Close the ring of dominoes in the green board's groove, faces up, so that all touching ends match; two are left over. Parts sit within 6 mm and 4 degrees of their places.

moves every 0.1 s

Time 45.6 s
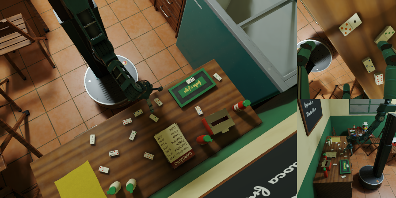C573 R495758329503599489453492412148t500416653i573542653m427542653e447699374

hold
R500499500t500506500i495497500m505497500
R500496500t500512500i490494500m510494500
R500492499t500511500i490494500m510494500
R499487499t500509500i491495500m509495500
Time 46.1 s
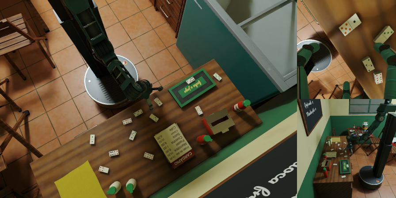C573 R495756329503599489453492412131t500426653i564537653m436537653e447699374

R495487492497498501500t500506500i491495500m509495500
R488491482492496503500t500505500i491495500m509495500
R477496469487492506500t500505500i491495500m509495500
R467499458483489509500t500507500i491495500m509495500
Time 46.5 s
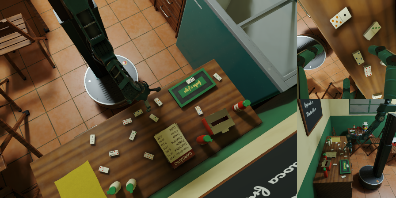C573 R490752322500598479459481411110t500434653i553531653m447531653e446699373

R459500453481484512500t500508500i491495500m509495500
R453499452481481515500t500508500i490494500m510494500
R449498455483478518500t500508500i490494500m510494500
R445496458486475522500t500508500i490494500m510494500
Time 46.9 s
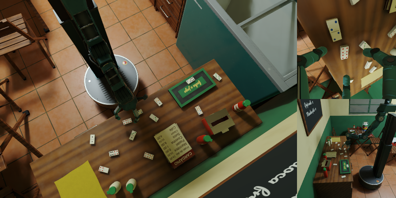C573 R471751301492588453489452413086t500443653i542524653m458524653e443699370

R442495463490472525500t500508500i490494500m510494500
R440495467494470528500t500508500i489494500m511494500
R438496474499470530500t500511500i490494500m510494500
R438497480504470532500t500512500i495497500m505497500
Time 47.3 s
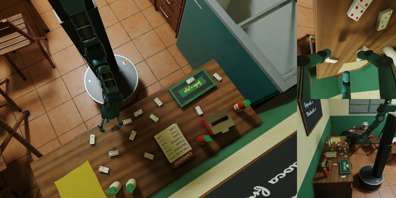C573 R447749286483578440543450424061t500454653i530517653m470517653e438699369

R438498487509471533500t500513500i496498500m504498500
R439498493514473534500t500506499i498499499m502499499
R440498499518475534500t500509497i487492495m513492495
R442498503521478534500t500503500i499499500m501499500
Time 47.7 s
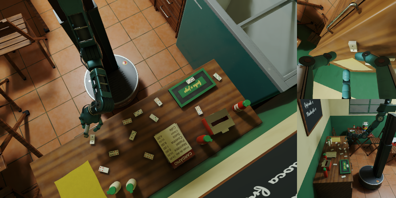C573 R421748283470578445583493445044t500466652i525514652m475514652e434699368

R443497507524480534500t500506499i494497498m506497498
R445495510526483533500t500514496i486492494m514492494
R446493513529486533500t500501500i504502501m496502501
R449491514530489532500
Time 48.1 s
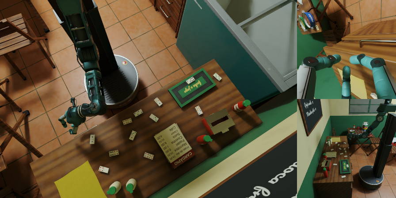C573 R397746287445575464584549476021t500477649i515508648m485508648e430700367

R455489514529492530500t500493503
R463488513526494526500
R474489510519497519500t500499501
R485493506511499512500
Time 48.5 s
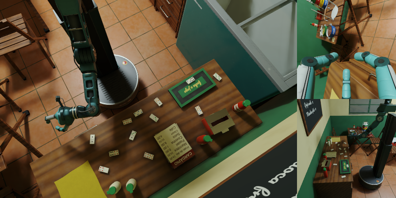C573 R380741292422561483561579507043t500470652i526515652m474515652e427699365

R494497503
R498499501501499502500
hold
R500500500500500500500
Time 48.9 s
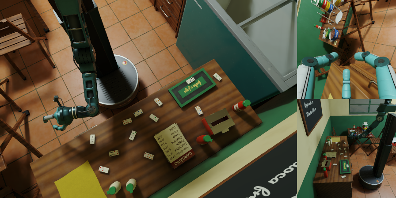C573 R379740293419557485556582511043t500470653i526515652m474515652e427699365

hold
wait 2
Re500506503
Re500511504
Re499514505
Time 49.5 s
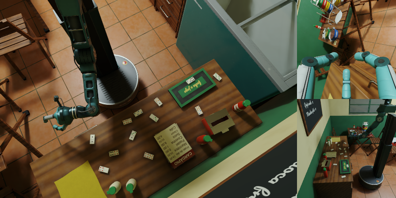C573 R379740293420557485556582511043t500470653i526515652m474515652e427701366

R500498500e500514504
Re500516504
Re500518504
Re500520504
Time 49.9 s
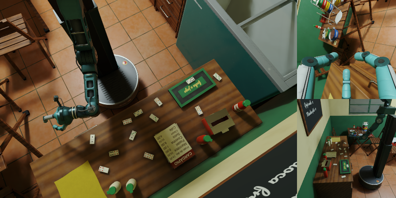C573 R379740293420558485557582510043t500470653i526515652m474515652e426708368

Re500521503
Re500522503
Re500522502
Re500522501
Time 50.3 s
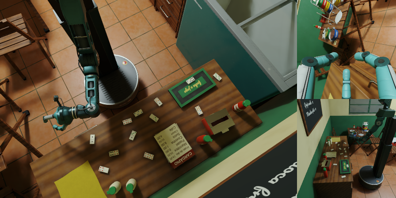C573 R379740293420558485557582510043t500470653i526515652m474515652e426717369

Re500521500
Re500521500
Re500521499
Re500521498
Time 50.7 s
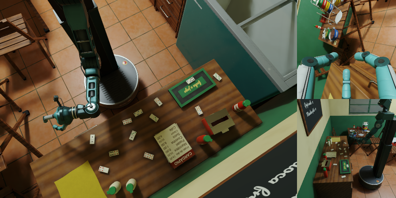C573 R379740293420558485557582511043t500470653i526515652m474515652e426725369

Re500520497
Re500519497
Re501519497
Re501519496
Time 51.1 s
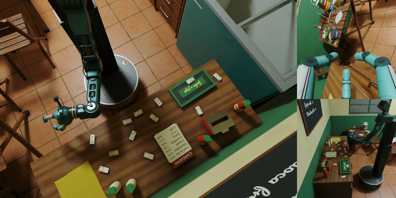C573 R379740293420557485557582510043t500470653i526515652m474515652e426734368

Re501519495
Re501519495
R500501500e501518495
Re501515495
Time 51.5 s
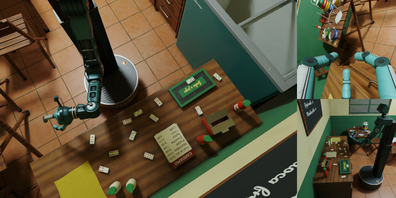C573 R379740293420558485557582511043t500470653i526515652m474515652e427742366

Re501511496
Re501509497
hold
Re500505498
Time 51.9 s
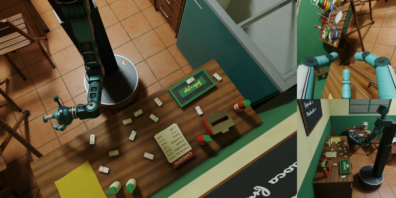C573 R379740293420557485556582511043t500470653i526515652m474515652e427745365

hold
hold
hold
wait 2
B501500503
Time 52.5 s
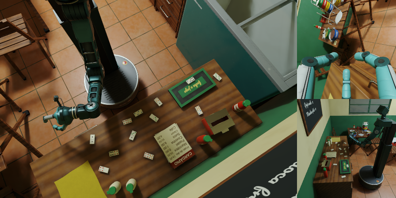C573 R379740293420557485556582510043t500470653i526515652m474515652e427746364

B503500510
B506500518
B508500525
R502501499 B511500531
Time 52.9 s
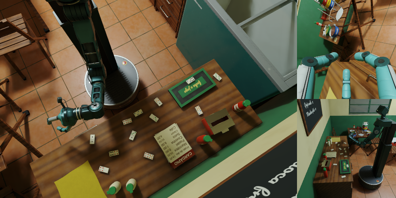C573 R385740290420557481556582513043t500470653i526515652m474515652e431746363

B513500538
R501500500 B515501545
B517501552
B519501557
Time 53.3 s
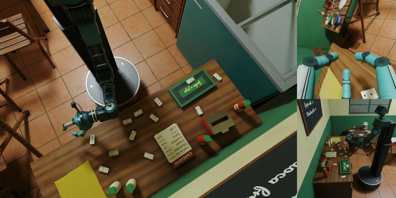C573 R407740283423557471554582520043t500470653i526515652m474515652e442746361

R501500500 B520501561
R501500500 B522501567
R501500500 B524502572
B526502576
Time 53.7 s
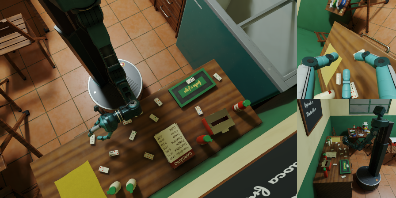C573 R440740278430557457549582530043t500470653i526515652m474515652e460746361

B526502578
B527502580
R500500501 B528502584
B529503587
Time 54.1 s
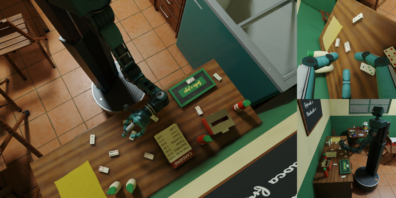C573 R481740280442557442541582540043t500470653i526515652m474515652e481746366

R501500501 B529503588
B529503587
B529503585
B530503586
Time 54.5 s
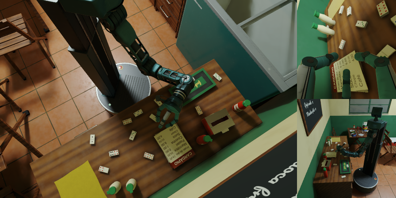C573 R525740293459557429529582549043t500470653i526515652m474515652e502746376

B529503585
B528503583
B527503581
B526502577
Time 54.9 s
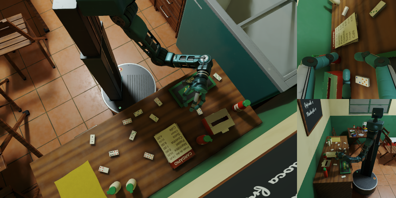C573 R562740317477557421516582555043t500470653i526515652m474515652e520746391

B525502573
B524502572
B523502568
R500500500 B520502561
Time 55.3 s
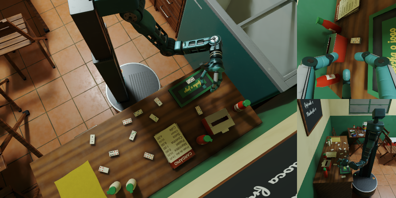C573 R588740343494557418504582557043t500470653i526515652m474515652e531746407

B519502556
B517502551
B515501545
R500500499 B512501538
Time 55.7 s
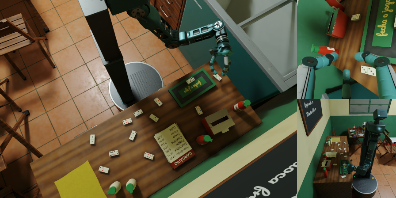C573 R603740364507557418495582557043t500470653i526515652m474515652e537746419

B510501532
B508501526
R499499499 B506501519
B503501512
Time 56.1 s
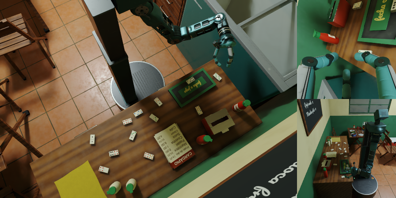C573 R609740376513557419491582557043t500470653i526515652m474515652e540746426

R499500499 B500501506
B492501503
B481501503
B469501506
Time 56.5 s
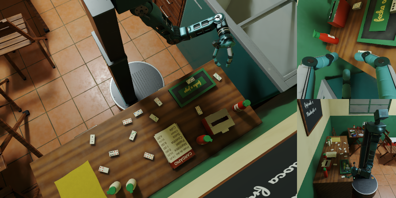C573 R607740374512557419491582557043t500470653i526515652m474515652e537746424

B458500512
B448500514
B440499513
B435499512
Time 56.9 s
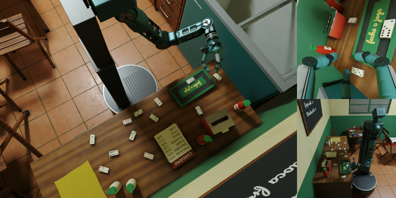C573 R589740366514557419491582556043t500470653i526515652m474515652e519746415

B433499512
B432498511
B433498511
B436498508
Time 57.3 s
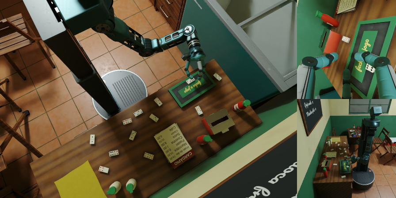C573 R565740354516557420489582556043t500470653i526515652m474515652e494746402

B443498505
B451498505
B460498503
B471499501
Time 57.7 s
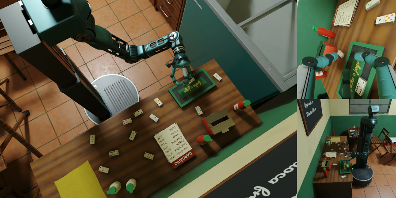C573 R547740345517557420488582556043t500470653i526515652m474515652e475746392

B483499499
hold
hold
hold
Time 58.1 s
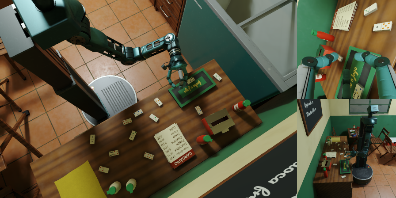C573 R544740343517557420488582556043t500470653i526515652m474515652e472746390

hold
hold
R501500497500499500500 B500500500
R506503494500498500500
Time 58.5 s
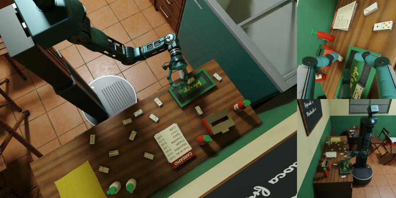C573 R544740343517557420488582556043t500470653i526515652m474515652e472746390

R515509485499495500500
R524513476499493500500
R531517468499490499500
R534518464499489499500
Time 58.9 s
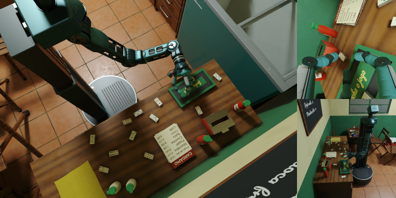C573 R554745334525556421483583554043t500470653i526515652m474515652e473746385

R533518465499489499500
R529515471498490499500
R520510481499493499500
R510505490500496499500
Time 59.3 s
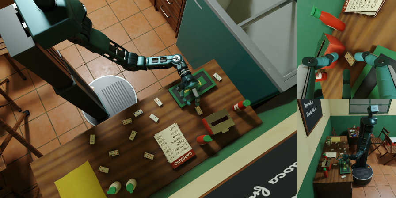C573 R566751322535555424477584550043t500470653i526515652m474515652e476744379

R503501497500498500500
hold
hold
R500500500
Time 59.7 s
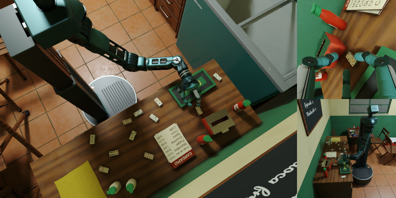C573 R567752321536555425476584549043t500470653i526515652m474515652e476744379

R501501499
R504502495
R508504490
R512507486
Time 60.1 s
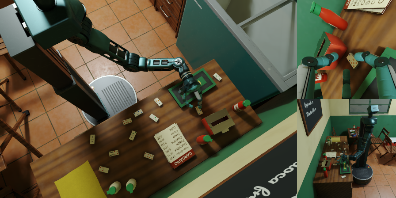C573 R569753319536555425476584549043t500470653i526515652m474515652e478742378

R514510484500501499500
R513512485
R511513487
R508513490500500500500
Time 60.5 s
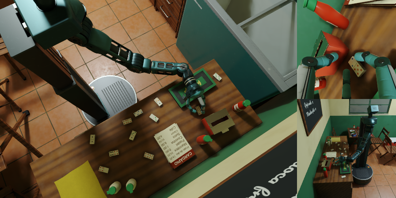C573 R574758313536554424477584549043t500470653i526515652m474515652e483737375

R505511494
R503509498
R501506499
hold
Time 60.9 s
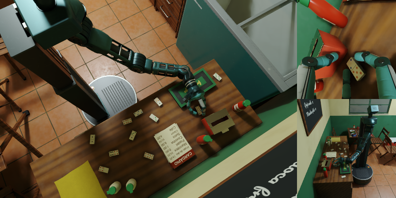C573 R575761311536554424477584549043t500470653i526515652m474515652e486735374

hold
hold
R500501500
R500502500
R500502500
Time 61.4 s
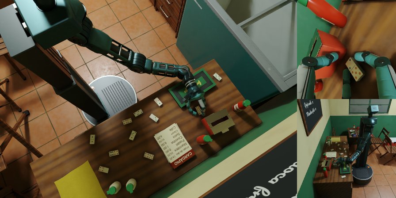C573 R575762311536554424477584549043t500470653i526515652m474515652e486735373

hold
hold
R500501500500501500500t500506500i496498500m504498500
R500502500t500512500i491495500m509495500
Rt500513499i490494500m510494500
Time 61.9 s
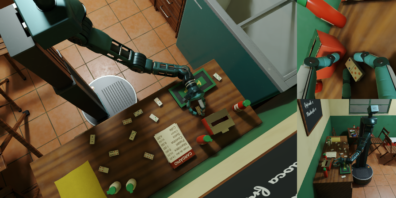C573 R575762311535554424478584550035t500475653i523513652m477513652e486734373

Rt500506500i491495500m509495500
Rt500501500i499500500m501499500
Rt500502499i496497497m505497497
Rt500506497i491495495m509495495
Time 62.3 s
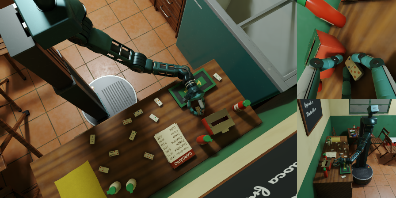C573 R575763311535554424478584550025t500482652i519511653m481511653e487734373

Rt500507496i489494494m511494494
R500497500
R500493500
R500486501t500501500
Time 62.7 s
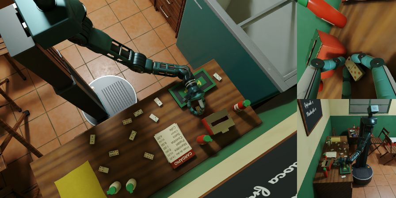C573 R575761311535554424478584549019t500489649i518511652m482510652e486734373

R499480501501500499500
R498478501505500496500
R496479502511501491500
R494483504520502483500
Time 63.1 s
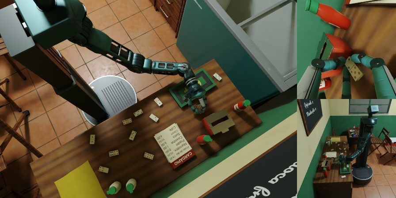C573 R575753312539558428483581556019t500489649i518510652m482510652e484736373

R492488505527503476500
R491490506531505472500
R491491507533506470500
R491491507533508470500
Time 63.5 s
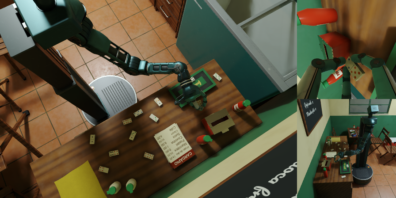C573 R572749315559565452514550585019t500489649i518510652m482510652e479741371

R491493507533510470500
R491493508533511471500
R491494508533512471500
R491494508532514472500
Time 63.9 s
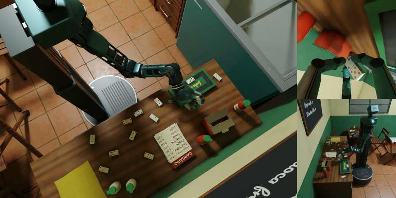C573 R568745319579553471538495592019t500489649i518510652m482510652e473744369

R491495508532515473500
R492496509533516474500
R492496509534517474500
R492496509534518475500
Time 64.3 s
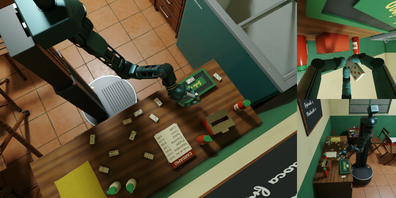C573 R565743323590534472544439566019t500489649i518510652m482510652e468748368

R492496509534519476500
R492497510534519478500
R492498510535520479500
R493499510536520480500
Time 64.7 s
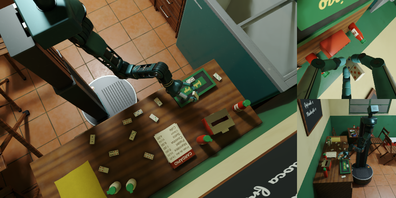C573 R562741327589521460530406515019t500489649i518510652m482510652e464750370

R493499509537520481500
R492499509537520482500
R492499509537519484500
R492500509539519485500
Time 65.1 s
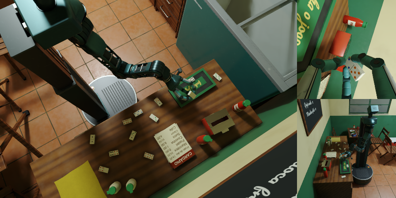C573 R558741330581525447501409459019t500489649i518510652m482510652e462751370

R492500508539518487500
R494501507533514490500
R496501505525510493500
R496501504521508494500
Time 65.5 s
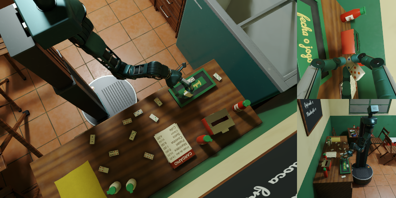C573 R555742333574540446477439424019t500489649i518510652m482510652e462751369

R496501504520507494500
R495501504521507495500
R496501504521506496500
R496501504521506496500
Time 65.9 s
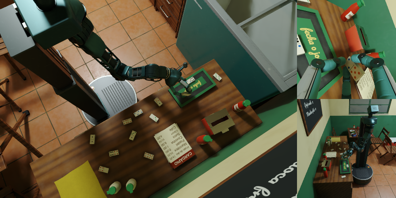C573 R554743335572550452466466413019t500489649i518510652m482510652e461751367

R496502504521506495500
R496502504521505496500
R495502504522504497500
R495502503522504497500
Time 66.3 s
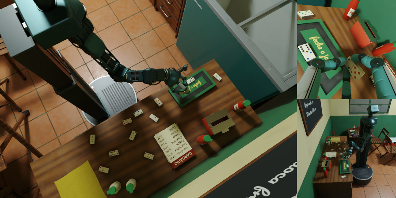C573 R552743337571559462458492409019t500489649i518510652m482510652e459752365

R496503503522505496500
R496503504522503497500
R495503504522501498500
R495502503522501498500
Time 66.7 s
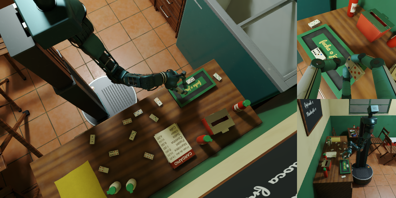C573 R550745339573566481454526415019t500489649i518510652m482510652e456752363

R495503503522503497500
R496503503519501498500
R497503503516498499500
R497502502515498499500
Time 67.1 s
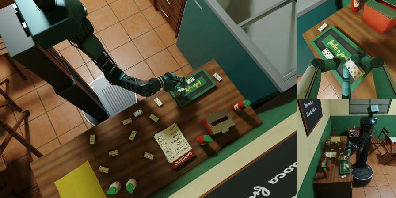C573 R548746341574567500454550426019t500489649i518510652m482510652e454753361

R497502502515499499500
R497503502515501498500
R497503503514502498500
R498502502509502499500
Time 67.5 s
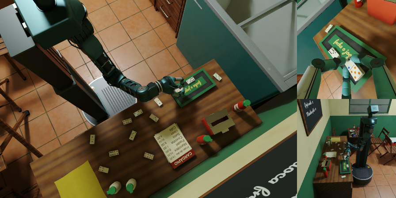C573 R547747342575565512455564437019t500489649i518510652m482510652e451754361

hold
hold
hold
R496503503517496498500
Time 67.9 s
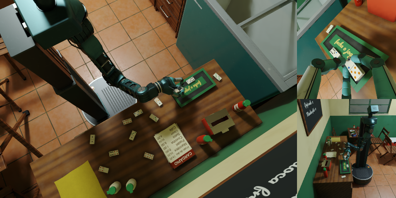C573 R547747343576563516455568442019t500489649i518510652m482510652e451754361

R493507506533493497500
R492508504534493497500
R495507503525495497500
R497508503514497498500
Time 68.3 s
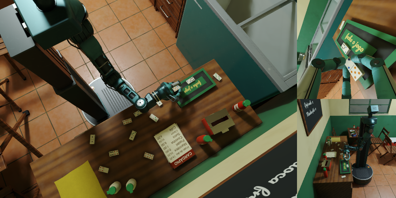C573 R544750345575546547462589473019t500489649i518510652m482510652e449754359

R499509502506498500500
R500506501501499500500
R500503500
hold
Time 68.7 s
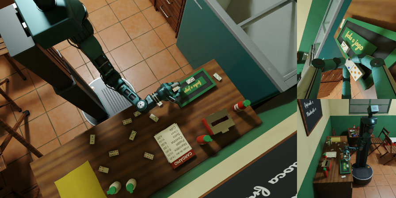C573 R544752346574545549463589475019t500489649i518510652m482510652e449754359

R500501500
hold
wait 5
R500502500498499502500
R501504499497498503500
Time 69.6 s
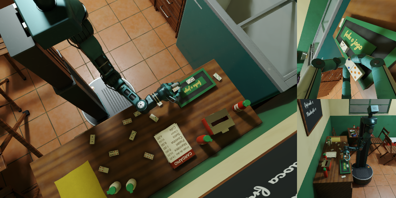C573 R544753346573547549461588473019t500489649i518510652m482510652e449754359

R501505499
R500505500
R500505500
R500505500
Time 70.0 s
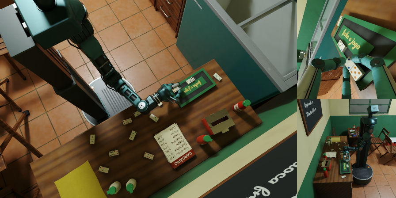C573 R544755346572548549461588472019t500489649i518510652m482510652e449753358

R500505500
R499505500
R499504500
hold
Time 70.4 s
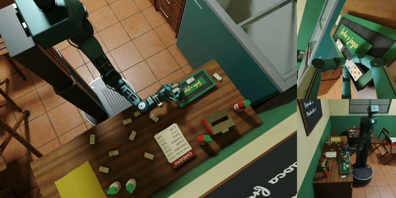C573 R544757346572548549461588472019t500489649i518510652m482510652e449753358

hold
R500500500
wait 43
Rt500499500
Rt500490502i498499498m501499498
R501499500t500476504i512507500m488507500
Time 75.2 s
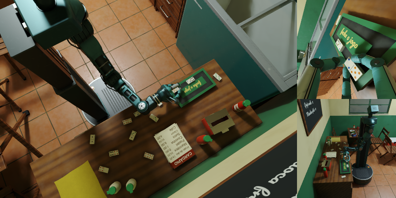C573 R544757346572548549461588472024t500484650i519511652m481511652e449753359

R501498500t500469503i520511500m480511500
R500497501500500501500i520512501m480511501
R500498501i515509501m482510501
R500498500t500496500i512507501
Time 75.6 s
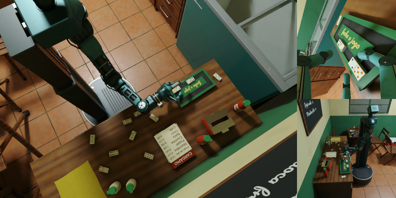C573 R544756346572549549460587472070t500456652i534520652m460523652e449753358

R500496499i511506501m498501500
R500490499500501500500i509505500m502499500
R498484498499502499500i506504500
R492483492496507498500i499499500
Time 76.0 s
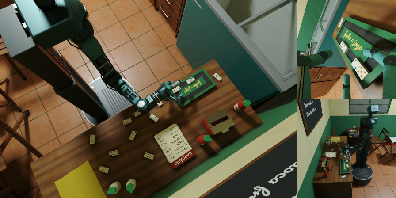C573 R544751345573549547460587471077t500456653i544525652m460523652e449753358

R483487482491514496500i496497500
R472492471484524496500i495497500
R462495462479532496500
R456496458476536500500
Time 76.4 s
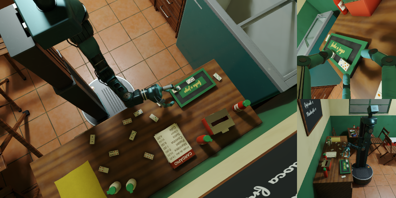C573 R532748330586551505453582467074t500456653i540523652m461523652e438758367

R455496458475537504500
R457497460477535508500
R460498463480532510500
R465498469485528512500
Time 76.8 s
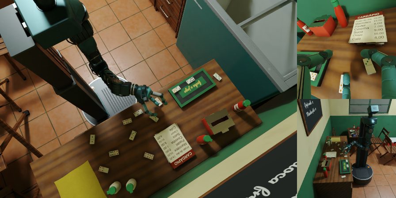C573 R514747313568553450429565472073t500456653i539523652m461523652e427760381

R468498473488525512500
R471499477491522512500
R473500478492521512500
R473500479494521513500
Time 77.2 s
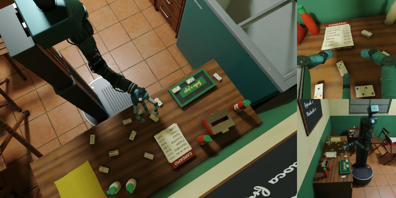C573 R501746302539554426413549490073t500456653i539523652m461523652e425760383

R472501478495521514500
R469502476497523515500
R464503474499526518500
R456503470502530521500
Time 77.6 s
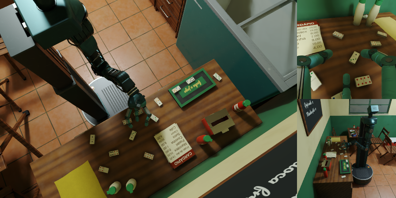C573 R486747292499556417406528520073t500456653i539523652m461523652e429760379

R449503467506534523500
R444504465511537523500
R442505465515538521500
R440505467519539518500
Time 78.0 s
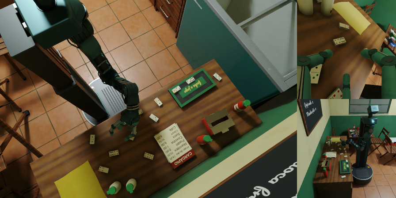C573 R461749278443559443426493567073t500456653i539523652m461523652e444756363

R439505469522538514500
R443504473522534509500
R450504478519529505500
R467502487513519502500
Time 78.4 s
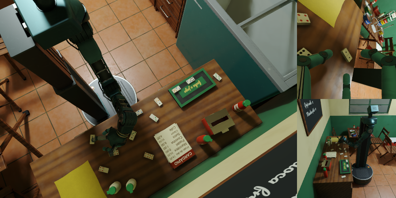C573 R439751269420560493465464586073t500456653i539523652m461523652e451745340

R482501494507510500500
R493500498
R498500500501500500500
hold
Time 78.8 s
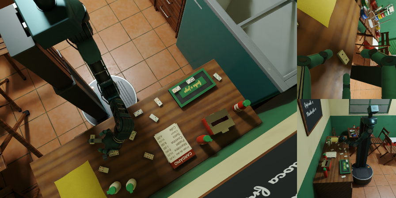C573 R436751268420560499469460586073t500456653i539523652m461523652e450742335

hold
R494503501
R487505504
R481508507
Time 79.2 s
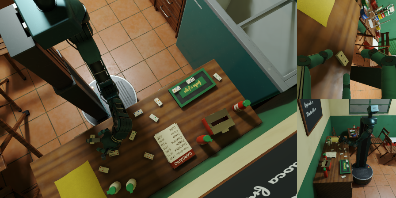C573 R432753269420560499469460586073t500456653i539523652m461523652e448743336

R479509507500499500500
R479512507
R482513506
R487512504
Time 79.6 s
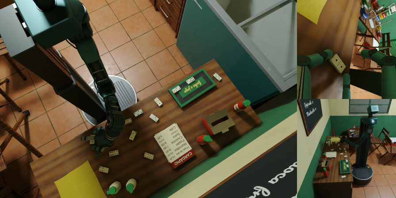C573 R424758272420560499468460586073t500456653i539523652m461523652e443747341

R492510503
R497508501
R499507500
hold
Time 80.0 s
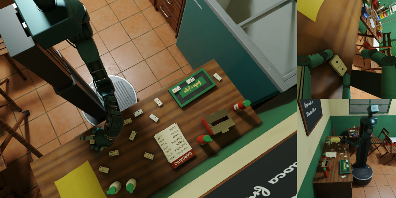C573 R423760272420560498468460586073t500456652i539523652m461523652e441749343

hold
Rt500503500i498499500m502499500
R500502500500500500500t500508500i493496500m507496500
Rt500512500i490494500m510494500
Rt500510500i490494500m510494500
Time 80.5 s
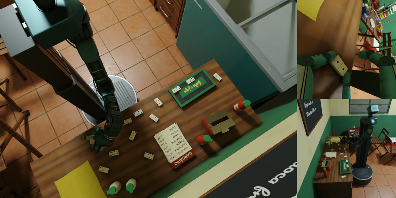C573 R423761272420560498468460586057t500465653i532519652m467519653e441749343

Rt500501500i496498500m501500500
Rt500499500i496498500
Rt500505498i498499499m505497498
R500499500t500509498i493496498m510494498
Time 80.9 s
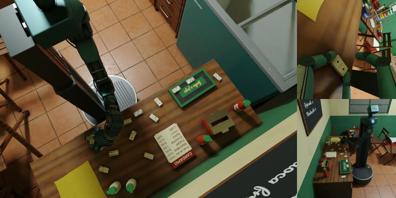C573 R423761272420560498468460586053t500465652i527516652m467519652e441749343

R500497500t500512497i490494496m514492496
R500493500
R500486501i495497498
R502480502500499500500
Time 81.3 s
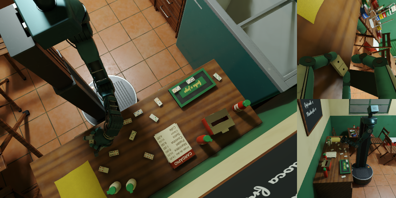C573 R423757272420560498468460586045t500466652i519511649m468519653e442748342

R510479505500495500500
R521482509500490500500
R538490517501483500500
R552496523501476501500
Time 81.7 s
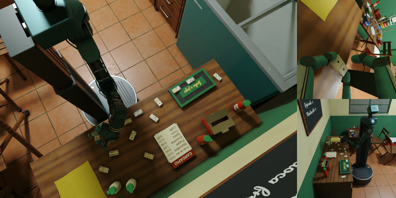C573 R435751277422560483452460578045t500466652i518511649m468519653e445749344

R560499528501472501500
R562499529501471500500
R562499529501471500500
R562500528501470501500
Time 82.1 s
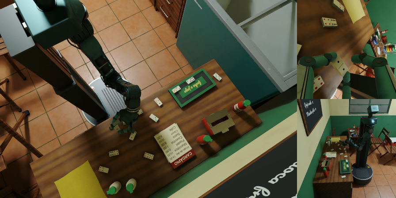C573 R461750288435560453425459552045t500466652i518511649m468519653e450753357

R563500527501470501500
R563500527501470500500
R563499527501470500500
R563499528501470501500
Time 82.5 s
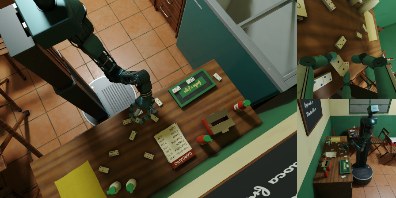C573 R487750299460560430411458515045t500466652i518511649m468519653e453754365

R563500527501470501500
R563500526501470500500
R563499526501470500500
R563499526500469500500
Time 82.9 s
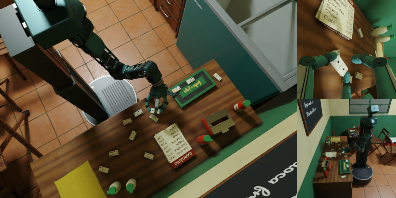C573 R515750311492560420413456476045t500466652i518511649m468519653e458753369

R562500526500469500500
R562500526500470501500
R561499525501470501500
R559499523501471500500
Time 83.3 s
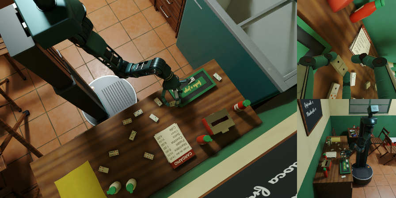C573 R541750322526560424432455442045t500466652i518511649m468519653e465750370

R548501519500476500500
R535503513500483500500
R520505507500490500500
R508506502
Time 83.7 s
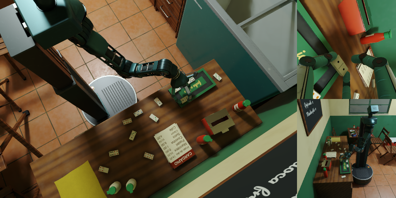C573 R554751327540560431446455429045t500466652i518511649m468519653e470747369

R501506500
R500504500
R500502500501499500500
hold
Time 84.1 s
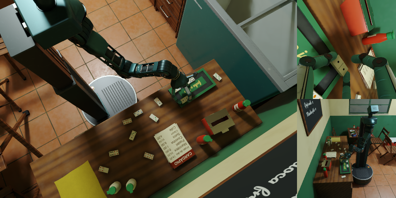C573 R554753327541560432447455428045t500466652i518511649m468519653e469747370

R500499499500500500500m514494496
Rm514494496
Rm514494496
Rm514494496
R500501502m514494496
R499501503499500501500m514494496
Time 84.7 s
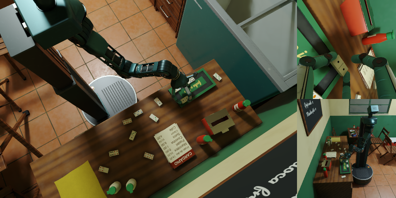C573 R554753327541560431447455428045t500466652i518511649m468519653e469747369

R499502503m514494496
R500503501m514494496
R500505500m514494496
R500506500m514494496
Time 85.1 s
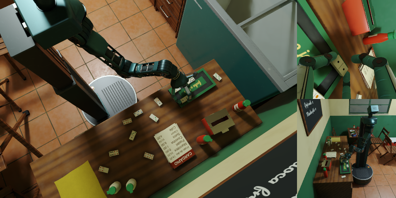C573 R554754328541560431447454429045t500466652i518511649m468519653e468748370

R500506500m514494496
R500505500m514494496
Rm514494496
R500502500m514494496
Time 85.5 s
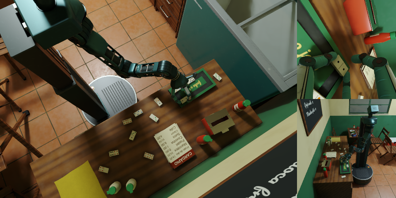C573 R554756328541560431447454429045t500466652i518511649m468519653e468748370

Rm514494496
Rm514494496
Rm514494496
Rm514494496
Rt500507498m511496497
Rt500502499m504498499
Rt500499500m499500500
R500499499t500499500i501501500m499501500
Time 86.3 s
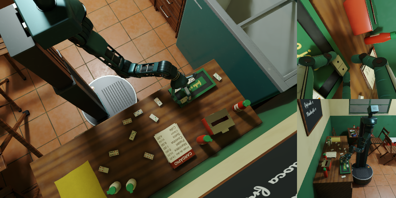C573 R554756328541560431447454429047t500465652i518511649m466519653e467748370

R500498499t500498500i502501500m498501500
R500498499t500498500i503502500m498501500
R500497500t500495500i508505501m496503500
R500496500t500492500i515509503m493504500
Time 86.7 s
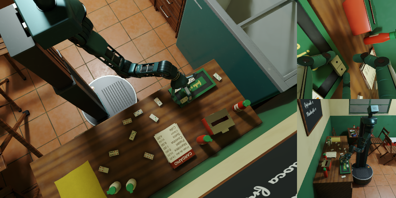C573 R554755327541560431447454429056t500461653i524514649m463521653e468748370

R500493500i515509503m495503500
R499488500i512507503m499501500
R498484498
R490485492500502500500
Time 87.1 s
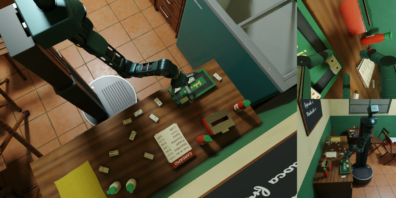C573 R554750327541560431447454429072t500456652i537522653m460523653e470747369

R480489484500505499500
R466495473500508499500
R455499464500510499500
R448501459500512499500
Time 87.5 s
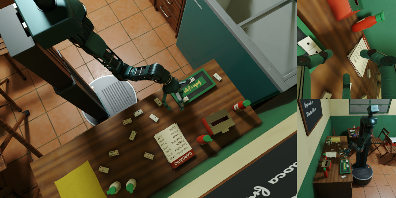C573 R538748314533559427438455436073t500456652i538522653m461523653e464749366

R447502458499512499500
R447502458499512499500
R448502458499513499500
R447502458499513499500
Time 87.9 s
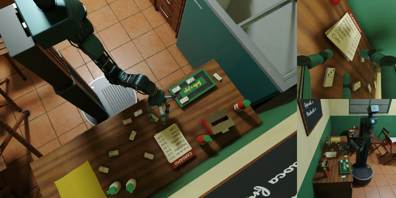C573 R516749296521558421427456448073t500456652i538522653m461523653e454753362

R447502457499513499500
R447502457499512499500
R448501457499512499500
R447502458499512499500
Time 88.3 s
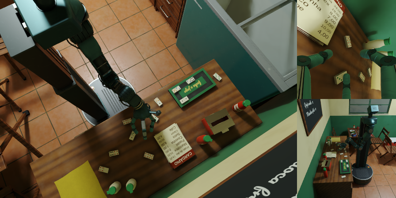C573 R494750278508557418418457462073t500456652i538522653m461523653e446754357

R447502458498513499500
R447502458498513499500
R447501458499512500500
R448501457499512500500
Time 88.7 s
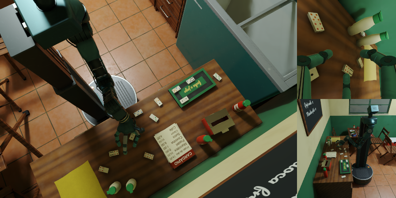C573 R471750260494556417412457477073t500456652i538522653m461523653e440753351

R449501458499512499500
R453502462499511499500
R460501469499509500500
R474500479499506500500
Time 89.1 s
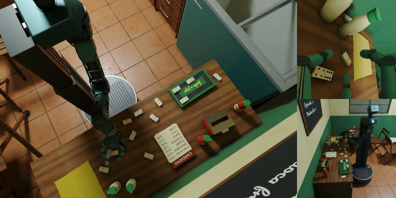C573 R452751245483555418410458491073t500456652i538522653m461523653e435751344

R486500489499504500500
hold
R499500500
hold
hold
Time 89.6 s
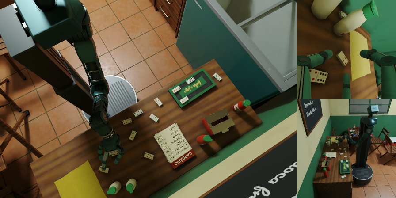C573 R450751243481554418409458493073t500456652i538522653m461523653e434750342

R497502494
R493505488
R489508484
R488510482
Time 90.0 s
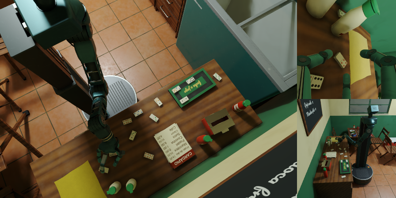C573 R448753239481555418410458493073t500456652i538522653m461523653e433749340

R488511482
R490511484
R493512490
R496510494
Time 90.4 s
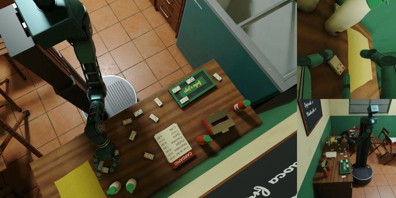C573 R444758233481554418410458493073t500456652i538522653m461523653e431748338

R498509497
R499506499
R500504500
hold
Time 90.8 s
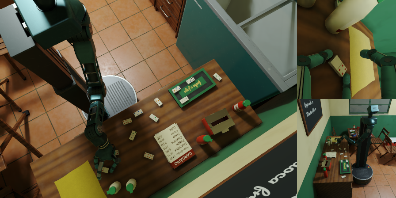C573 R443760232481554418409458493072t500456652i538522653m461523653e431748338

hold
Rt500505500i495497500m505497500
Rt500511500i490494500m510494500
Rt500512500i489494500m511494500
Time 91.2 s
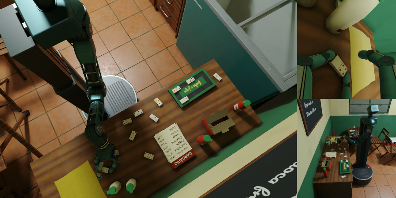C573 R443761232481555418409458493059t500463653i532518653m467519653e431748338

Rt500501499i498499499m503499499
Rt500503499i496498498m506497498
Rt500507498i493496497m510494496
Rt500509498i491495497m511494497
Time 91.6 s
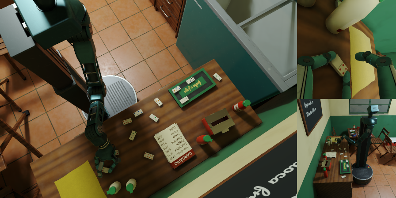C573 R443761232481554418410458493051t500464652i525515651m469518652e431748338

R500499500t500510498i492495498m511493497
R500497500
R500493500
R500486500
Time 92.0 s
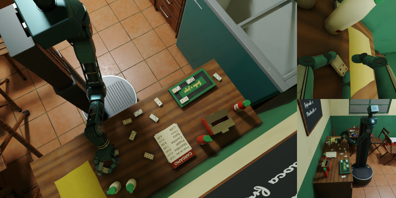C573 R443759232481554418409458493046t500465652i519511649m469518652e431748338

R501480502500501499500
R505479508500504499500
R511482516500507499500
R519489529500513500500
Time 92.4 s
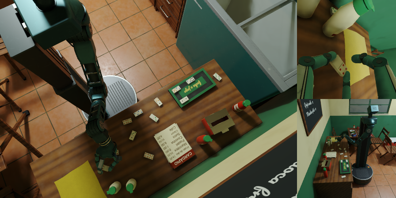C573 R446751236476555420409459500046t500465652i519511649m469518652e433747337

R526495540499519499500
R530498548499522499500
R529499551499523499500
R526499554499525499500
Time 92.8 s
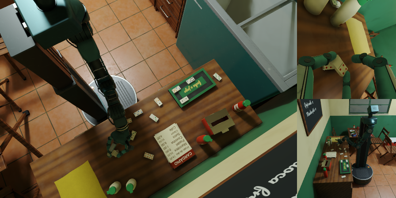C573 R457750257453554430412461528046t500465652i519511649m469518652e442751347

R523500555499526498500
R519499551499524498500
R514499544499520499500
R508499530499514500500
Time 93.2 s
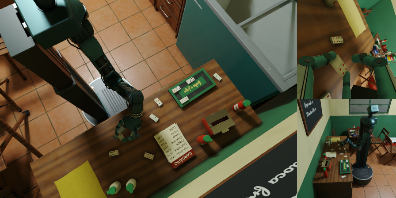C573 R464750278435554447425463555046t500465652i519511649m469518652e451752355

R504500516500508500500
R501500505
R500500501500501500500
hold
R500500500
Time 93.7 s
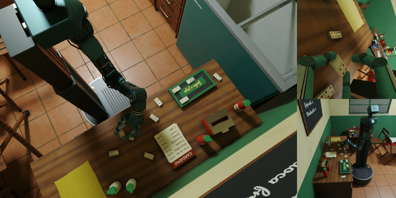C573 R464750280433554450427464558046t500465652i519511649m469518652e452752356

hold
B504500500
B510500500
B518500500
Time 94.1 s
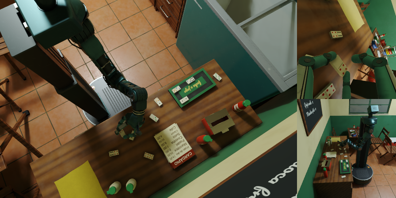C573 R466750281433555450427464558046t500465652i519511649m469518652e454752357

B526500500
B534500500
B541500500
B547500500
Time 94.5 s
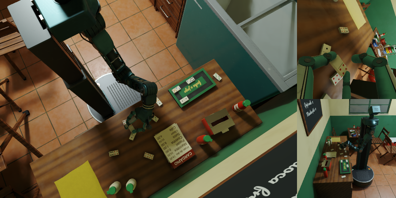C573 R479750289433554450427464558046t500465652i519511649m469518652e465752364

B552500500
B557500500
B562500500
B567500501
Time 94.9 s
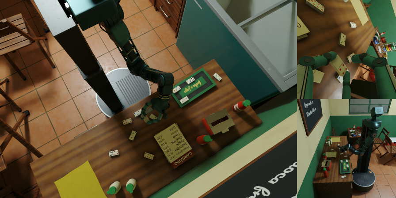C573 R499750302433554450427464558046t500465652i519511649m469518652e485752376

B570500501
B573500500
B574500500
B576500500
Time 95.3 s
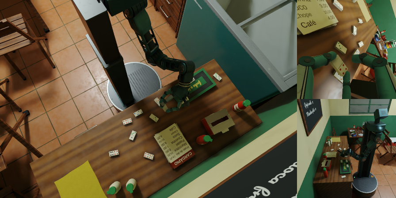C573 R526750318433554450427464558046t500465652i519511649m469518652e511752392

B575500500
B574500500
B573500500
B571500501
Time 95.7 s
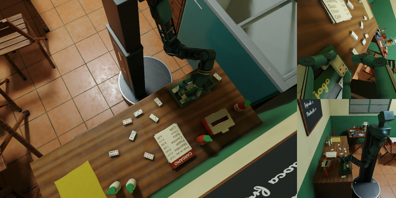C573 R552750335433554450427464558046t500465652i519511649m469518652e537752409

B567500500
B563500500
B559500500
B554500501
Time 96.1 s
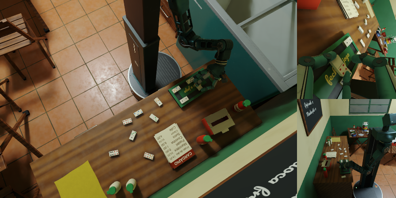C573 R574750349433554450427463558046t500465652i519511649m469518652e560752423

B548500500
B541500500
B534500500
B527500500
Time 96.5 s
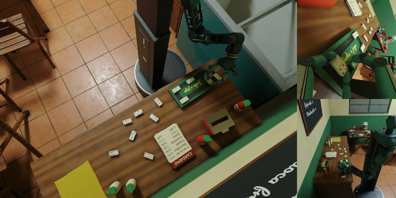C573 R588750357433554450427463558046t500465652i519511649m469518652e575752432

B520500500
B512500500
hold
hold
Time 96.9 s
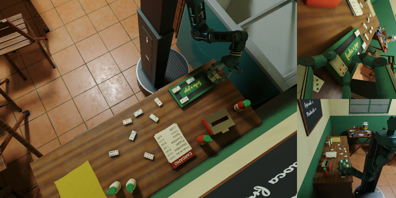C573 R592750360433554450427463558046t500465652i519511649m469518652e580752436

hold
hold
hold
hold
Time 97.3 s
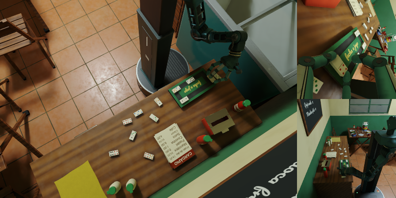C573 R592750360433554450427464558046t500465652i519511649m469518652e580752435

R499501498
R497502496
R496504495500501499500t500510497m511493497
R496506496
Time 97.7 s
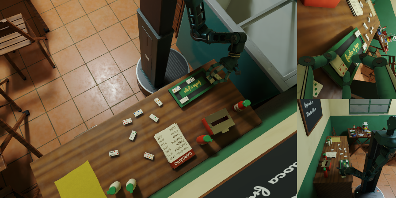C573 R591751358433555450427464558045t500465652i519511649m469518652e579752435

R497506497
R499505498
R500504499
R500504500
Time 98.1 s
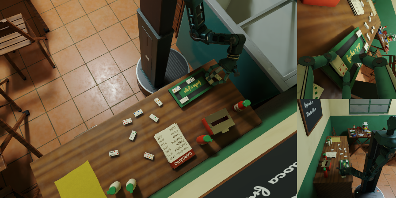C573 R590753357433555450427464559045t500465652i519511649m468518652e578752435

R500505501
R500506501
R500505500
R500504500
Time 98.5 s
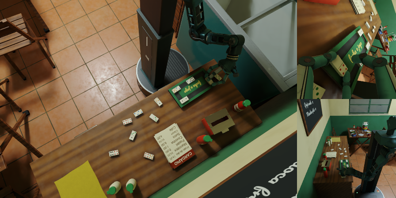C573 R590755357433555450427464559045t500465652i519511649m468518652e577753436

R500503500
R500503500
hold
hold
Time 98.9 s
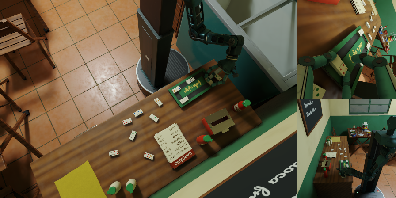C573 R590756357433555450427464558045t500465652i519511649m469518652e577753436

R500499500
R500497500
R501494500
R501493501499500501500
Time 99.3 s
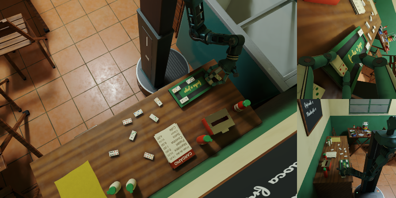C573 R590754357433555450427464558045t500465652i519511649m469518652e578753436

R501493501497501503500
R501494501496501505500
R501496500496501505500
R500499500497501504500
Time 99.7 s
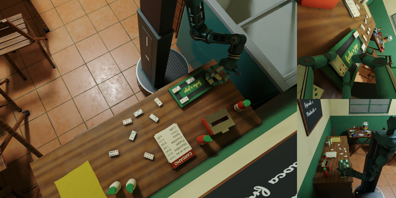C573 R590752357429548449430463561045t500465652i519511649m469518652e579752437

hold
hold
hold
R499500499503499497500
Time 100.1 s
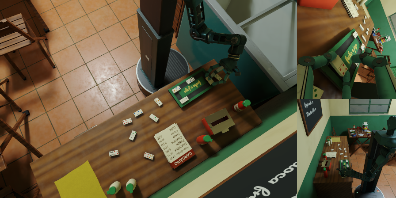C573 R590752357429547449431462562045t500465652i519511649m469518652e579753437

R498500499506499493500
R498501499
R499503499502500498500
R500506500
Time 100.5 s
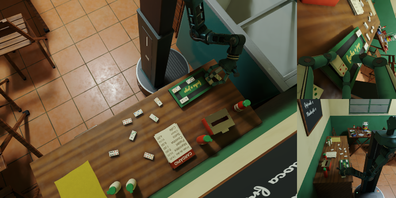C573 R590753357432554451428463559045t500465652i519511649m469518652e578752435

R500506500
R500505501
R500504500
R500504500
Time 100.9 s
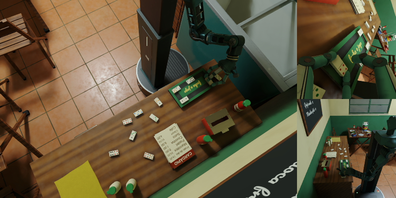C573 R590756357432554451428463559045t500465652i519511649m469518652e578753436

hold
hold
Rt500507498m508495498
R500500500t500502499m503498499
R499499500t500499500m499500500
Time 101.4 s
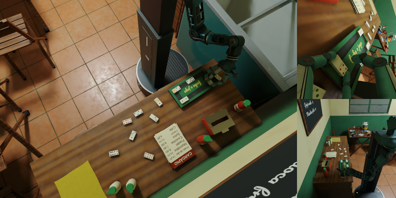C573 R590756357432554451428463559046t500464652i519511649m468518653e577753436

R499498500t500499500i501501500m499501500
R499498500t500499500i502501500m498501500
R500497499t500498500i503502500m498501500
R500495499t500494500i508505501m495503500
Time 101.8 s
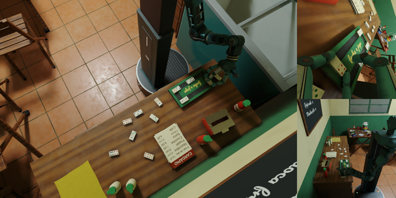C573 R590755357432554451428463559051t500462652i521512649m466520653e577753436

R500493500t500492500i515509503m493504500
R501488501t500494500i515509503m496503500
R503484502
R511486506501498499500i506503501
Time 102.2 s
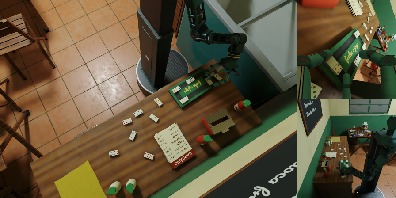C573 R590750357432554451428463559071t500455652i536521652m461523653e579751434

R521491511502496499500
R535498519503494499500i502501500
R546504524504492500500
R548506525505491500500
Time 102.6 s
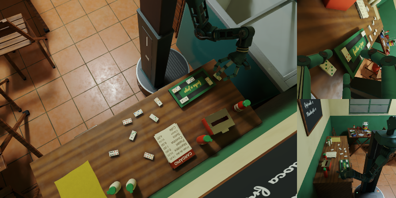C573 R606750366438557447422461549073t500455652i538522652m461523653e585750436

R542506522505492499500
R527504515503495499500
R514502508
R505501502501499500500
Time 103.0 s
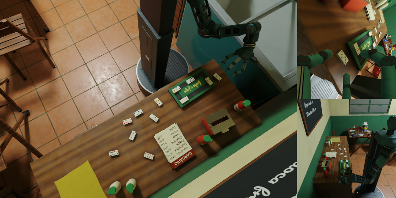C573 R616751371441560445419460543073t500455652i539522652m461523653e590748438

R501500500
hold
hold
R494503497
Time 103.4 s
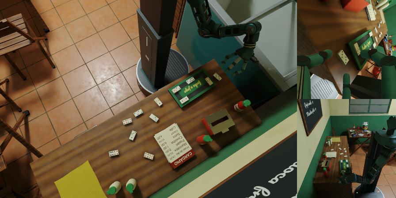C573 R616751371442560445419460542073t500455652i539522652m461523653e590748438

R487505494
R482508492
R480510491500501499500
R481512491
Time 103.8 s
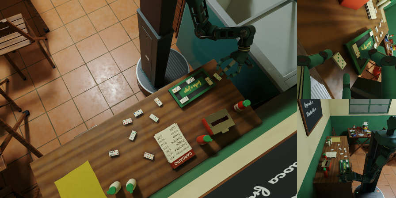C573 R609755367442561446419460543073t500455652i539522652m461523653e585750438

R483512492
R488512494
R492511496
R496509499
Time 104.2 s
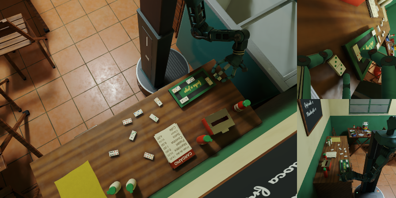C573 R604760365442561446419460543073t500455652i539522652m461523653e581753439

R499506500
R500503500
R500502500
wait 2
Rt500505500i495497500m505497500
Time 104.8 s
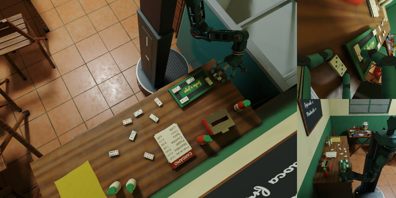C573 R604760365442560446419461543073t500456652i539522652m461522653e580753440

Rt500511500i490494500m510494500
Rt500512500i490494500m511494500
R500500500t500501500i498499500m502499500
Rt500503499i496498499m505497498
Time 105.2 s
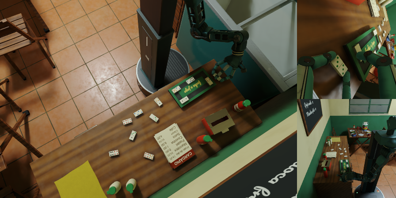C573 R604761365442560446419460543055t500464653i530517652m468519653e580753440

Rt500506497i493496497m510494496
Rt500509498i491495497m511494497
R500499500t500510498i492495498m511493497
R500497500
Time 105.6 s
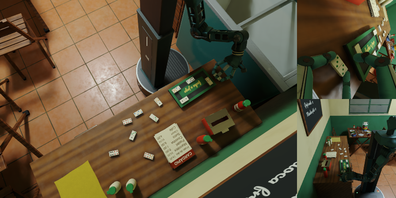C573 R604761365442560446419460543048t500464652i522513650m469518652e580753440

R500493500
R500486500
R500479500
R500474500
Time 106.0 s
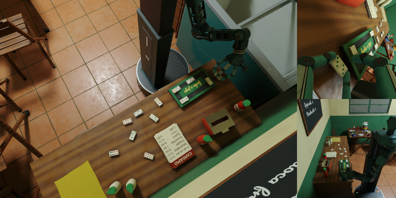C573 R604756365442561446419461543046t500465652i520511649m469518652e582752438

R500473500
R500475500
R500479500
R500486500
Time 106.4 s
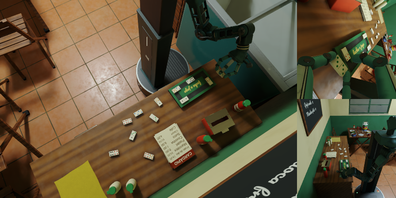C573 R604745365442561446419461543046t500465652i520511649m469518652e586749434

R500492500
hold
hold
hold
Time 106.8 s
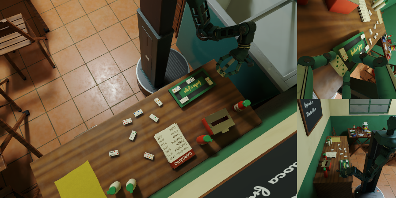C573 R604743365442560446419460543046t500465652i520511649m469518652e587748434

B498500500
B491500500
B482500500
B471500500
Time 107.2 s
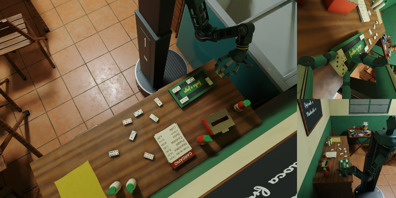C573 R601743363441560446419460543046t500465652i520511649m469518652e584748432

B462500500
B454500500
B447500500
B440500500
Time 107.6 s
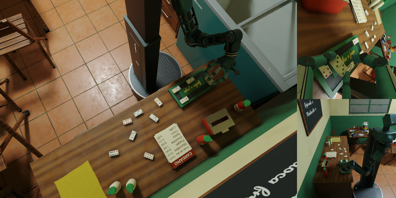C573 R584743352442560446419460543046t500465652i520511649m469518652e569748422

B435500501
B431500501
B429500501
B428500500
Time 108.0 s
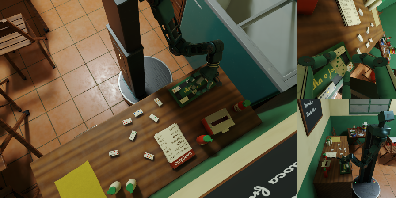C573 R559743337442560446419460543046t500465652i520511649m469518652e545748407

B429500500
B431500500
B434500500
B439500500
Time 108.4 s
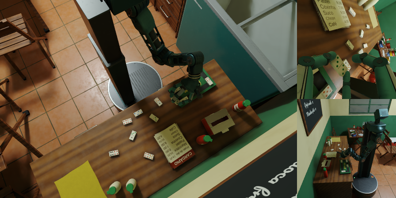C573 R535743321442561446419460543046t500465652i520511649m469518652e520748392

B445500500
B452500500
B460500500
B469500500
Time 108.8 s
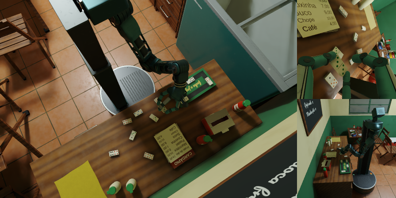C573 R518743311442561446419461543046t500465652i520511649m469518652e503748381

B479500501
B488500501
hold
hold
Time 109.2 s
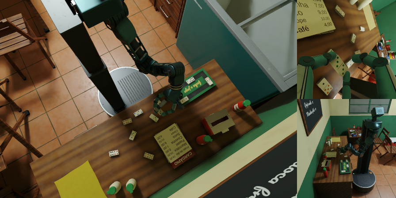C573 R515743309442561446419460543046t500465652i520511649m469518652e497748378

hold
hold
hold
R503500502500497500500
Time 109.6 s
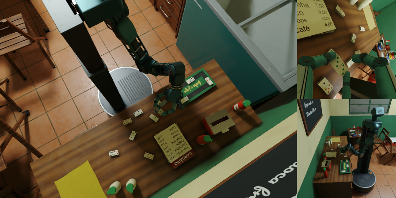C573 R515743309442560445419460543046t500465652i520511649m469518652e498748378

R510501506500493500500
R525503515500483500500
R539504523500473500500
R552505530500463500500
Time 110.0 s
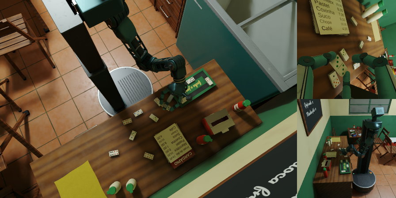C573 R528745316460560431410460517046t500465652i520511649m469518652e497750383

R559506534500458500500
R562507535500456500500
R563507535500455500500
R562507533500455500500
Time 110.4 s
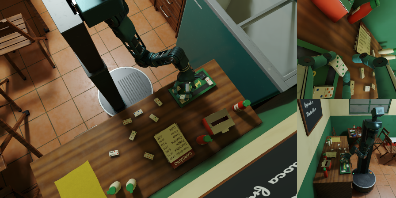C573 R555747330508560420417460461046t500465652i520511649m469518652e494753390

R559507531500458500500
R549507525501465499500
R536506519501474499500
R520507510501485500500
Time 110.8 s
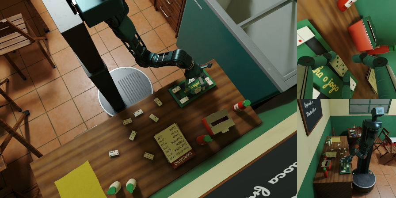C573 R574750341542560432442460429046t500465652i520511649m469518652e495752389

R508507503500494500500
R502506500500498500500
R500504500
Rt500509497m510493497
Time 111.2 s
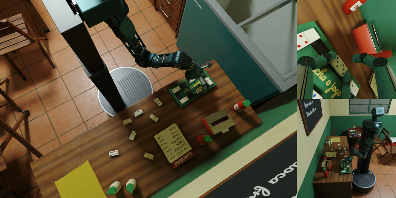C573 R575753341544560434445460427046t500465652i520511649m469518652e494753390

Rm510493497
Rm510493497
Rm510492497
R500500500m511492497
R500501500501500500500m511492497
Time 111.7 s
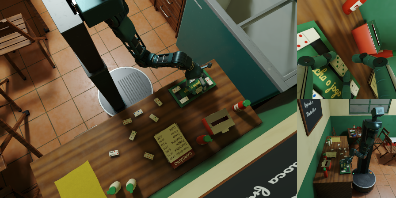C573 R575753341544560434445460427046t500465652i520511649m469518652e494753390

R501501500502499501500m511492497
R500502500m511492497
R500504500501500500500m511492497
R500506500m511492497
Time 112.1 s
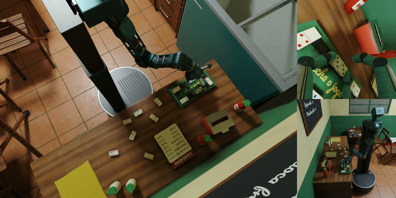C573 R575754341544562435445461426046t500465652i520511649m469518653e494753389

R500505500m511492497
R500505501m511492497
R500505501m511492497
R500504500m511492497
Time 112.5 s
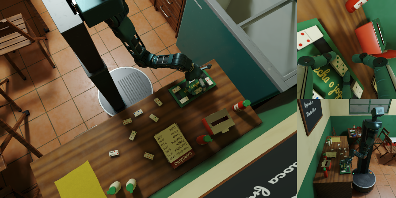C573 R575756341544562435445461426046t500465652i520511649m469518653e493753390

R500502500m511492497
R500501500m511492497
Rm511492496
hold
hold
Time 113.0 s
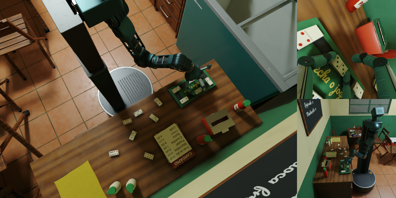C573 R575757341544562435445461426046t500465652i520511649m469518653e493753390

Rt500505499m505496499
R500499500t500501500m500500501
Rt500499500i501501500m499501500
R500498499t500498500i502501500m499501500
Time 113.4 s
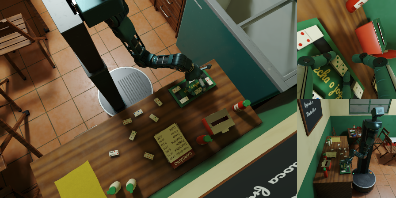C573 R575756341544562435445461426048t500464652i520512649m467519654e493753390

R500498499i503502500m499501499
R500497499t500498500m498501500
R500496500t500494500i511507502m495503500
R500493500i512507503m497502500
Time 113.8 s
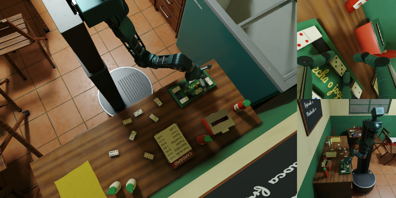C573 R575756341544562435445461426053t500462652i523513649m466520653e494753389

R500488500500501500500t500497500i511507502
R498484498500502500500i507504501
R491485493500506500500
R480490485500513500500
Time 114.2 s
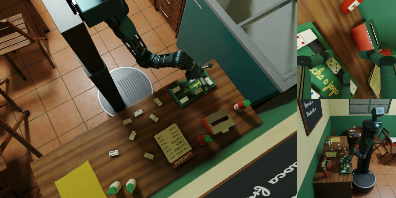C573 R574750340542562434442461428068t500457652i535520652m463521653e496752388

R467496476500522500500
R456500469500528500500
R450502467499532500500
R447503466499534500500
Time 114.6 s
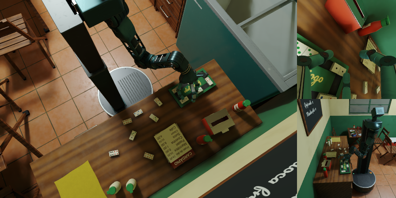C573 R559749329520562424423462448068t500458652i536521652m463521653e493753388

R445503467499534501500
R444503469499534501500
R443503471499535501500
R443503472500535500500
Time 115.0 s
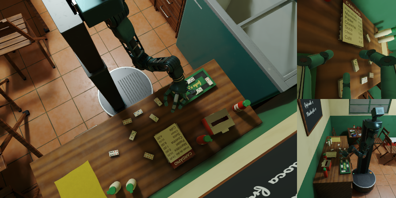C573 R532750314476561425408461497068t500458652i536521652m463521653e491753385

R442503473500535500500
R441503474500535501500
R440503476499535502500
R441503478499534501500
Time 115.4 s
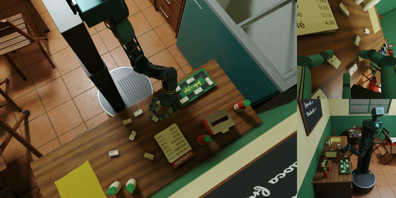C573 R507752304442561446418460542068t500458652i536521652m463521653e490752379

R445503481500531501500
R453502485500527501500
R469501491500518501500
R484500496500509500500
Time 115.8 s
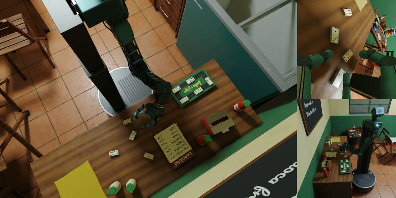C573 R487753298426560471440460570068t500458652i536521652m463521653e488749371

R494500499500503500500
hold
hold
hold
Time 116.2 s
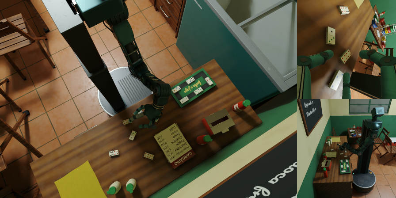C573 R485753298425560473442460571068t500458652i536521652m463521653e488749370

R494502499t500505500i496498500m506497499
R486504499t500511500i491495500m511494499
R479507500t500506500i496498500m504498499
R477510500499500500500t500504499i495497499m505497499
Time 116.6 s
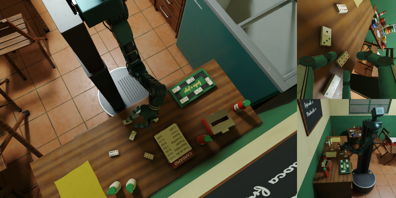C573 R479755297425560473442460571053t500466652i530518652m470517652e485750371

R478512500t500501500i499500500m501499500
R481512500t500504500i497498500m503498500
R486512499
R491511499t500500501i500500501m501500500
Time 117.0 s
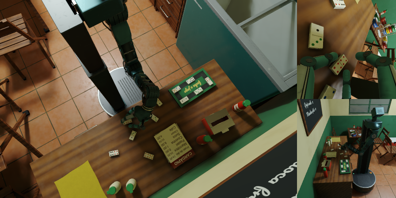C573 R472760297425560473442461572047t500469652i528516652m473516652e479753375

R496509500t500503499i495497499m505497499
R499506500t500501500i499499500m501499500
R500503500t500503499i497498499m502499499
Rt500506498i494497498m505497498
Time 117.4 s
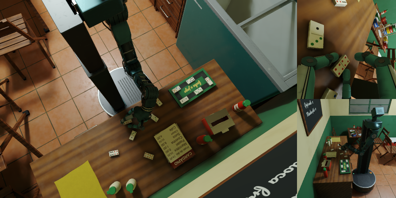C573 R471762297425560473442461572042t500471652i525515652m475514651e478754376

Rt500499501i501500501m499501501
hold
R500500500500501500500t500499502i501500502m499501502
R500501501t500506501i494497501m506497501
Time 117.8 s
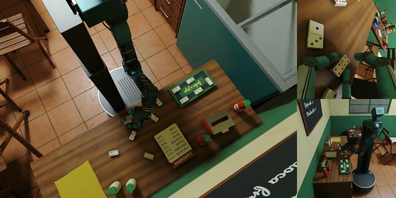C573 R471762297425560473443461572041t500472653i525514653m475515653e478754376

Rt500512500i489494500m510494500
R500502500t500509500i492495500m508495500
Rt500504498i494497497m505497497
R500500500t500505497i493496496m509495495
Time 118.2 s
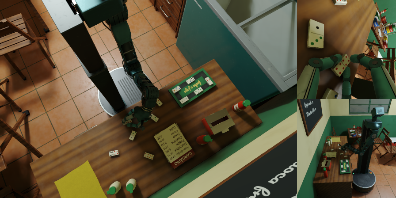C573 R471763297425560474443460572024t500479653i515509652m481511653e478754376

Rt500508496i492495495m511494494
Rt500508496
R500499500t500509496m511494495
R500497500i498499499
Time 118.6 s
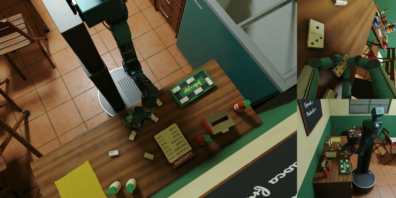C573 R471763297425560474443460572018t500480652i508505648m481511652e478754376

R500493500
R500486500
R502480502500499500500
R510478507500495500500
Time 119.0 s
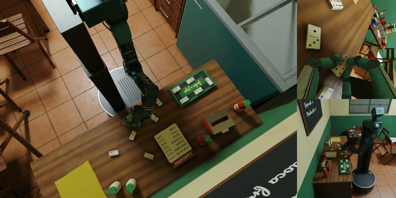C573 R472756298425560472442461571017t500480652i508505647m481511652e479753374

R520480513500491501500
R536485524499484501500
R549490533499477502500
R556493538500473502500
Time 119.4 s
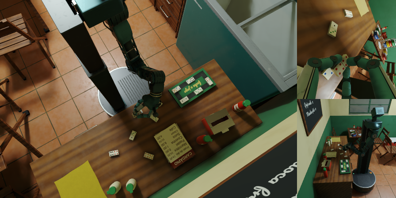C573 R488750308434558453426460554017t500480652i508505647m481511652e482754380

R559494540500472502500
R560495540499472501500
R560496539499472501500
R560497539499472501500
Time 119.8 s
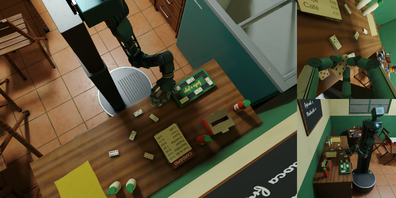C573 R514748324457556430411459521017t500480652i508505647m481511652e484756391

R560498540499471501500
R560499540499471500500
R560500539499471500500
R560502538499471500500
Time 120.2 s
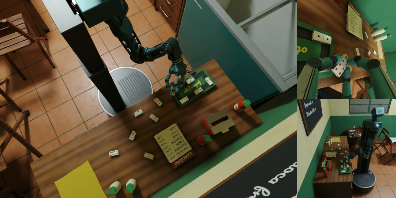C573 R539748340489554417410458485017t500480652i508505647m481511652e486757398

R561503538499471500500
R561503538499471500500
R561504538499471500500
R560505538499471499500
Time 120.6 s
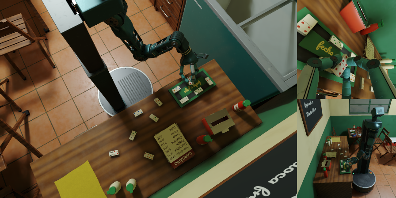C573 R565749356522553418424457451017t500480652i508505647m481511652e490756401

R557505536499472499500
R547505529499477499500
R535506520500483499500
R520508511500490499500
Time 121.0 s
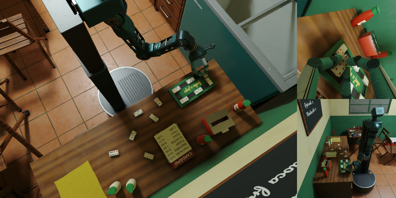C573 R583751368546551427441457432017t500480652i508505647m481511652e494754403

R508508504500495500500
R501507501
R500503500
hold
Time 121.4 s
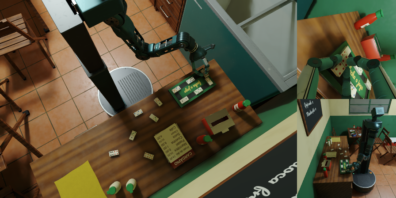C573 R584753368547551428442457431017t500480652i508505647m481511652e493755403

R500501500
hold
R500500500
hold
R500501501501500500500
R500502501502499500500
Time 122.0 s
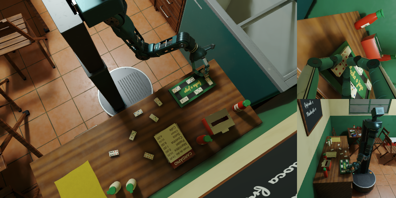C573 R584754368547552429442457430017t500480652i508505647m481511652e493755402

R500503500
R500504500
R500505500
R500505500
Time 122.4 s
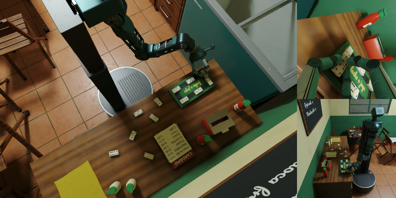C573 R584755368548553430443458429017t500480652i508505647m481511652e492755402

R500504500
R500503500
R500502500
R500502500
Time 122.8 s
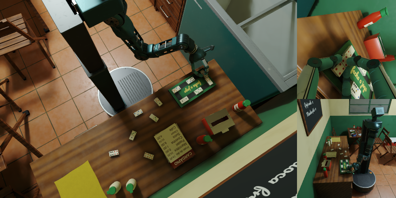C573 R584757368548553430443458429017t500480652i508505647m481511652e492755402

R500502500
hold
hold
hold
Rt500504499m506497498
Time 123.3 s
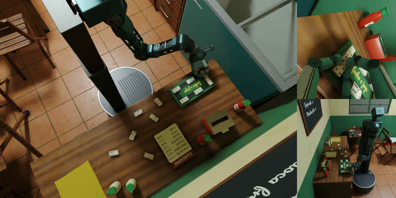C573 R584757368548553430443458429017t500480652i508505647m481511652e491755402

Rt500499500m501500500
R501499499i501501500m499500500
R501498499t500499499i502501500m499501499
R500497499t500499499i503502500m498501499
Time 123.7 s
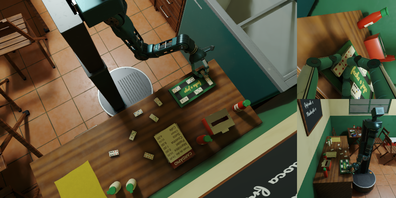C573 R584757368548553430443458429021t500478652i509505647m480512652e492755402

R500497500t500498500m498501500
R500496500t500492500i512507503m493504500
R500494500t500493501i513508504m495503501
R499489500500501500500i512507504
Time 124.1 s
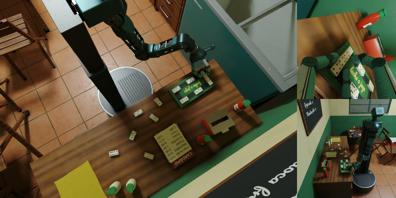C573 R584755368548553430443458429038t500471652i520511650m474515652e493755402

R497484498i508504502
R490485491501503500500i504503501
R479489482501506500500
R465495471501511501500
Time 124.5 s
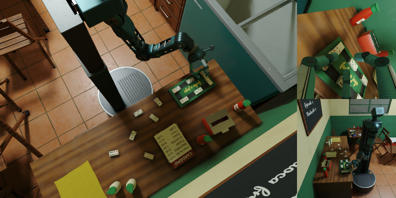C573 R578749363544553428439459433043t500470653i525515652m474515653e494754401

R454499462501514501500i501501501
R448501456501516501500
R446502455501516501500
R446503455501517501500
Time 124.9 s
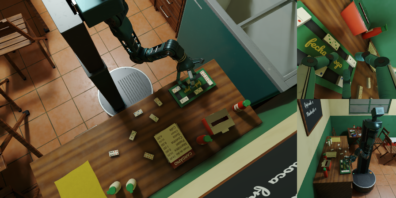C573 R556750344526555421426459447044t500470653i526515653m474515653e486757398

R446503454501517501500
R446502454501517501500
R446502454501517500500
R446502454501517500500
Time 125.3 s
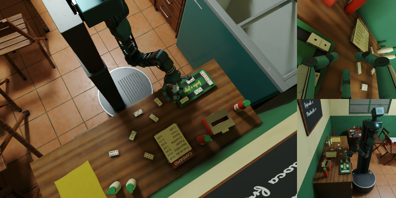C573 R533751325506557418415460465044t500470653i526515653m474515653e479758394

R446502454501516501500
R446502454501516501500
R446502454501517500500
R446502454501517500500
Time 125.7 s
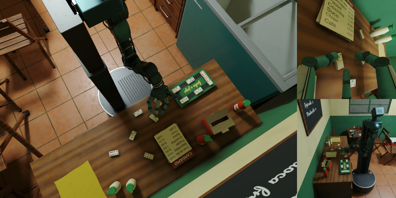C573 R510752305487559420409460485044t500470653i526515653m474515653e475758388

R447501455501516500500
R453501459501514500500
R460501465501512500500
R473501477500509500500
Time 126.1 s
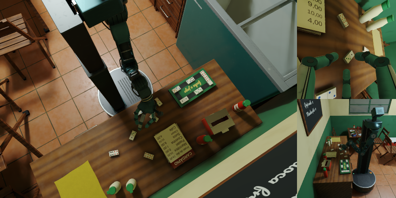C573 R491753289473561425408461502044t500470653i526515653m474515653e473756379

R486500488
R495500496500502501500
hold
hold
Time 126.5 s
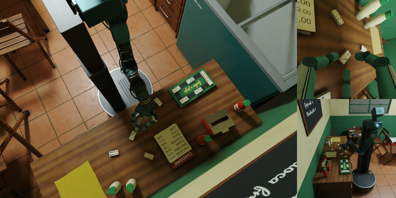C573 R488753287470560426408460505044t500470653i526515653m474515653e473755377

hold
R496502495
R492504490
R488507486
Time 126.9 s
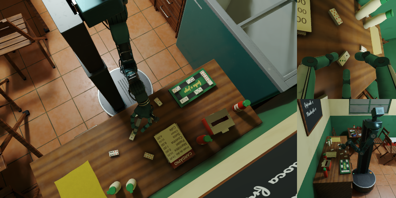C573 R486754285470560426409460505044t500470653i526515653m474515653e473755376

R486510484
R486512484
R488512486
R492511491
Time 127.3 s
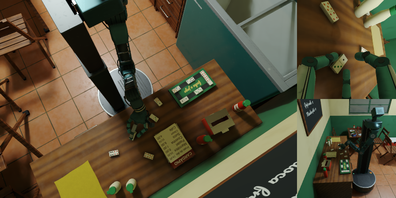C573 R481758279470560426409460505044t500470653i526515653m474515653e470754375

R495510495
R497509498
R499507499
hold
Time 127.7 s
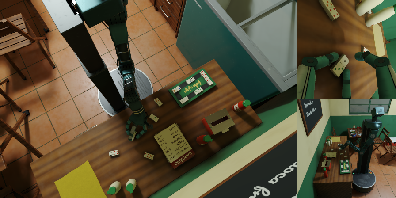C573 R480762277470560426408460505044t500470652i526515653m474515653e469755376

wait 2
R500501500500500500500t500505500i495497500m505497500
Rt500511500i490494500m510494500
Rt500512500i489494500m511494500
Rt500502500i496498499m504498499
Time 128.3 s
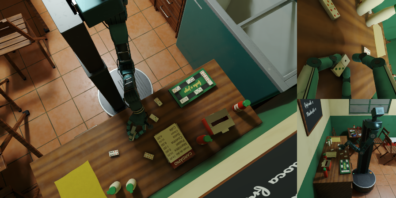C573 R480762277470560426408460505027t500479653i519511653m480511653e469755376

Rt500503498i495497497m507496496
Rt500507496i492496495m511494494
Rt500509496
R500499501t500510496i493496497m510494495
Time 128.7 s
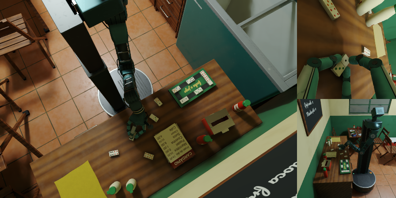C573 R480762277470560426408460505020t500479652i511507649m482510652e469755376

R500497501
R500494500i498499499
R500486500
R501480501500501499500
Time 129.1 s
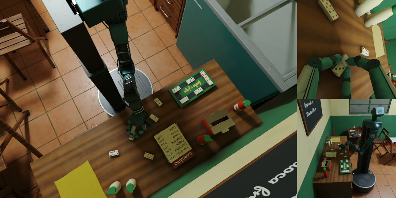C573 R480759278470560426408460505017t500479652i508504647m482511652e470754375

R505478504500504499500
R511482509501507499500
R520488516502513499500
R528494522503519499500
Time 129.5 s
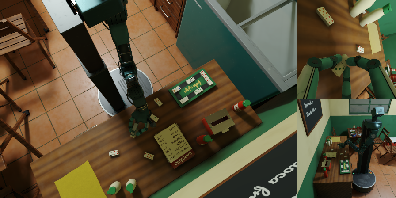C573 R483753280466561429408461511017t500479652i508504647m482511652e474753372

R533497526504523498500
R535498527504525497500
R532498525503524497500
R528498522502520497500
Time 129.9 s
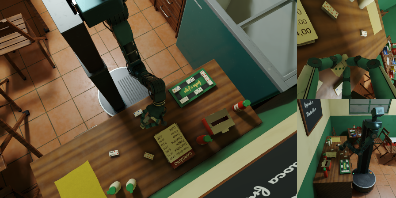C573 R497751293445566449417463541017t500479652i508504647m482511652e486749371

R518499516502514498500
R510499509501507499500
hold
R501500500500501500500
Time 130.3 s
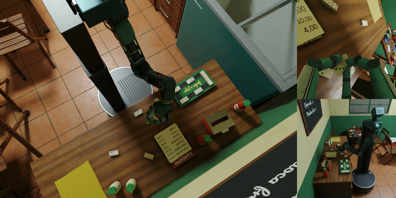C573 R503751298440568458422464551017t500479652i508504647m482511652e491747370

hold
hold
B501500500
B506500500
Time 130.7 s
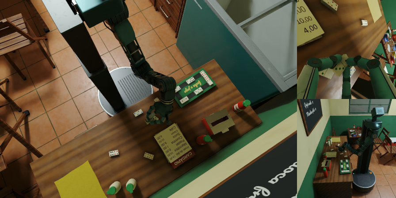C573 R503751297440568458423464552017t500479652i508504647m482511652e492747370

B517500500
Rm510493496 B530500499
Rm510493496 B542500498
Rm510493496 B551500498
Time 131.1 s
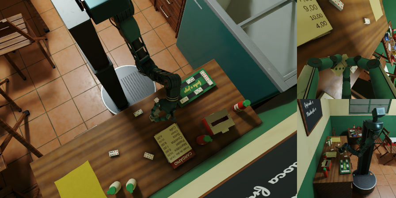C573 R511751303440568458423464552017t500480652i508504647m481511652e501747376

Rm510493495 B559500498
Rm510493495 B564500498
Rm510493495 B567500498
Rm510493495 B567500497
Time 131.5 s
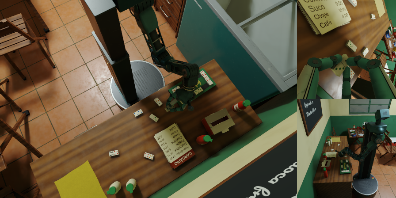C573 R533751317440568459423464552017t500480652i508504647m481511653e523747389

Rm510493495 B566500497
Rm510493495 B561500498
Rm510493495 B553500498
Rm510493495 B545500498
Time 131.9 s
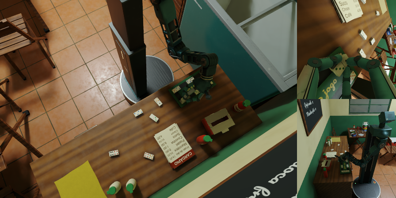C573 R555751330439568459423463553017t500480652i508504647m481511653e544747403

Rm510492495 B535500499
Rm510492495 B523500500
Rm510492495
Rm510492495
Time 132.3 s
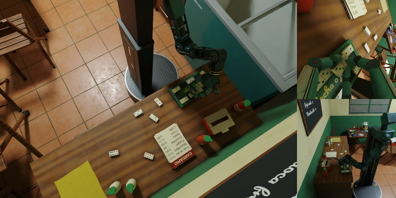C573 R564751336439568459424463553017t500480652i508504647m481511653e554747408

Rm510492495
Rm510492495
Rm510492495
Rm510492495
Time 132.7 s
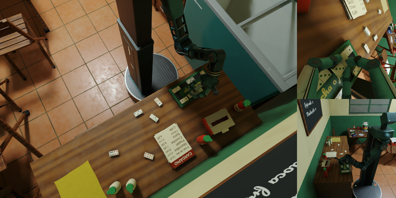C573 R563751335439568459423464553017t500480652i508504647m481511653e553747408

Rm510492495
Rm510492495
Rm510492495
Rm510492495
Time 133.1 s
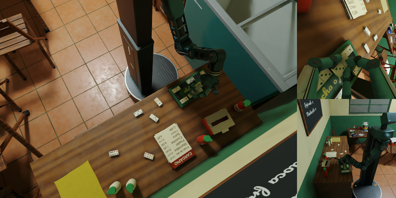C573 R563751335439568459423464553017t500480652i508504647m481511653e553747408

Rm510492495
Rm510492495
R500501500m510492495
R499503500501501499500m510492495
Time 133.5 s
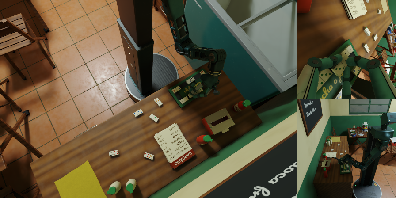C573 R563751335439568459423464553017t500480652i508504647m481511653e553747408

R499505500m510492495
R499506500501501500500m510492495
R500506500m510492495
R500504500m510492495
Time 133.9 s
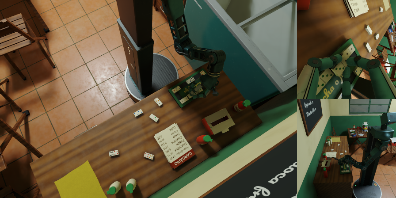C573 R563754335439569461424463554017t500480652i508504647m481511653e553748408

R500503500m510492495
R500503500m510492495
R500503500t500508497m510492495
R500503500m510492495
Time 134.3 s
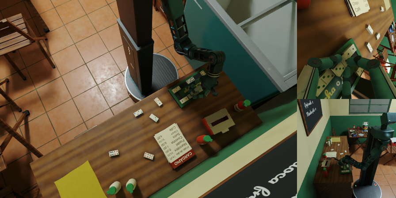C573 R563755335439569461424463554017t500480652i508504647m481511653e552748409

R499502500m510492495
R499502500m510492495
R499502500m510492495
R500503500m510492495
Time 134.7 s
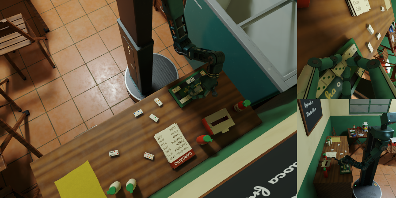C573 R563756335439569461424463554017t500480652i508504647m481511653e552748409

R500504500m510492495
R500504500m510492495
Rm510492495
Rm510492495
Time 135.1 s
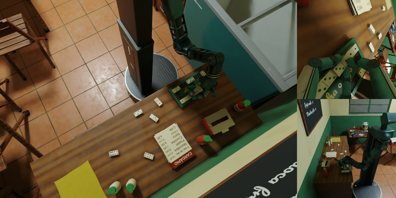C573 R563757335439569461424463554017t500480652i508504647m481511653e551749410

R500500500m510492495
Rm510492495
Rm510492495
Rm510492495
Rt500505498m506495497
Rt500501500m501500500
R500499500t500499500i501500500m499500500
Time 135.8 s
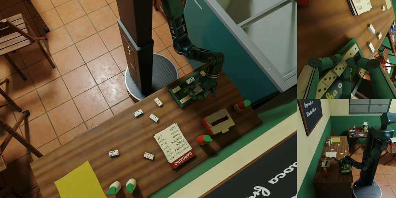C573 R563757335439569461424463554018t500480652i508504647m481511653e551749410

Rt500498500i502501500m499501500
R499498500t500498499i503502500m499501499
R499497500t500497500m498501500
R500496500t500492500i511506503m494504500
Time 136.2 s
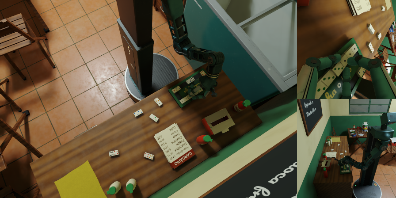C573 R563757335439569461424463554023t500477652i510506647m479512653e552749409

R500495500i513507504m495503500
R500490500t500495500i512507504
R500480500i508505503
R500469500500500499500i505503502
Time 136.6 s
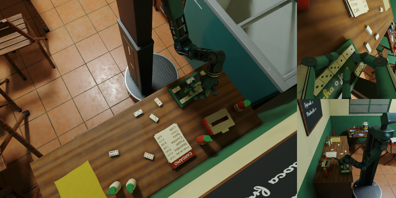C573 R563752335439569461424463553041t500470652i523513651m474515653e553747407

R500461500498499498500
R501459500495495496500
R503460500490489493500
R504466499486483487500
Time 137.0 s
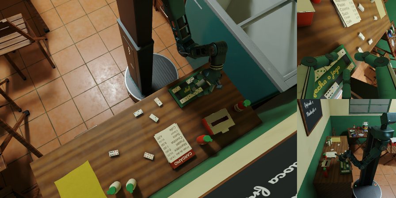C573 R564735334447569451418472550043t500470652i525515652m474515653e556743403

R504474498484479482500
R504480498486478480500
R504484498490480480500
R504487497494482480500
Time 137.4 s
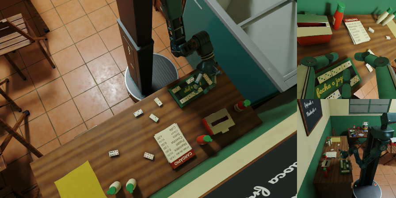C573 R566726333484567427403505525044t500470652i526515652m474515653e545748404

R504489497498483481500
R504492497500483482500
R504494497502484482500
R504498497504483482500
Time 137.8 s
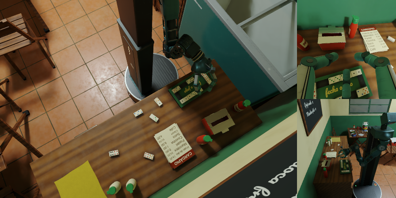C573 R569722331520566427405531502044t500470652i526515652m474515653e535749402

R504501497506482481500
R504505496510481481500
R505508495514479481500
R506510494517478482500
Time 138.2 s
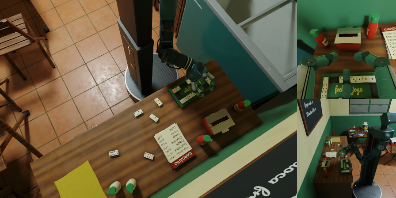C573 R572724330555565446419556484044t500470652i526515652m474515653e526748400

R507512493521476483500
R507514493523476487500
R507516493523477491500
R507520495522480495500
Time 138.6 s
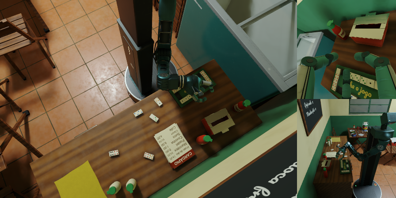C573 R575730329578562489437576481044t500470652i526515652m474515653e522740389

R506525496519484498500
R504529497513488500500
R502531499507493501500
R501530500504497501500
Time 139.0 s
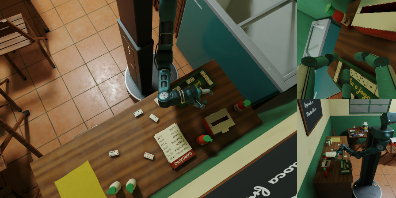C573 R577741328579560516442580486044t500470652i526515652m474515653e523733381

R500527500
R500521500
R500513500
R500506500
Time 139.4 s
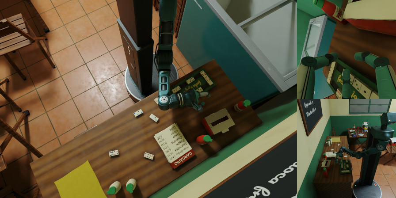C573 R577750328578560518442580487044t500470652i526515652m474515653e523733381

R500502500
hold
hold
hold
B499500500
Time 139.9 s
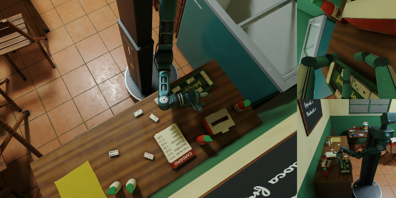C573 R577750328578560518442580487044t500470652i526515652m474515653e523734381

B494500500
B487500500
B479500500
R498500499500500500500 B472500500
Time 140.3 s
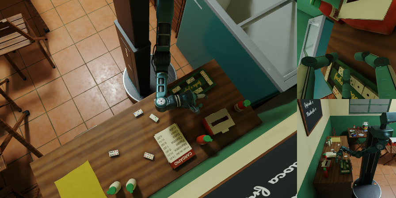C573 R572750325578560518441580487044t500470652i526515652m474515653e519734379

B465500500
B459500500
B453500500
B447500500
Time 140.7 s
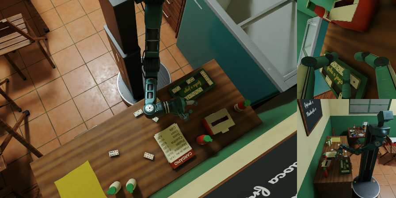C573 R557750316578560518441580487044t500470652i526515652m474515653e505734370

B442500500
B437500500
B434500500
B430500500
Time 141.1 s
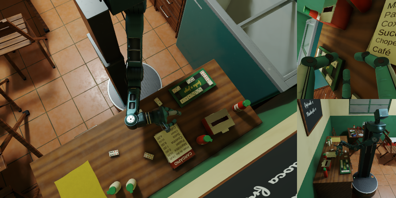C573 R534750302578560518441580487044t500470652i526515652m474515653e483734357

B428500500
B426500500
B425500500
B425500500
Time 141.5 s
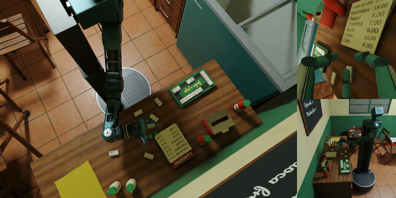C573 R507750286578560518441580487044t500470652i526515652m474515653e457734341

B425500500
B427500500
B428500500
B431500500
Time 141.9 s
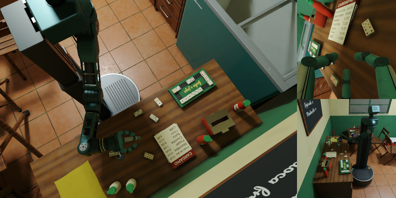C573 R481750270578560518441580487044t500470652i526515652m474515653e431734325

B434500500
B438500500
B443500500
B448500500
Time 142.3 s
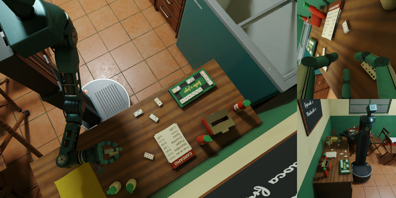C573 R459750256578560518441580487044t500470652i526515652m474515653e408734311

B454500500
B459500500
B466500500
B473500500
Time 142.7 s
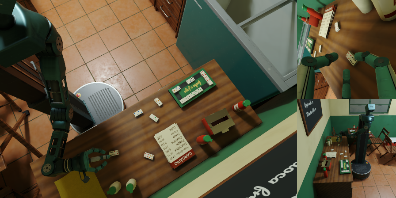C573 R445750248578560518441580487044t500470652i526515652m474515653e393734302

B481500500
B488500500
hold
hold
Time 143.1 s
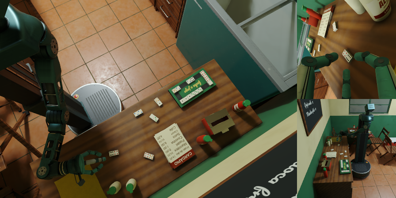C573 R442750246578560518441580487044t500470652i526515652m474515653e388734299

hold
R504501502 B500500500
R509503505
R520507512
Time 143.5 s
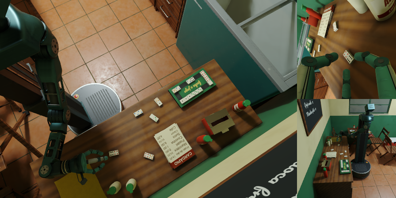C573 R445751247578560518441580487044t500470652i526515652m474515653e389735300

R530511517
R531516518
R524519515
R512519508
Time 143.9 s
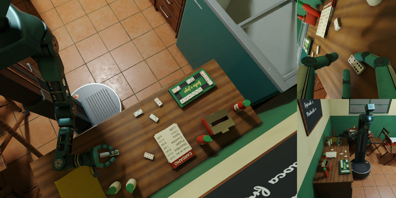C573 R456758254578560518441580486044t500470652i526515652m474515653e394740307

R503517503
R499512500
R500507500
R500502500
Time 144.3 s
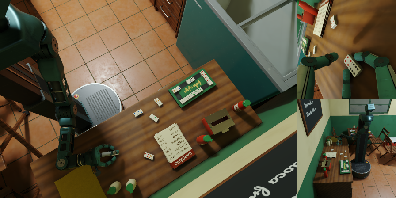C573 R456762254578560518441580487043t500470652i526515652m474515652e395741308

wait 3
R500501500t500502500i498499500m502499500
R500502500t500508500i493496500m507496500
Rt500511500i490494500m510494500
Rt500511500i490494500m510494500
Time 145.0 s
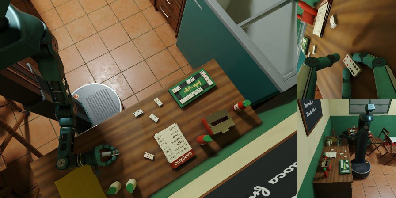C573 R456763254578560518441580487031t500476652i520512653m480512653e395741308

Rt500502499i497498498m503498498
Rt500502498i494496496m506496496
Rt500503497i490494494m510494494
R500499500i490494495
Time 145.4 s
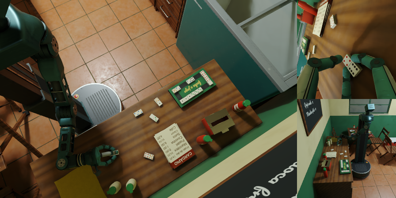C573 R456763254578560518441580487024t500482650i518511652m482511652e395741308

R500497500
R500493500
R500484500
R501476501
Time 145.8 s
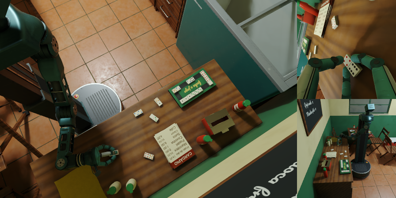C573 R456760254578560518441580487022t500484649i518510652m482511652e395741308

R507472504
R516473509500499501500
R532479519500497501500
R546486528500496501500
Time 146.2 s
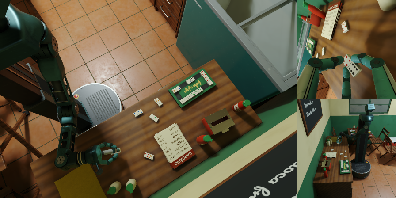C573 R463749258577561519440579485022t500484649i518510652m482511652e398742309

R555492535500495501500
R559494539500494501500
R559494542500494501500
R558495544500495501500
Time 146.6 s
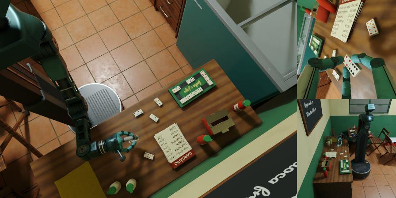C573 R486746274574563525440578481022t500484649i518510652m482511652e409744315

R556496545499495501500
R555497547499495501500
R554497548499495501500
R553498549500495500500
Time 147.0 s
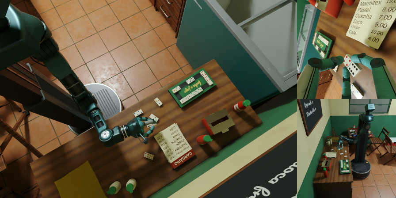C573 R509745294570565529440576475022t500484649i518510652m482511652e421744322

R551499550500495500500
R549501552499495501500
R548501553499495501500
R547502555499495501500
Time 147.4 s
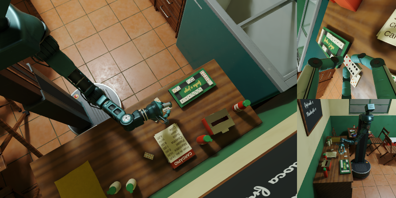C573 R530745316567566534441575470022t500484649i518510652m482511652e432742329

R545503556499495501500
R543503557499495501500
R541504557500495501500
R537505554500495500500
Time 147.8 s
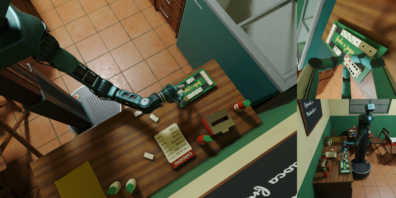C573 R548746340563568538442573465022t500484649i518510652m482511652e443737338

R529506545499496500500
R520506532
R510507517500499500500
R504508506
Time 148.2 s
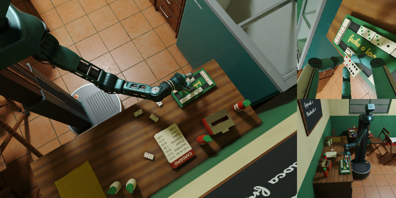C573 R557749355561568540443573462022t500484649i518510652m482511652e450734344

R501507500
R500505499
hold
hold
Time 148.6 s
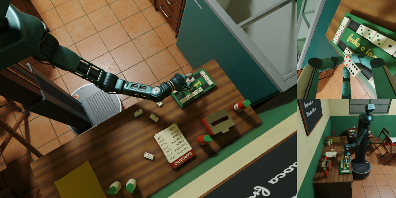C573 R557751355561568541443573462022t500484649i518510652m482511652e450734344

hold
hold
hold
R499500500
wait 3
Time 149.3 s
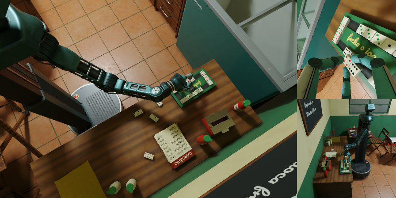C573 R557751355561568541443573462022t500484649i518510652m482511652e449734344

R500499500 B501500500
B511500500
B526500500
B541500500
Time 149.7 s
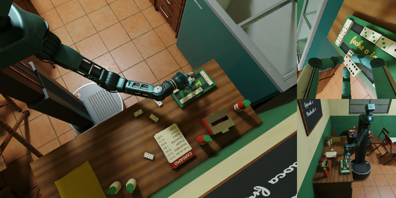C573 R562750358561568541444574462022t500484649i518510652m482511652e453734346

B545500500
B540500501
B526500500
hold
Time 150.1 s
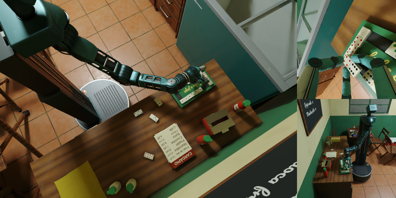C573 R577752367560569541443573462022t500484649i518510652m482511652e467734355

hold
hold
hold
hold
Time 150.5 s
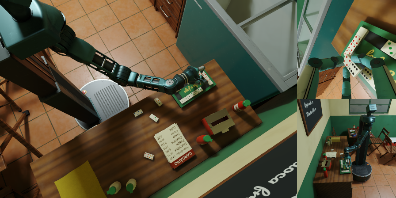C573 R575751366561568541443573462022t500484649i518510652m482511652e467734354

hold
hold
hold
hold
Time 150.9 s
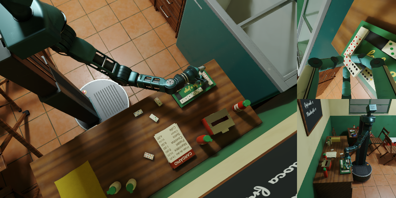C573 R575751366561568541443573462022t500484649i518510652m482511652e467734354

hold
hold
hold
hold
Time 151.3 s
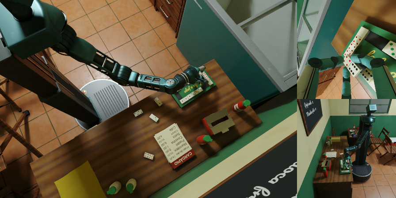C573 R575751366561568541443573462022t500484649i518510652m482511652e467734354

hold
hold
hold
R500501500
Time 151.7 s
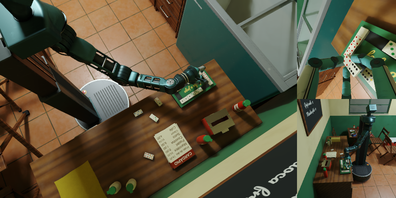C573 R575751366561568541443573462022t500484649i518510652m482511652e467734354

R500502500499500501500
R501505501499500502500
R502506501499500502500
R501507501499500501500
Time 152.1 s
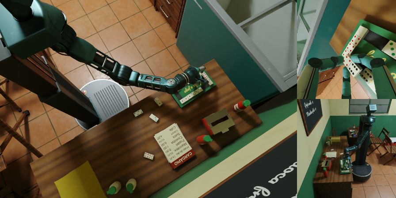C573 R575753366559570540442571461022t500484649i518510652m482511652e468733355

R500505501
R500504500
R500503500
R500503500
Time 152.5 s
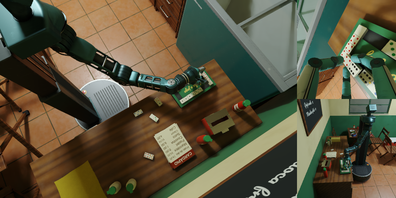C573 R575755366559570540442571461022t500484649i518510652m482511652e468733355

R500503500
R500502500
R500501500
R500502500
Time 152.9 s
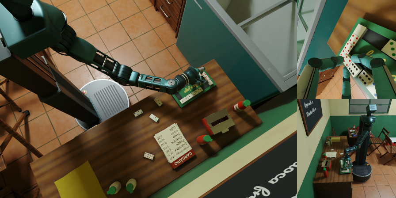C573 R575756366559570540442571461022t500484649i518510652m482511652e468733355

R500503500
R500503500
R500503500
R499502500
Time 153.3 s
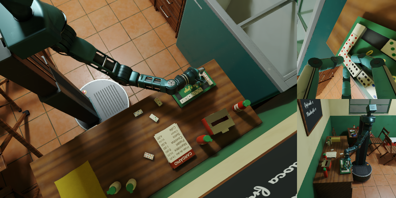C573 R575757366559570540442571461022t500484649i518510652m482511652e468733355

R499501500
hold
R500500500
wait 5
R501500501
hold
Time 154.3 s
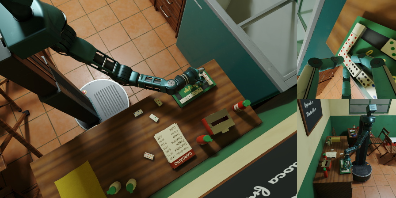C573 R576758366559570540442571461022t500484649i518510652m482511652e468733355

hold
hold
hold
hold
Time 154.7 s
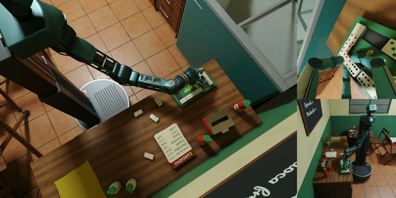C573 R576758366559570540442571461022t500484649i518510652m482511652e468733355

hold
hold
hold
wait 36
R500499500t500498501i494496497m507496497
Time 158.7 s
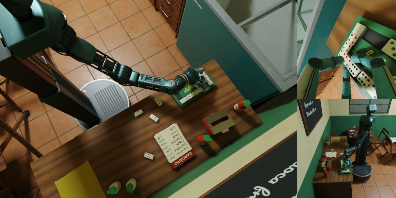C573 R576758366559570540442571461022t500484649i518510652m482511652e468733355

Rt500492502i501500499m499500499
R500498501t500487503i507504500m493504500
R501497501t500488503i508504501m492505501
R501497500t500493501i507504501m493504501
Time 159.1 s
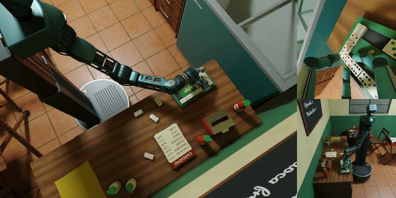C573 R576757367559570540442571461037t500473652i523513652m477513652e468733355

R500496500
R499494500t500499500i501501500m499501500
R499489500
R498484499499501500500
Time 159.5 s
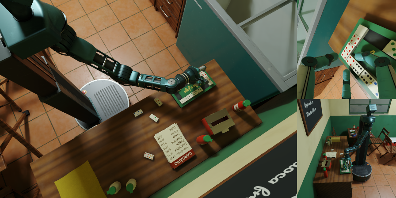C573 R576754366559570540442571461045t500470652i527515652m473515653e468733355

R492482497496501498500
R484485495491500495500
R471489489483499491500
R459493484475499489500
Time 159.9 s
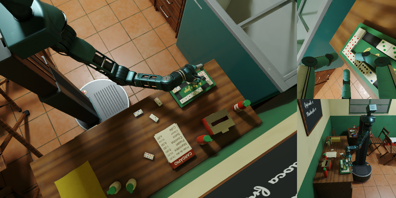C573 R569748364564570530447569452045t500470653i527515652m473515652e462739356

R448497481468499490500
R442499479462499493500
R438502477458500498500
R437505476457500504500
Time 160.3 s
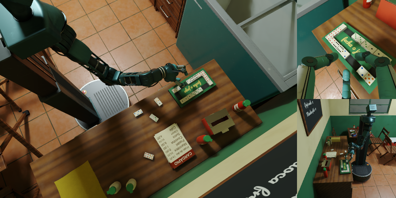C573 R546747354572569494454541422045t500470653i527515652m473515652e444751360

R437508476457500511500
R439510476459500516500
R445511478465501520500
R454511481473501521500
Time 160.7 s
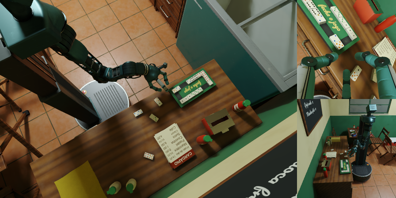C573 R521751342560566454452484414045t500470653i527515652m473515652e433756366

R470508487483501516500
R485504493491501509500
R495502498496501505500
R499501500
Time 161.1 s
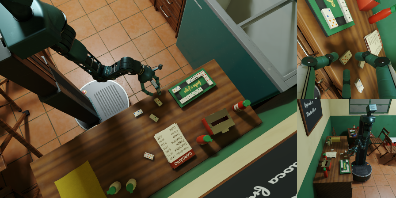C573 R512753338549565442455463419045t500470653i527515652m473515652e432757367

hold
hold
hold
hold
R502502494
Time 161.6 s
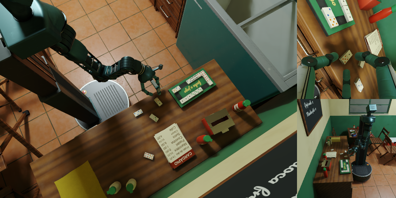C573 R512753338548566442455462419045t500470653i527515652m473515652e432757367

R504505487
R506508482
R507510480
R507511480500500499500
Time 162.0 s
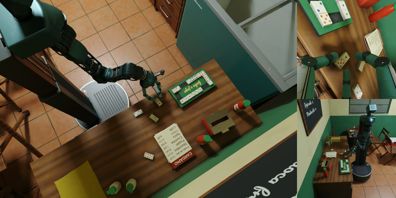C573 R515756331548566442455462419045t500470653i527515652m473515652e433756365

R506512483
R504512488
R503511492
R501509496
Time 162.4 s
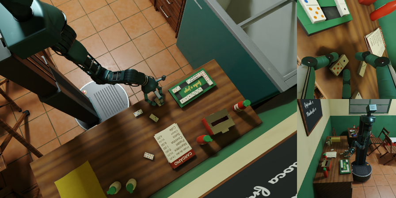C573 R517761326549565442455462419045t500470653i527515652m473515652e431757363

R500506499
hold
R500502501
hold
hold
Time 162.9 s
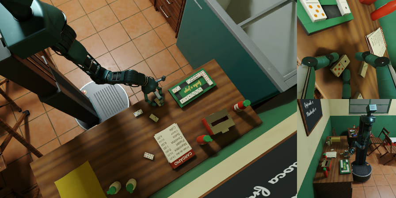C573 R517762326549565442455462419044t500471652i527515652m473515652e430757364

Rt500502500i498499500m502499500
Rt500508500i493496500m507496500
Rt500511500i490494500m510494500
R500500500500501500500t500511500i490494500m510494500
Rt500502499i496498498m504498498
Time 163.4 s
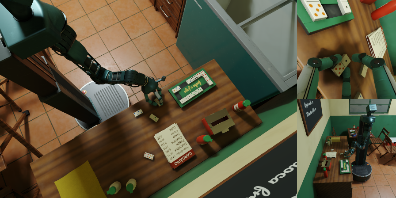C573 R516762326549565442454462419027t500480653i518510653m480512653e430757364

Rt500504498i495497497m507496496
Rt500507495i493496495m511494493
Rt500508496m510494495
R500497499t500509497i494497498m510494496
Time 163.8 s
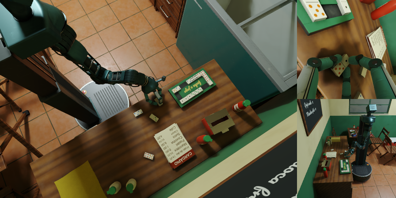C573 R517762326548565442454463420020t500479652i511506648m481511652e430757364

R499494500t500509497
R500486500i499499500
R502480500
R508478502501501501500
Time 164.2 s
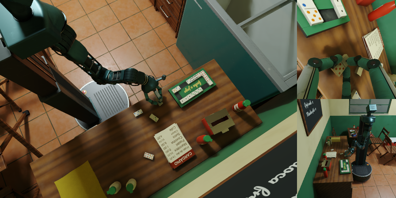C573 R516758326548565442454462420018t500480652i508505648m481511652e434756363

R517482504502502502500
R531488506502503502500
R542493509503504502500
R547496512504504503500
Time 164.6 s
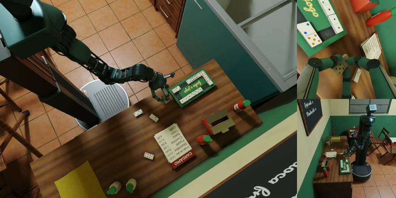C573 R528752328544568442452464420018t500480652i509505648m481511652e447750361

R547497513504504503500
R539499511503504502500
R528500508502503501500
R515504505502501500500
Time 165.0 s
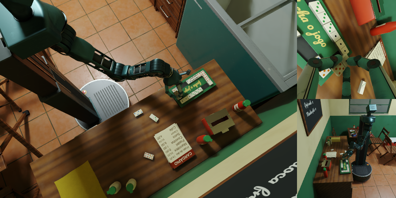C573 R543751333538572443448465422018t500480652i509505648m481511652e460742362

R506506502501500500500
R501506500
R500503500
hold
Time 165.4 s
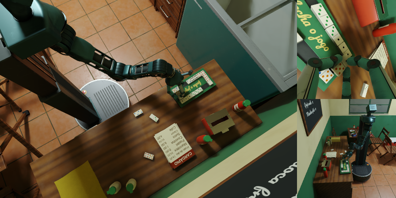C573 R546754334538573443448466422018t500480652i509505648m481511652e461741363

hold
R499502500501499500500
R499503500
R499503500
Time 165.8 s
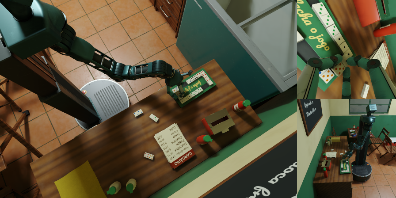C573 R546754334538574444449467421018t500480652i509505648m481511652e460742362

R500503500
R500503500
R500503500
R500502500
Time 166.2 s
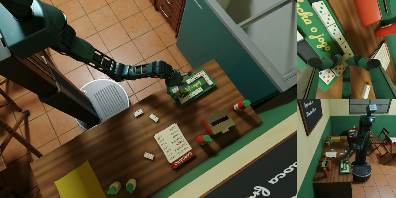C573 R546756334538574444449466421018t500480652i509505648m481511652e460742362

R500502499
R500502500
R500503500
R500503501
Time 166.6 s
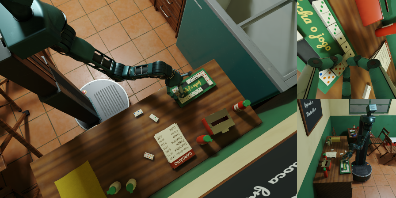C573 R546757334538574444449466421018t500480652i509505648m481511652e459742362

R500503500
R500503500
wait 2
Rt500506498m508495497
Rt500502499m503498499
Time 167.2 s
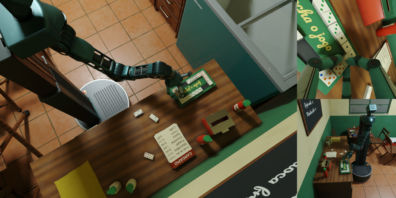C573 R546757334538574444449466421018t500480652i509505648m481511652e459743362

R500499500t500499500m499500500
Rt500499500i501501500m499501500
R501498499t500498500i502501500m498501500
R501497499t500498500i503502501m498501500
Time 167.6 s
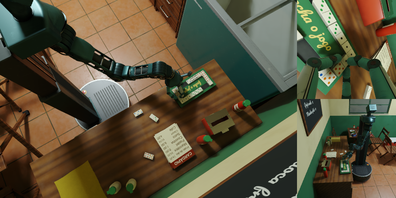C573 R546757333538574444449466421022t500478652i509505648m479512653e459742362

R500495500t500494500i508505502m495503500
R499494500t500493500i512507503m494503500
R499488500t500494500i512507503m496502500
R498484498501500499500i509505503
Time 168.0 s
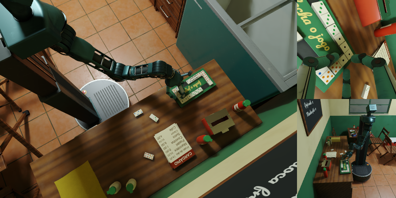C573 R546754333538574444449466421038t500471652i520511650m474515653e460742362

R490485493503500495500i506503502
R480490485506500490500
R467496477512500484500
R457500472517500480500i501501500
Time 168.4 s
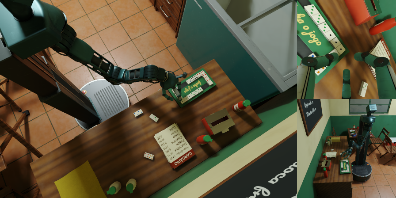C573 R539750328548573451446481418043t500470652i525515652m474515653e453746358

R453503471520500479500
R455503473521500482500
R457503475523500485500
R458503476524499487500
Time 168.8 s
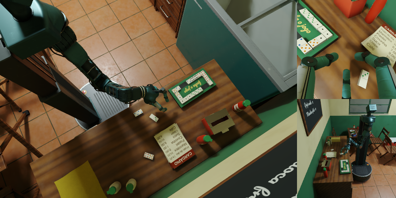C573 R520751317567569473446521419044t500470652i526515652m474515653e432754352

R455504476528498489500
R451503475531498492500
R445503473537497496500
R442503473540496500500
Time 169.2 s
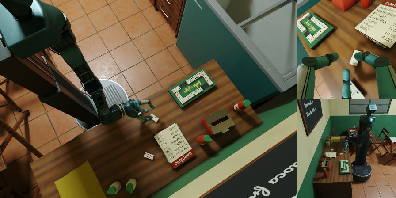C573 R500752307576565506452561436044t500470652i526515652m474515653e421755345

R445503477538496504500
R454503482532496507500
R470502489521496507500
R484501495511497505500
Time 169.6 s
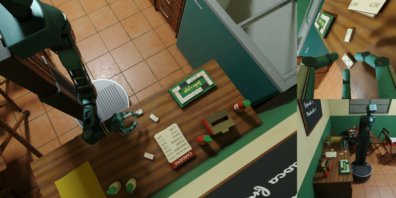C573 R481753300570560538451580466044t500470652i526515652m474515653e417751334

R495501499505499503500
R499500500
hold
hold
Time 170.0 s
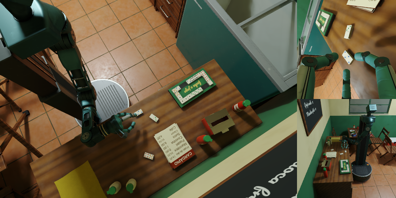C573 R479753300569560542449580469044t500470652i526515652m474515653e417750332

R505503505
R509505510
R513508515
R514510517
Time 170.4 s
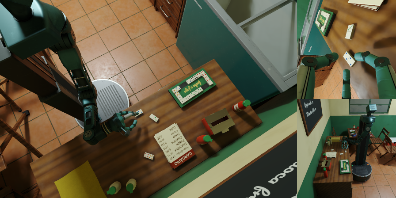C573 R482755303568560542449580469044t500470652i526515652m474515653e417751335

R513512517
R512512514
R509512510499500500500
R505511506
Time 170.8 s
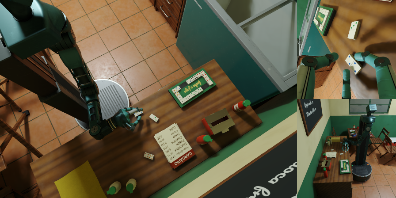C573 R487760309568560541448580469044t500470652i526515652m474515653e418754341

R502508503
R501506501
R500504500
hold
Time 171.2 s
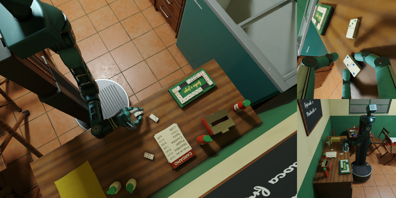C573 R488762310568560541449580468043t500470652i526515652m474515652e418754342

hold
R500502500t500503500i498499500m502499500
Rt500508500i493496500m507496500
Rt500512500i490494500m510494500
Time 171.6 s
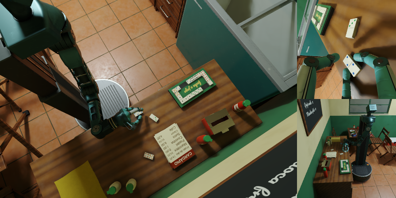C573 R488763310568560541449580469034t500475652i522513652m478513652e418754342

Rt500511500i490494500m510494500
Rt500503499i496498499m504498499
Rt500502498i494496496m506496496
Rt500504497i490494494m510494494
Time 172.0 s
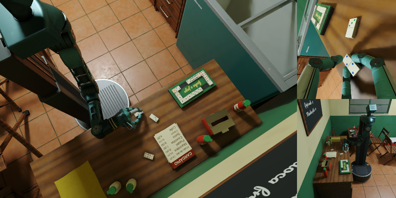C573 R488763310568560541449580468024t500482651i519511652m482511652e418754342

hold
R500498500t500503498m509495495
R500494500
R500486500
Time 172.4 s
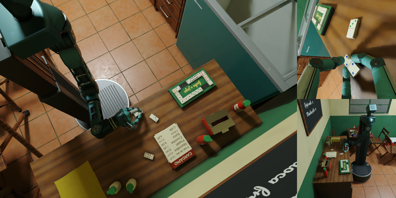C573 R488761310568560541448580469021t500486649i518511652m482510651e418754342

R502479501
R509477506
R518479512500500501500
R532483520
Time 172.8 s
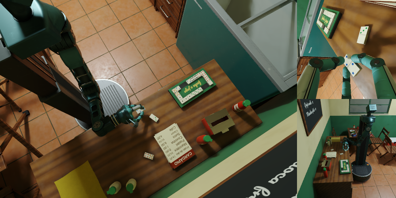C573 R493752313568561541448579468021t500486649i518511652m482510651e420754341

R545487527499499502500
R552491532
R555492534499499502500
R555495534499499502500
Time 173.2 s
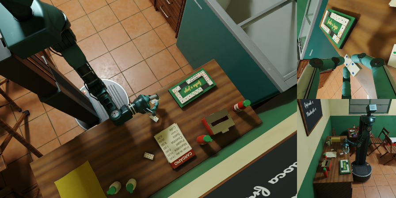C573 R511749325565564541446577467021t500486649i518511652m482510651e429753344

R555497534498499501500
R555500534498499501500
R556502534
R555504534499499502500
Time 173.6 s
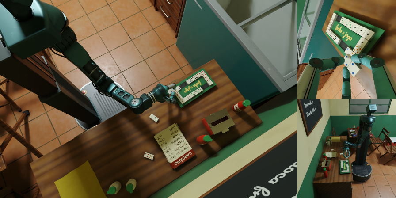C573 R537749341563566541445575464021t500486649i518511652m482510651e440750347

R552506532498499502500
R542507526
R530508519
R517508510
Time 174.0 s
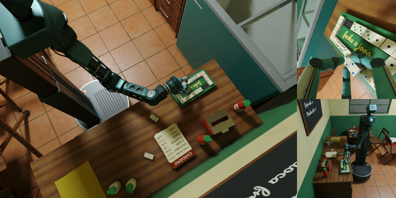C573 R553752352561568541444573462021t500486649i518511652m482510651e451745350

R507508504500500500500
R501506500
R500504500
hold
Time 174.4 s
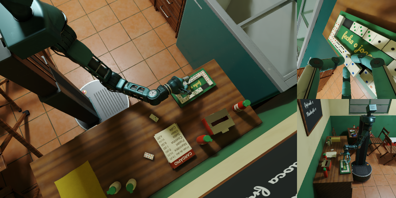C573 R554754352561568541444573462021t500486649i518511652m482510651e452745350

hold
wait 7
R499500499498501501500
R499501499497501502500
R499502500
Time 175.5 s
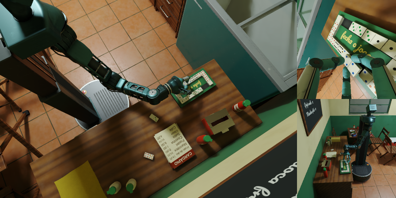C573 R554754352560570539442572461021t500486649i518511652m482510651e452745351

R500503501499500501500
R500505500
R500506500
R499505500
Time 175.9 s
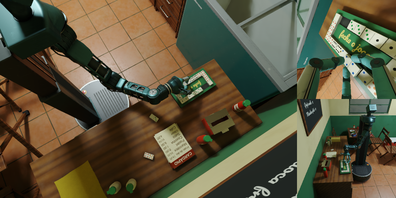C573 R554756352560570538442571460021t500486649i518511652m482510651e452745351

R499504500
R500503500
hold
hold
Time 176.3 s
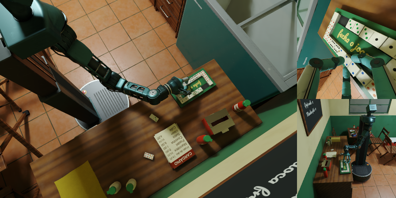C573 R554757352560570538442571460021t500486649i518511652m482510651e451745351

hold
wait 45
Rt500497501i493496496m506496497
R500499500t500491502i500500498m500500499
R500498500t500485503i506504500m493504500
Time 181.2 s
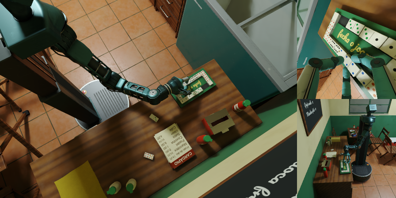C573 R554757352560570538442571460024t500483650i519511651m481511651e451745351

R501497501t500487503i508504501m492504501
R501497501i508504502m492505502
R500496500i504502501m496502501
R500494500
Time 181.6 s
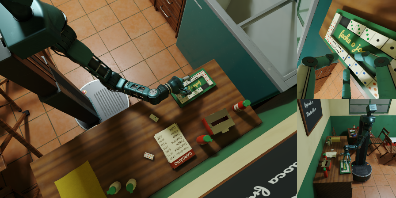C573 R554756352560570538442571460044t500470652i526515653m473515653e452745351

R499488499
R498483498499500499500
R492483492494499495500
R483486485488498491500
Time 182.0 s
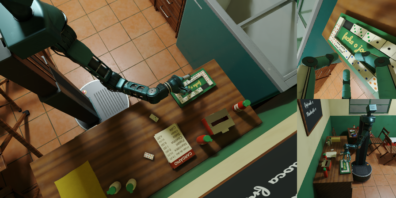C573 R553750350562570536444571458044t500470653i527515653m473515653e452745350

R471490475478496487500
R461494466469495485500
R456497463463495486500
R454499464460495489500
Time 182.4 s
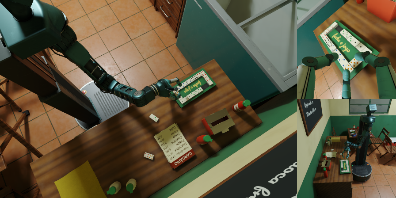C573 R538747337574566512461558428044t500470652i527515653m473515653e441750350

R454502466458495494500
R454505467457496499500
R455508469457498504500
R456510471458499509500
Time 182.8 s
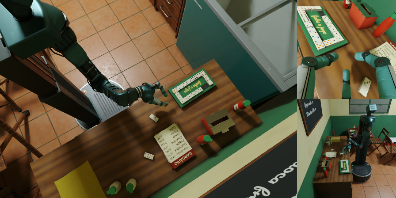C573 R520748322577559478467507406044t500470653i527515653m473515653e430755353

R461511475463500512500
R467510479470500513500
R478507486480500510500
R488504493489501506500
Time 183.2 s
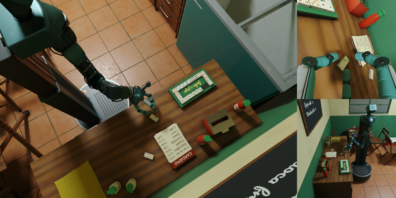C573 R506752313569555453471462412044t500470653i527515653m473515653e424757357

hold
R499501500
hold
R500500500500500500500
R501501499
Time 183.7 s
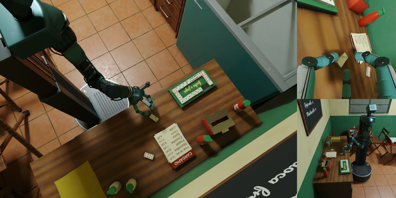C573 R504752312568554450471458414044t500470653i527515653m473515653e424758358

R504503494
R508505489
R511507485
R512510482
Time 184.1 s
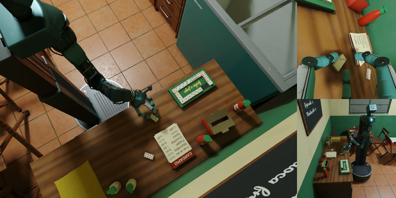C573 R507754308568554450471458414044t500470653i527515653m473515653e425757356

R512512482
R510513485
R507512490
R504511494
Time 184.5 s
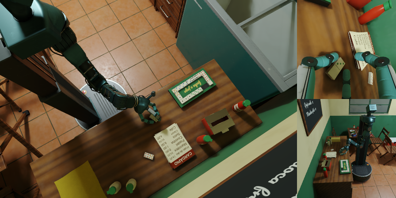C573 R512760301568554450471458414044t500470653i527515653m473515653e427756354

R502509497
R501506499
R500504500
hold
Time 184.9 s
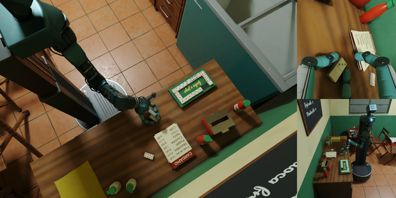C573 R512762301568554450471458414044t500471652i527515653m474515652e427756354

Rt500499500
hold
Rt500502500i497498500m502499500
Rt500508500i492496500m507496500
R500501500500499501500t500511500i489494500m510494500
Rt500511500i490494500m510494500
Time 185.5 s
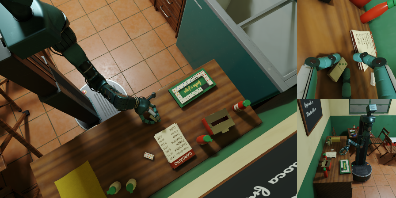C573 R512762301568555451471458414031t500477652i521512653m479512653e427756354

Rt500502499i496498498m504498498
Rt500504497i495497496m507496495
Rt500507496i492496495m511494494
Rm509495495
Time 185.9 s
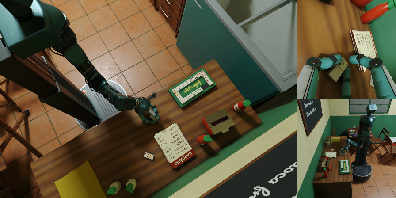C573 R512762301568555451472458414022t500479652i513507649m481511651e427756354

Rt500508497m509495496
R500498500
R499494500
R499486500
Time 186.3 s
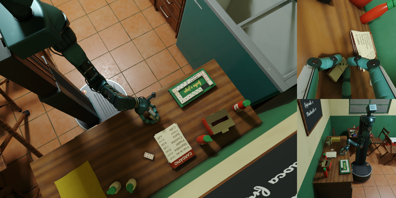C573 R512761301568555451472458414018t500479652i508505648m481511651e427756353

R498480499500502500500
R492479496500507500500
R484482492501514500500
R471489485501525501500
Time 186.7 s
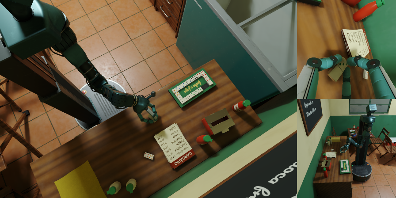C573 R509753299563555445463458417018t500479652i508505648m481511651e429755352

R459495479501534501500
R453498475501540501500
R451499473502542501500
R450498472502543500500
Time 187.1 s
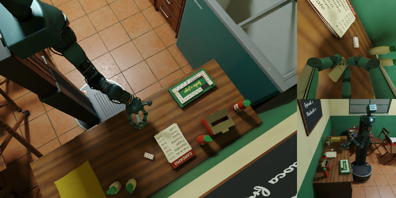C573 R489752288525558422426459446018t500479652i508505648m481511651e426757356

R450499471502544500500
R450499471502544500500
R449499471502544500500
R449499470502544500500
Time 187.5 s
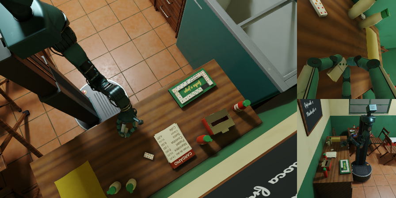C573 R467752276475560424408460499018t500479652i508505648m481511651e429755352

R450498469502542500500
R454498471501539499500
R461499476501533499500
R474500485501522500500
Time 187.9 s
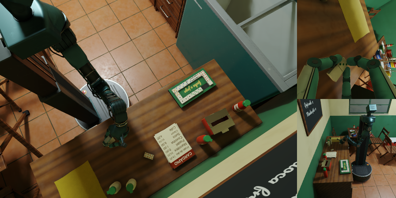C573 R447751265440563450420461547018t500479652i508505648m481511651e434750341

R486500492500511500500
R495500497500504500500
hold
hold
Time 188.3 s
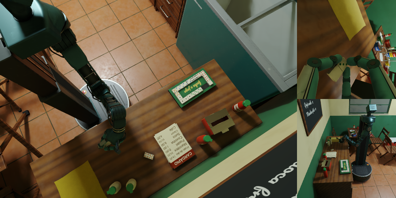C573 R443751263435563457426461555018t500479652i508505648m481511651e435749338

Rt500508497m508494497
hold
Rm508494497
Rm509493496 B501500500
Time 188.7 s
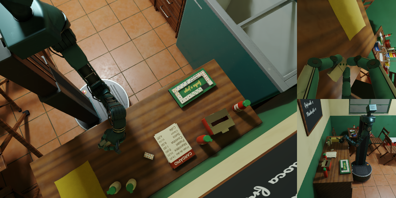C573 R443751263435563457426461554018t500480652i508505648m481511652e435749338

Rm510493496 B506500500
Rm510493495 B513500500
Rm509493496 B521500500
Rm509493496 B528500500
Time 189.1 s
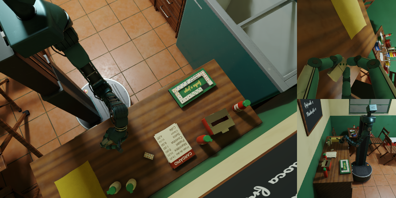C573 R447751265436563457426461554018t500480652i508505648m481511652e439749341

Rm509493496 B535500500
Rm509493495 B541500500
B546500500
B552500500
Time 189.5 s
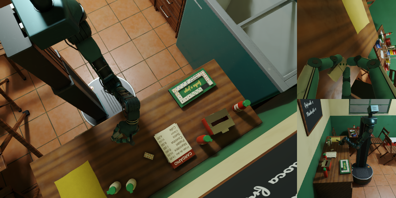C573 R461751274435563457426461554018t500480652i508505648m481511652e453749349

B557500500
B561500500
B566500499
B569500499
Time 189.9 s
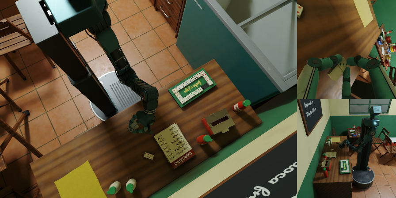C573 R482751287435563457426461554018t500480652i508505648m481511652e474749362

B572500499
B573500500
B575500500
B575500500
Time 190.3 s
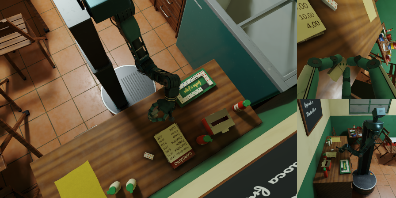C573 R509751303435563457426461555018t500480652i508505648m481511652e500749378

B576500499
B575500499
B574500499
B572500500
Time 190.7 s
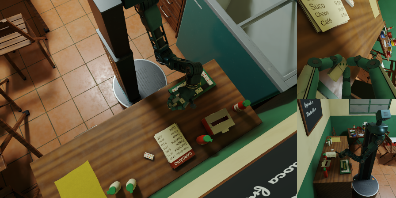C573 R535751319435563457426461555018t500480652i508505648m481511652e527749394

B568500500
B565500500
B561500500
B557500500
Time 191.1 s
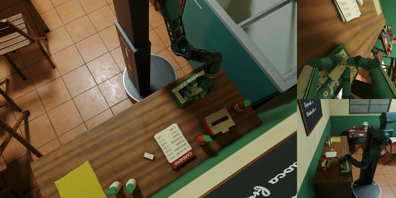C573 R559751333435563457426461555018t500480652i508505648m481511652e551749409

B551500499
B546500499
B540500500
B534500500
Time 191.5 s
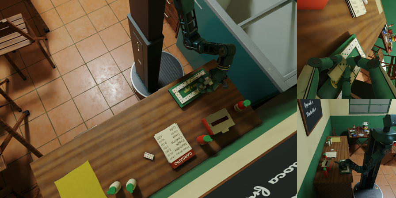C573 R576751343435563457426461555018t500480652i508505648m481511652e568749419

B526500500
B520500500
B512500500
B506500500
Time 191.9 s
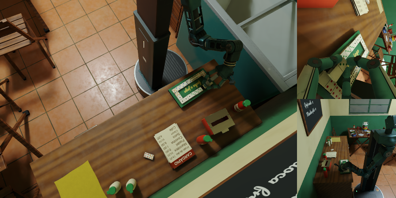C573 R584751348435563457426461555018t500480652i508505648m481511652e575749423

hold
hold
hold
hold
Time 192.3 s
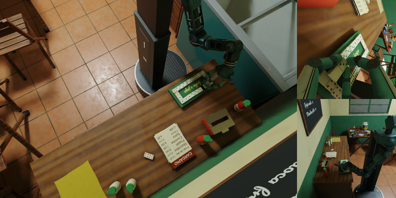C573 R583751348435563457426461555018t500480652i508505648m481511652e576749424

hold
R499501500501499499500
R497502499
R495504498502499499500
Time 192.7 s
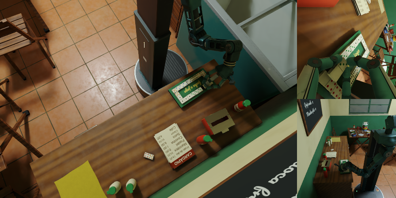C573 R583752348436564457425461554018t500480652i508505648m481511652e575749423

R496506498502498498500
R497506499
R498505499501499499500
R499504500
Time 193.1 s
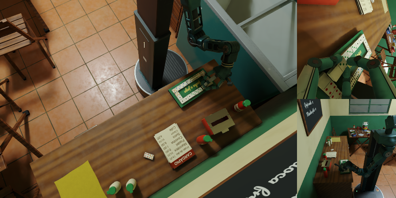C573 R582754347438566457423461552018t500480652i508505648m481511652e573749423

R500503500
R500503500
R500503500
hold
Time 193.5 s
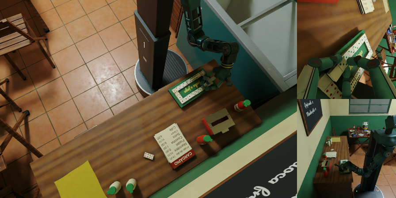C573 R582756347438566457423461551018t500480652i508505648m481511652e573750424

R499502500
R499502500m509494496
R500503500
R501503500
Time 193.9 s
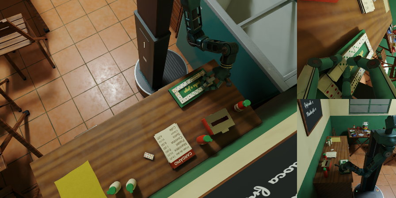C573 R582756347438566457423461551018t500480652i508505648m481511652e573750424

hold
R500501500
R500501500
hold
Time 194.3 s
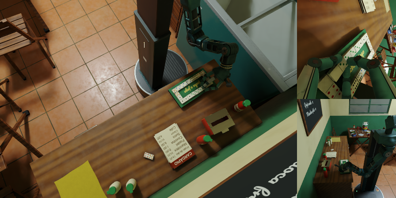C573 R582757347438566457423461551018t500480652i508505648m481511652e572750425

hold
hold
Rt500504498m505497498
R499499500500501500500t500499500m501500500
Ri501501500m499500500
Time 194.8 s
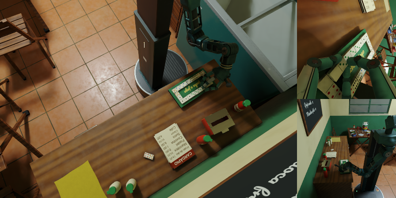C573 R582757347438566458424461552019t500479652i508505648m480511653e572750425

R499498500t500499500i502501500m499501500
R500498500t500498500i503502501m498501500
R500497500t500497500m498501500
R500496500t500491500i512507503m493504500
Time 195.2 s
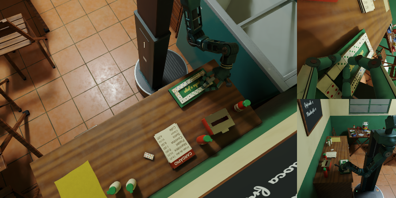C573 R582756347438566458424461552025t500476652i511506648m478513653e573750424

R500493500t500487500i518511503m489507500
R500486500t500483500i523513503m485509500
R500479500t500482500i522513502m484509500
R500473500t500482500i520512501m483510500
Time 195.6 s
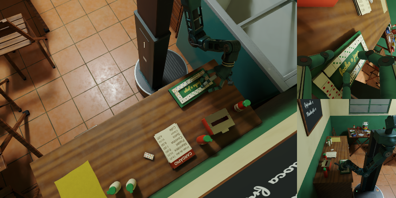C573 R582750347438566458424461552070t500456652i536521652m462522653e574748422

R500471500t500482500i518511500m483510499
R500472500t500487500i514508500
R500476500m494504500
R501484500m498501500
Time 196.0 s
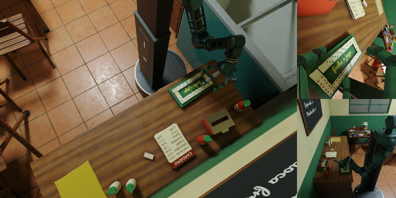C573 R582739347438566458424461552103t500440652i552530652m448530652e578744416

R501491500500499500500
R500496500
hold
hold
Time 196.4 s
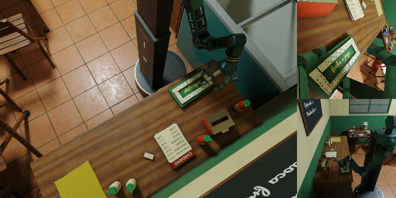C573 R582737347438566457423461551104t500440652i552530652m448530652e579743415

hold
hold
hold
hold
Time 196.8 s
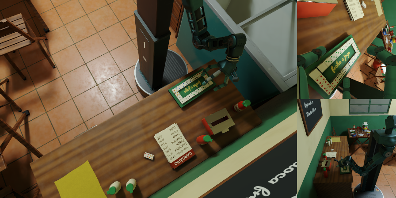C573 R582737347438566457423461551104t500440652i552530652m448530652e579743415

hold
hold
hold
hold
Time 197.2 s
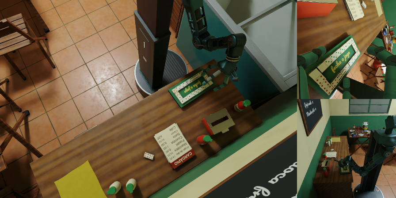C573 R582737347438566457423461551104t500440652i552530652m448530652e579743415

done
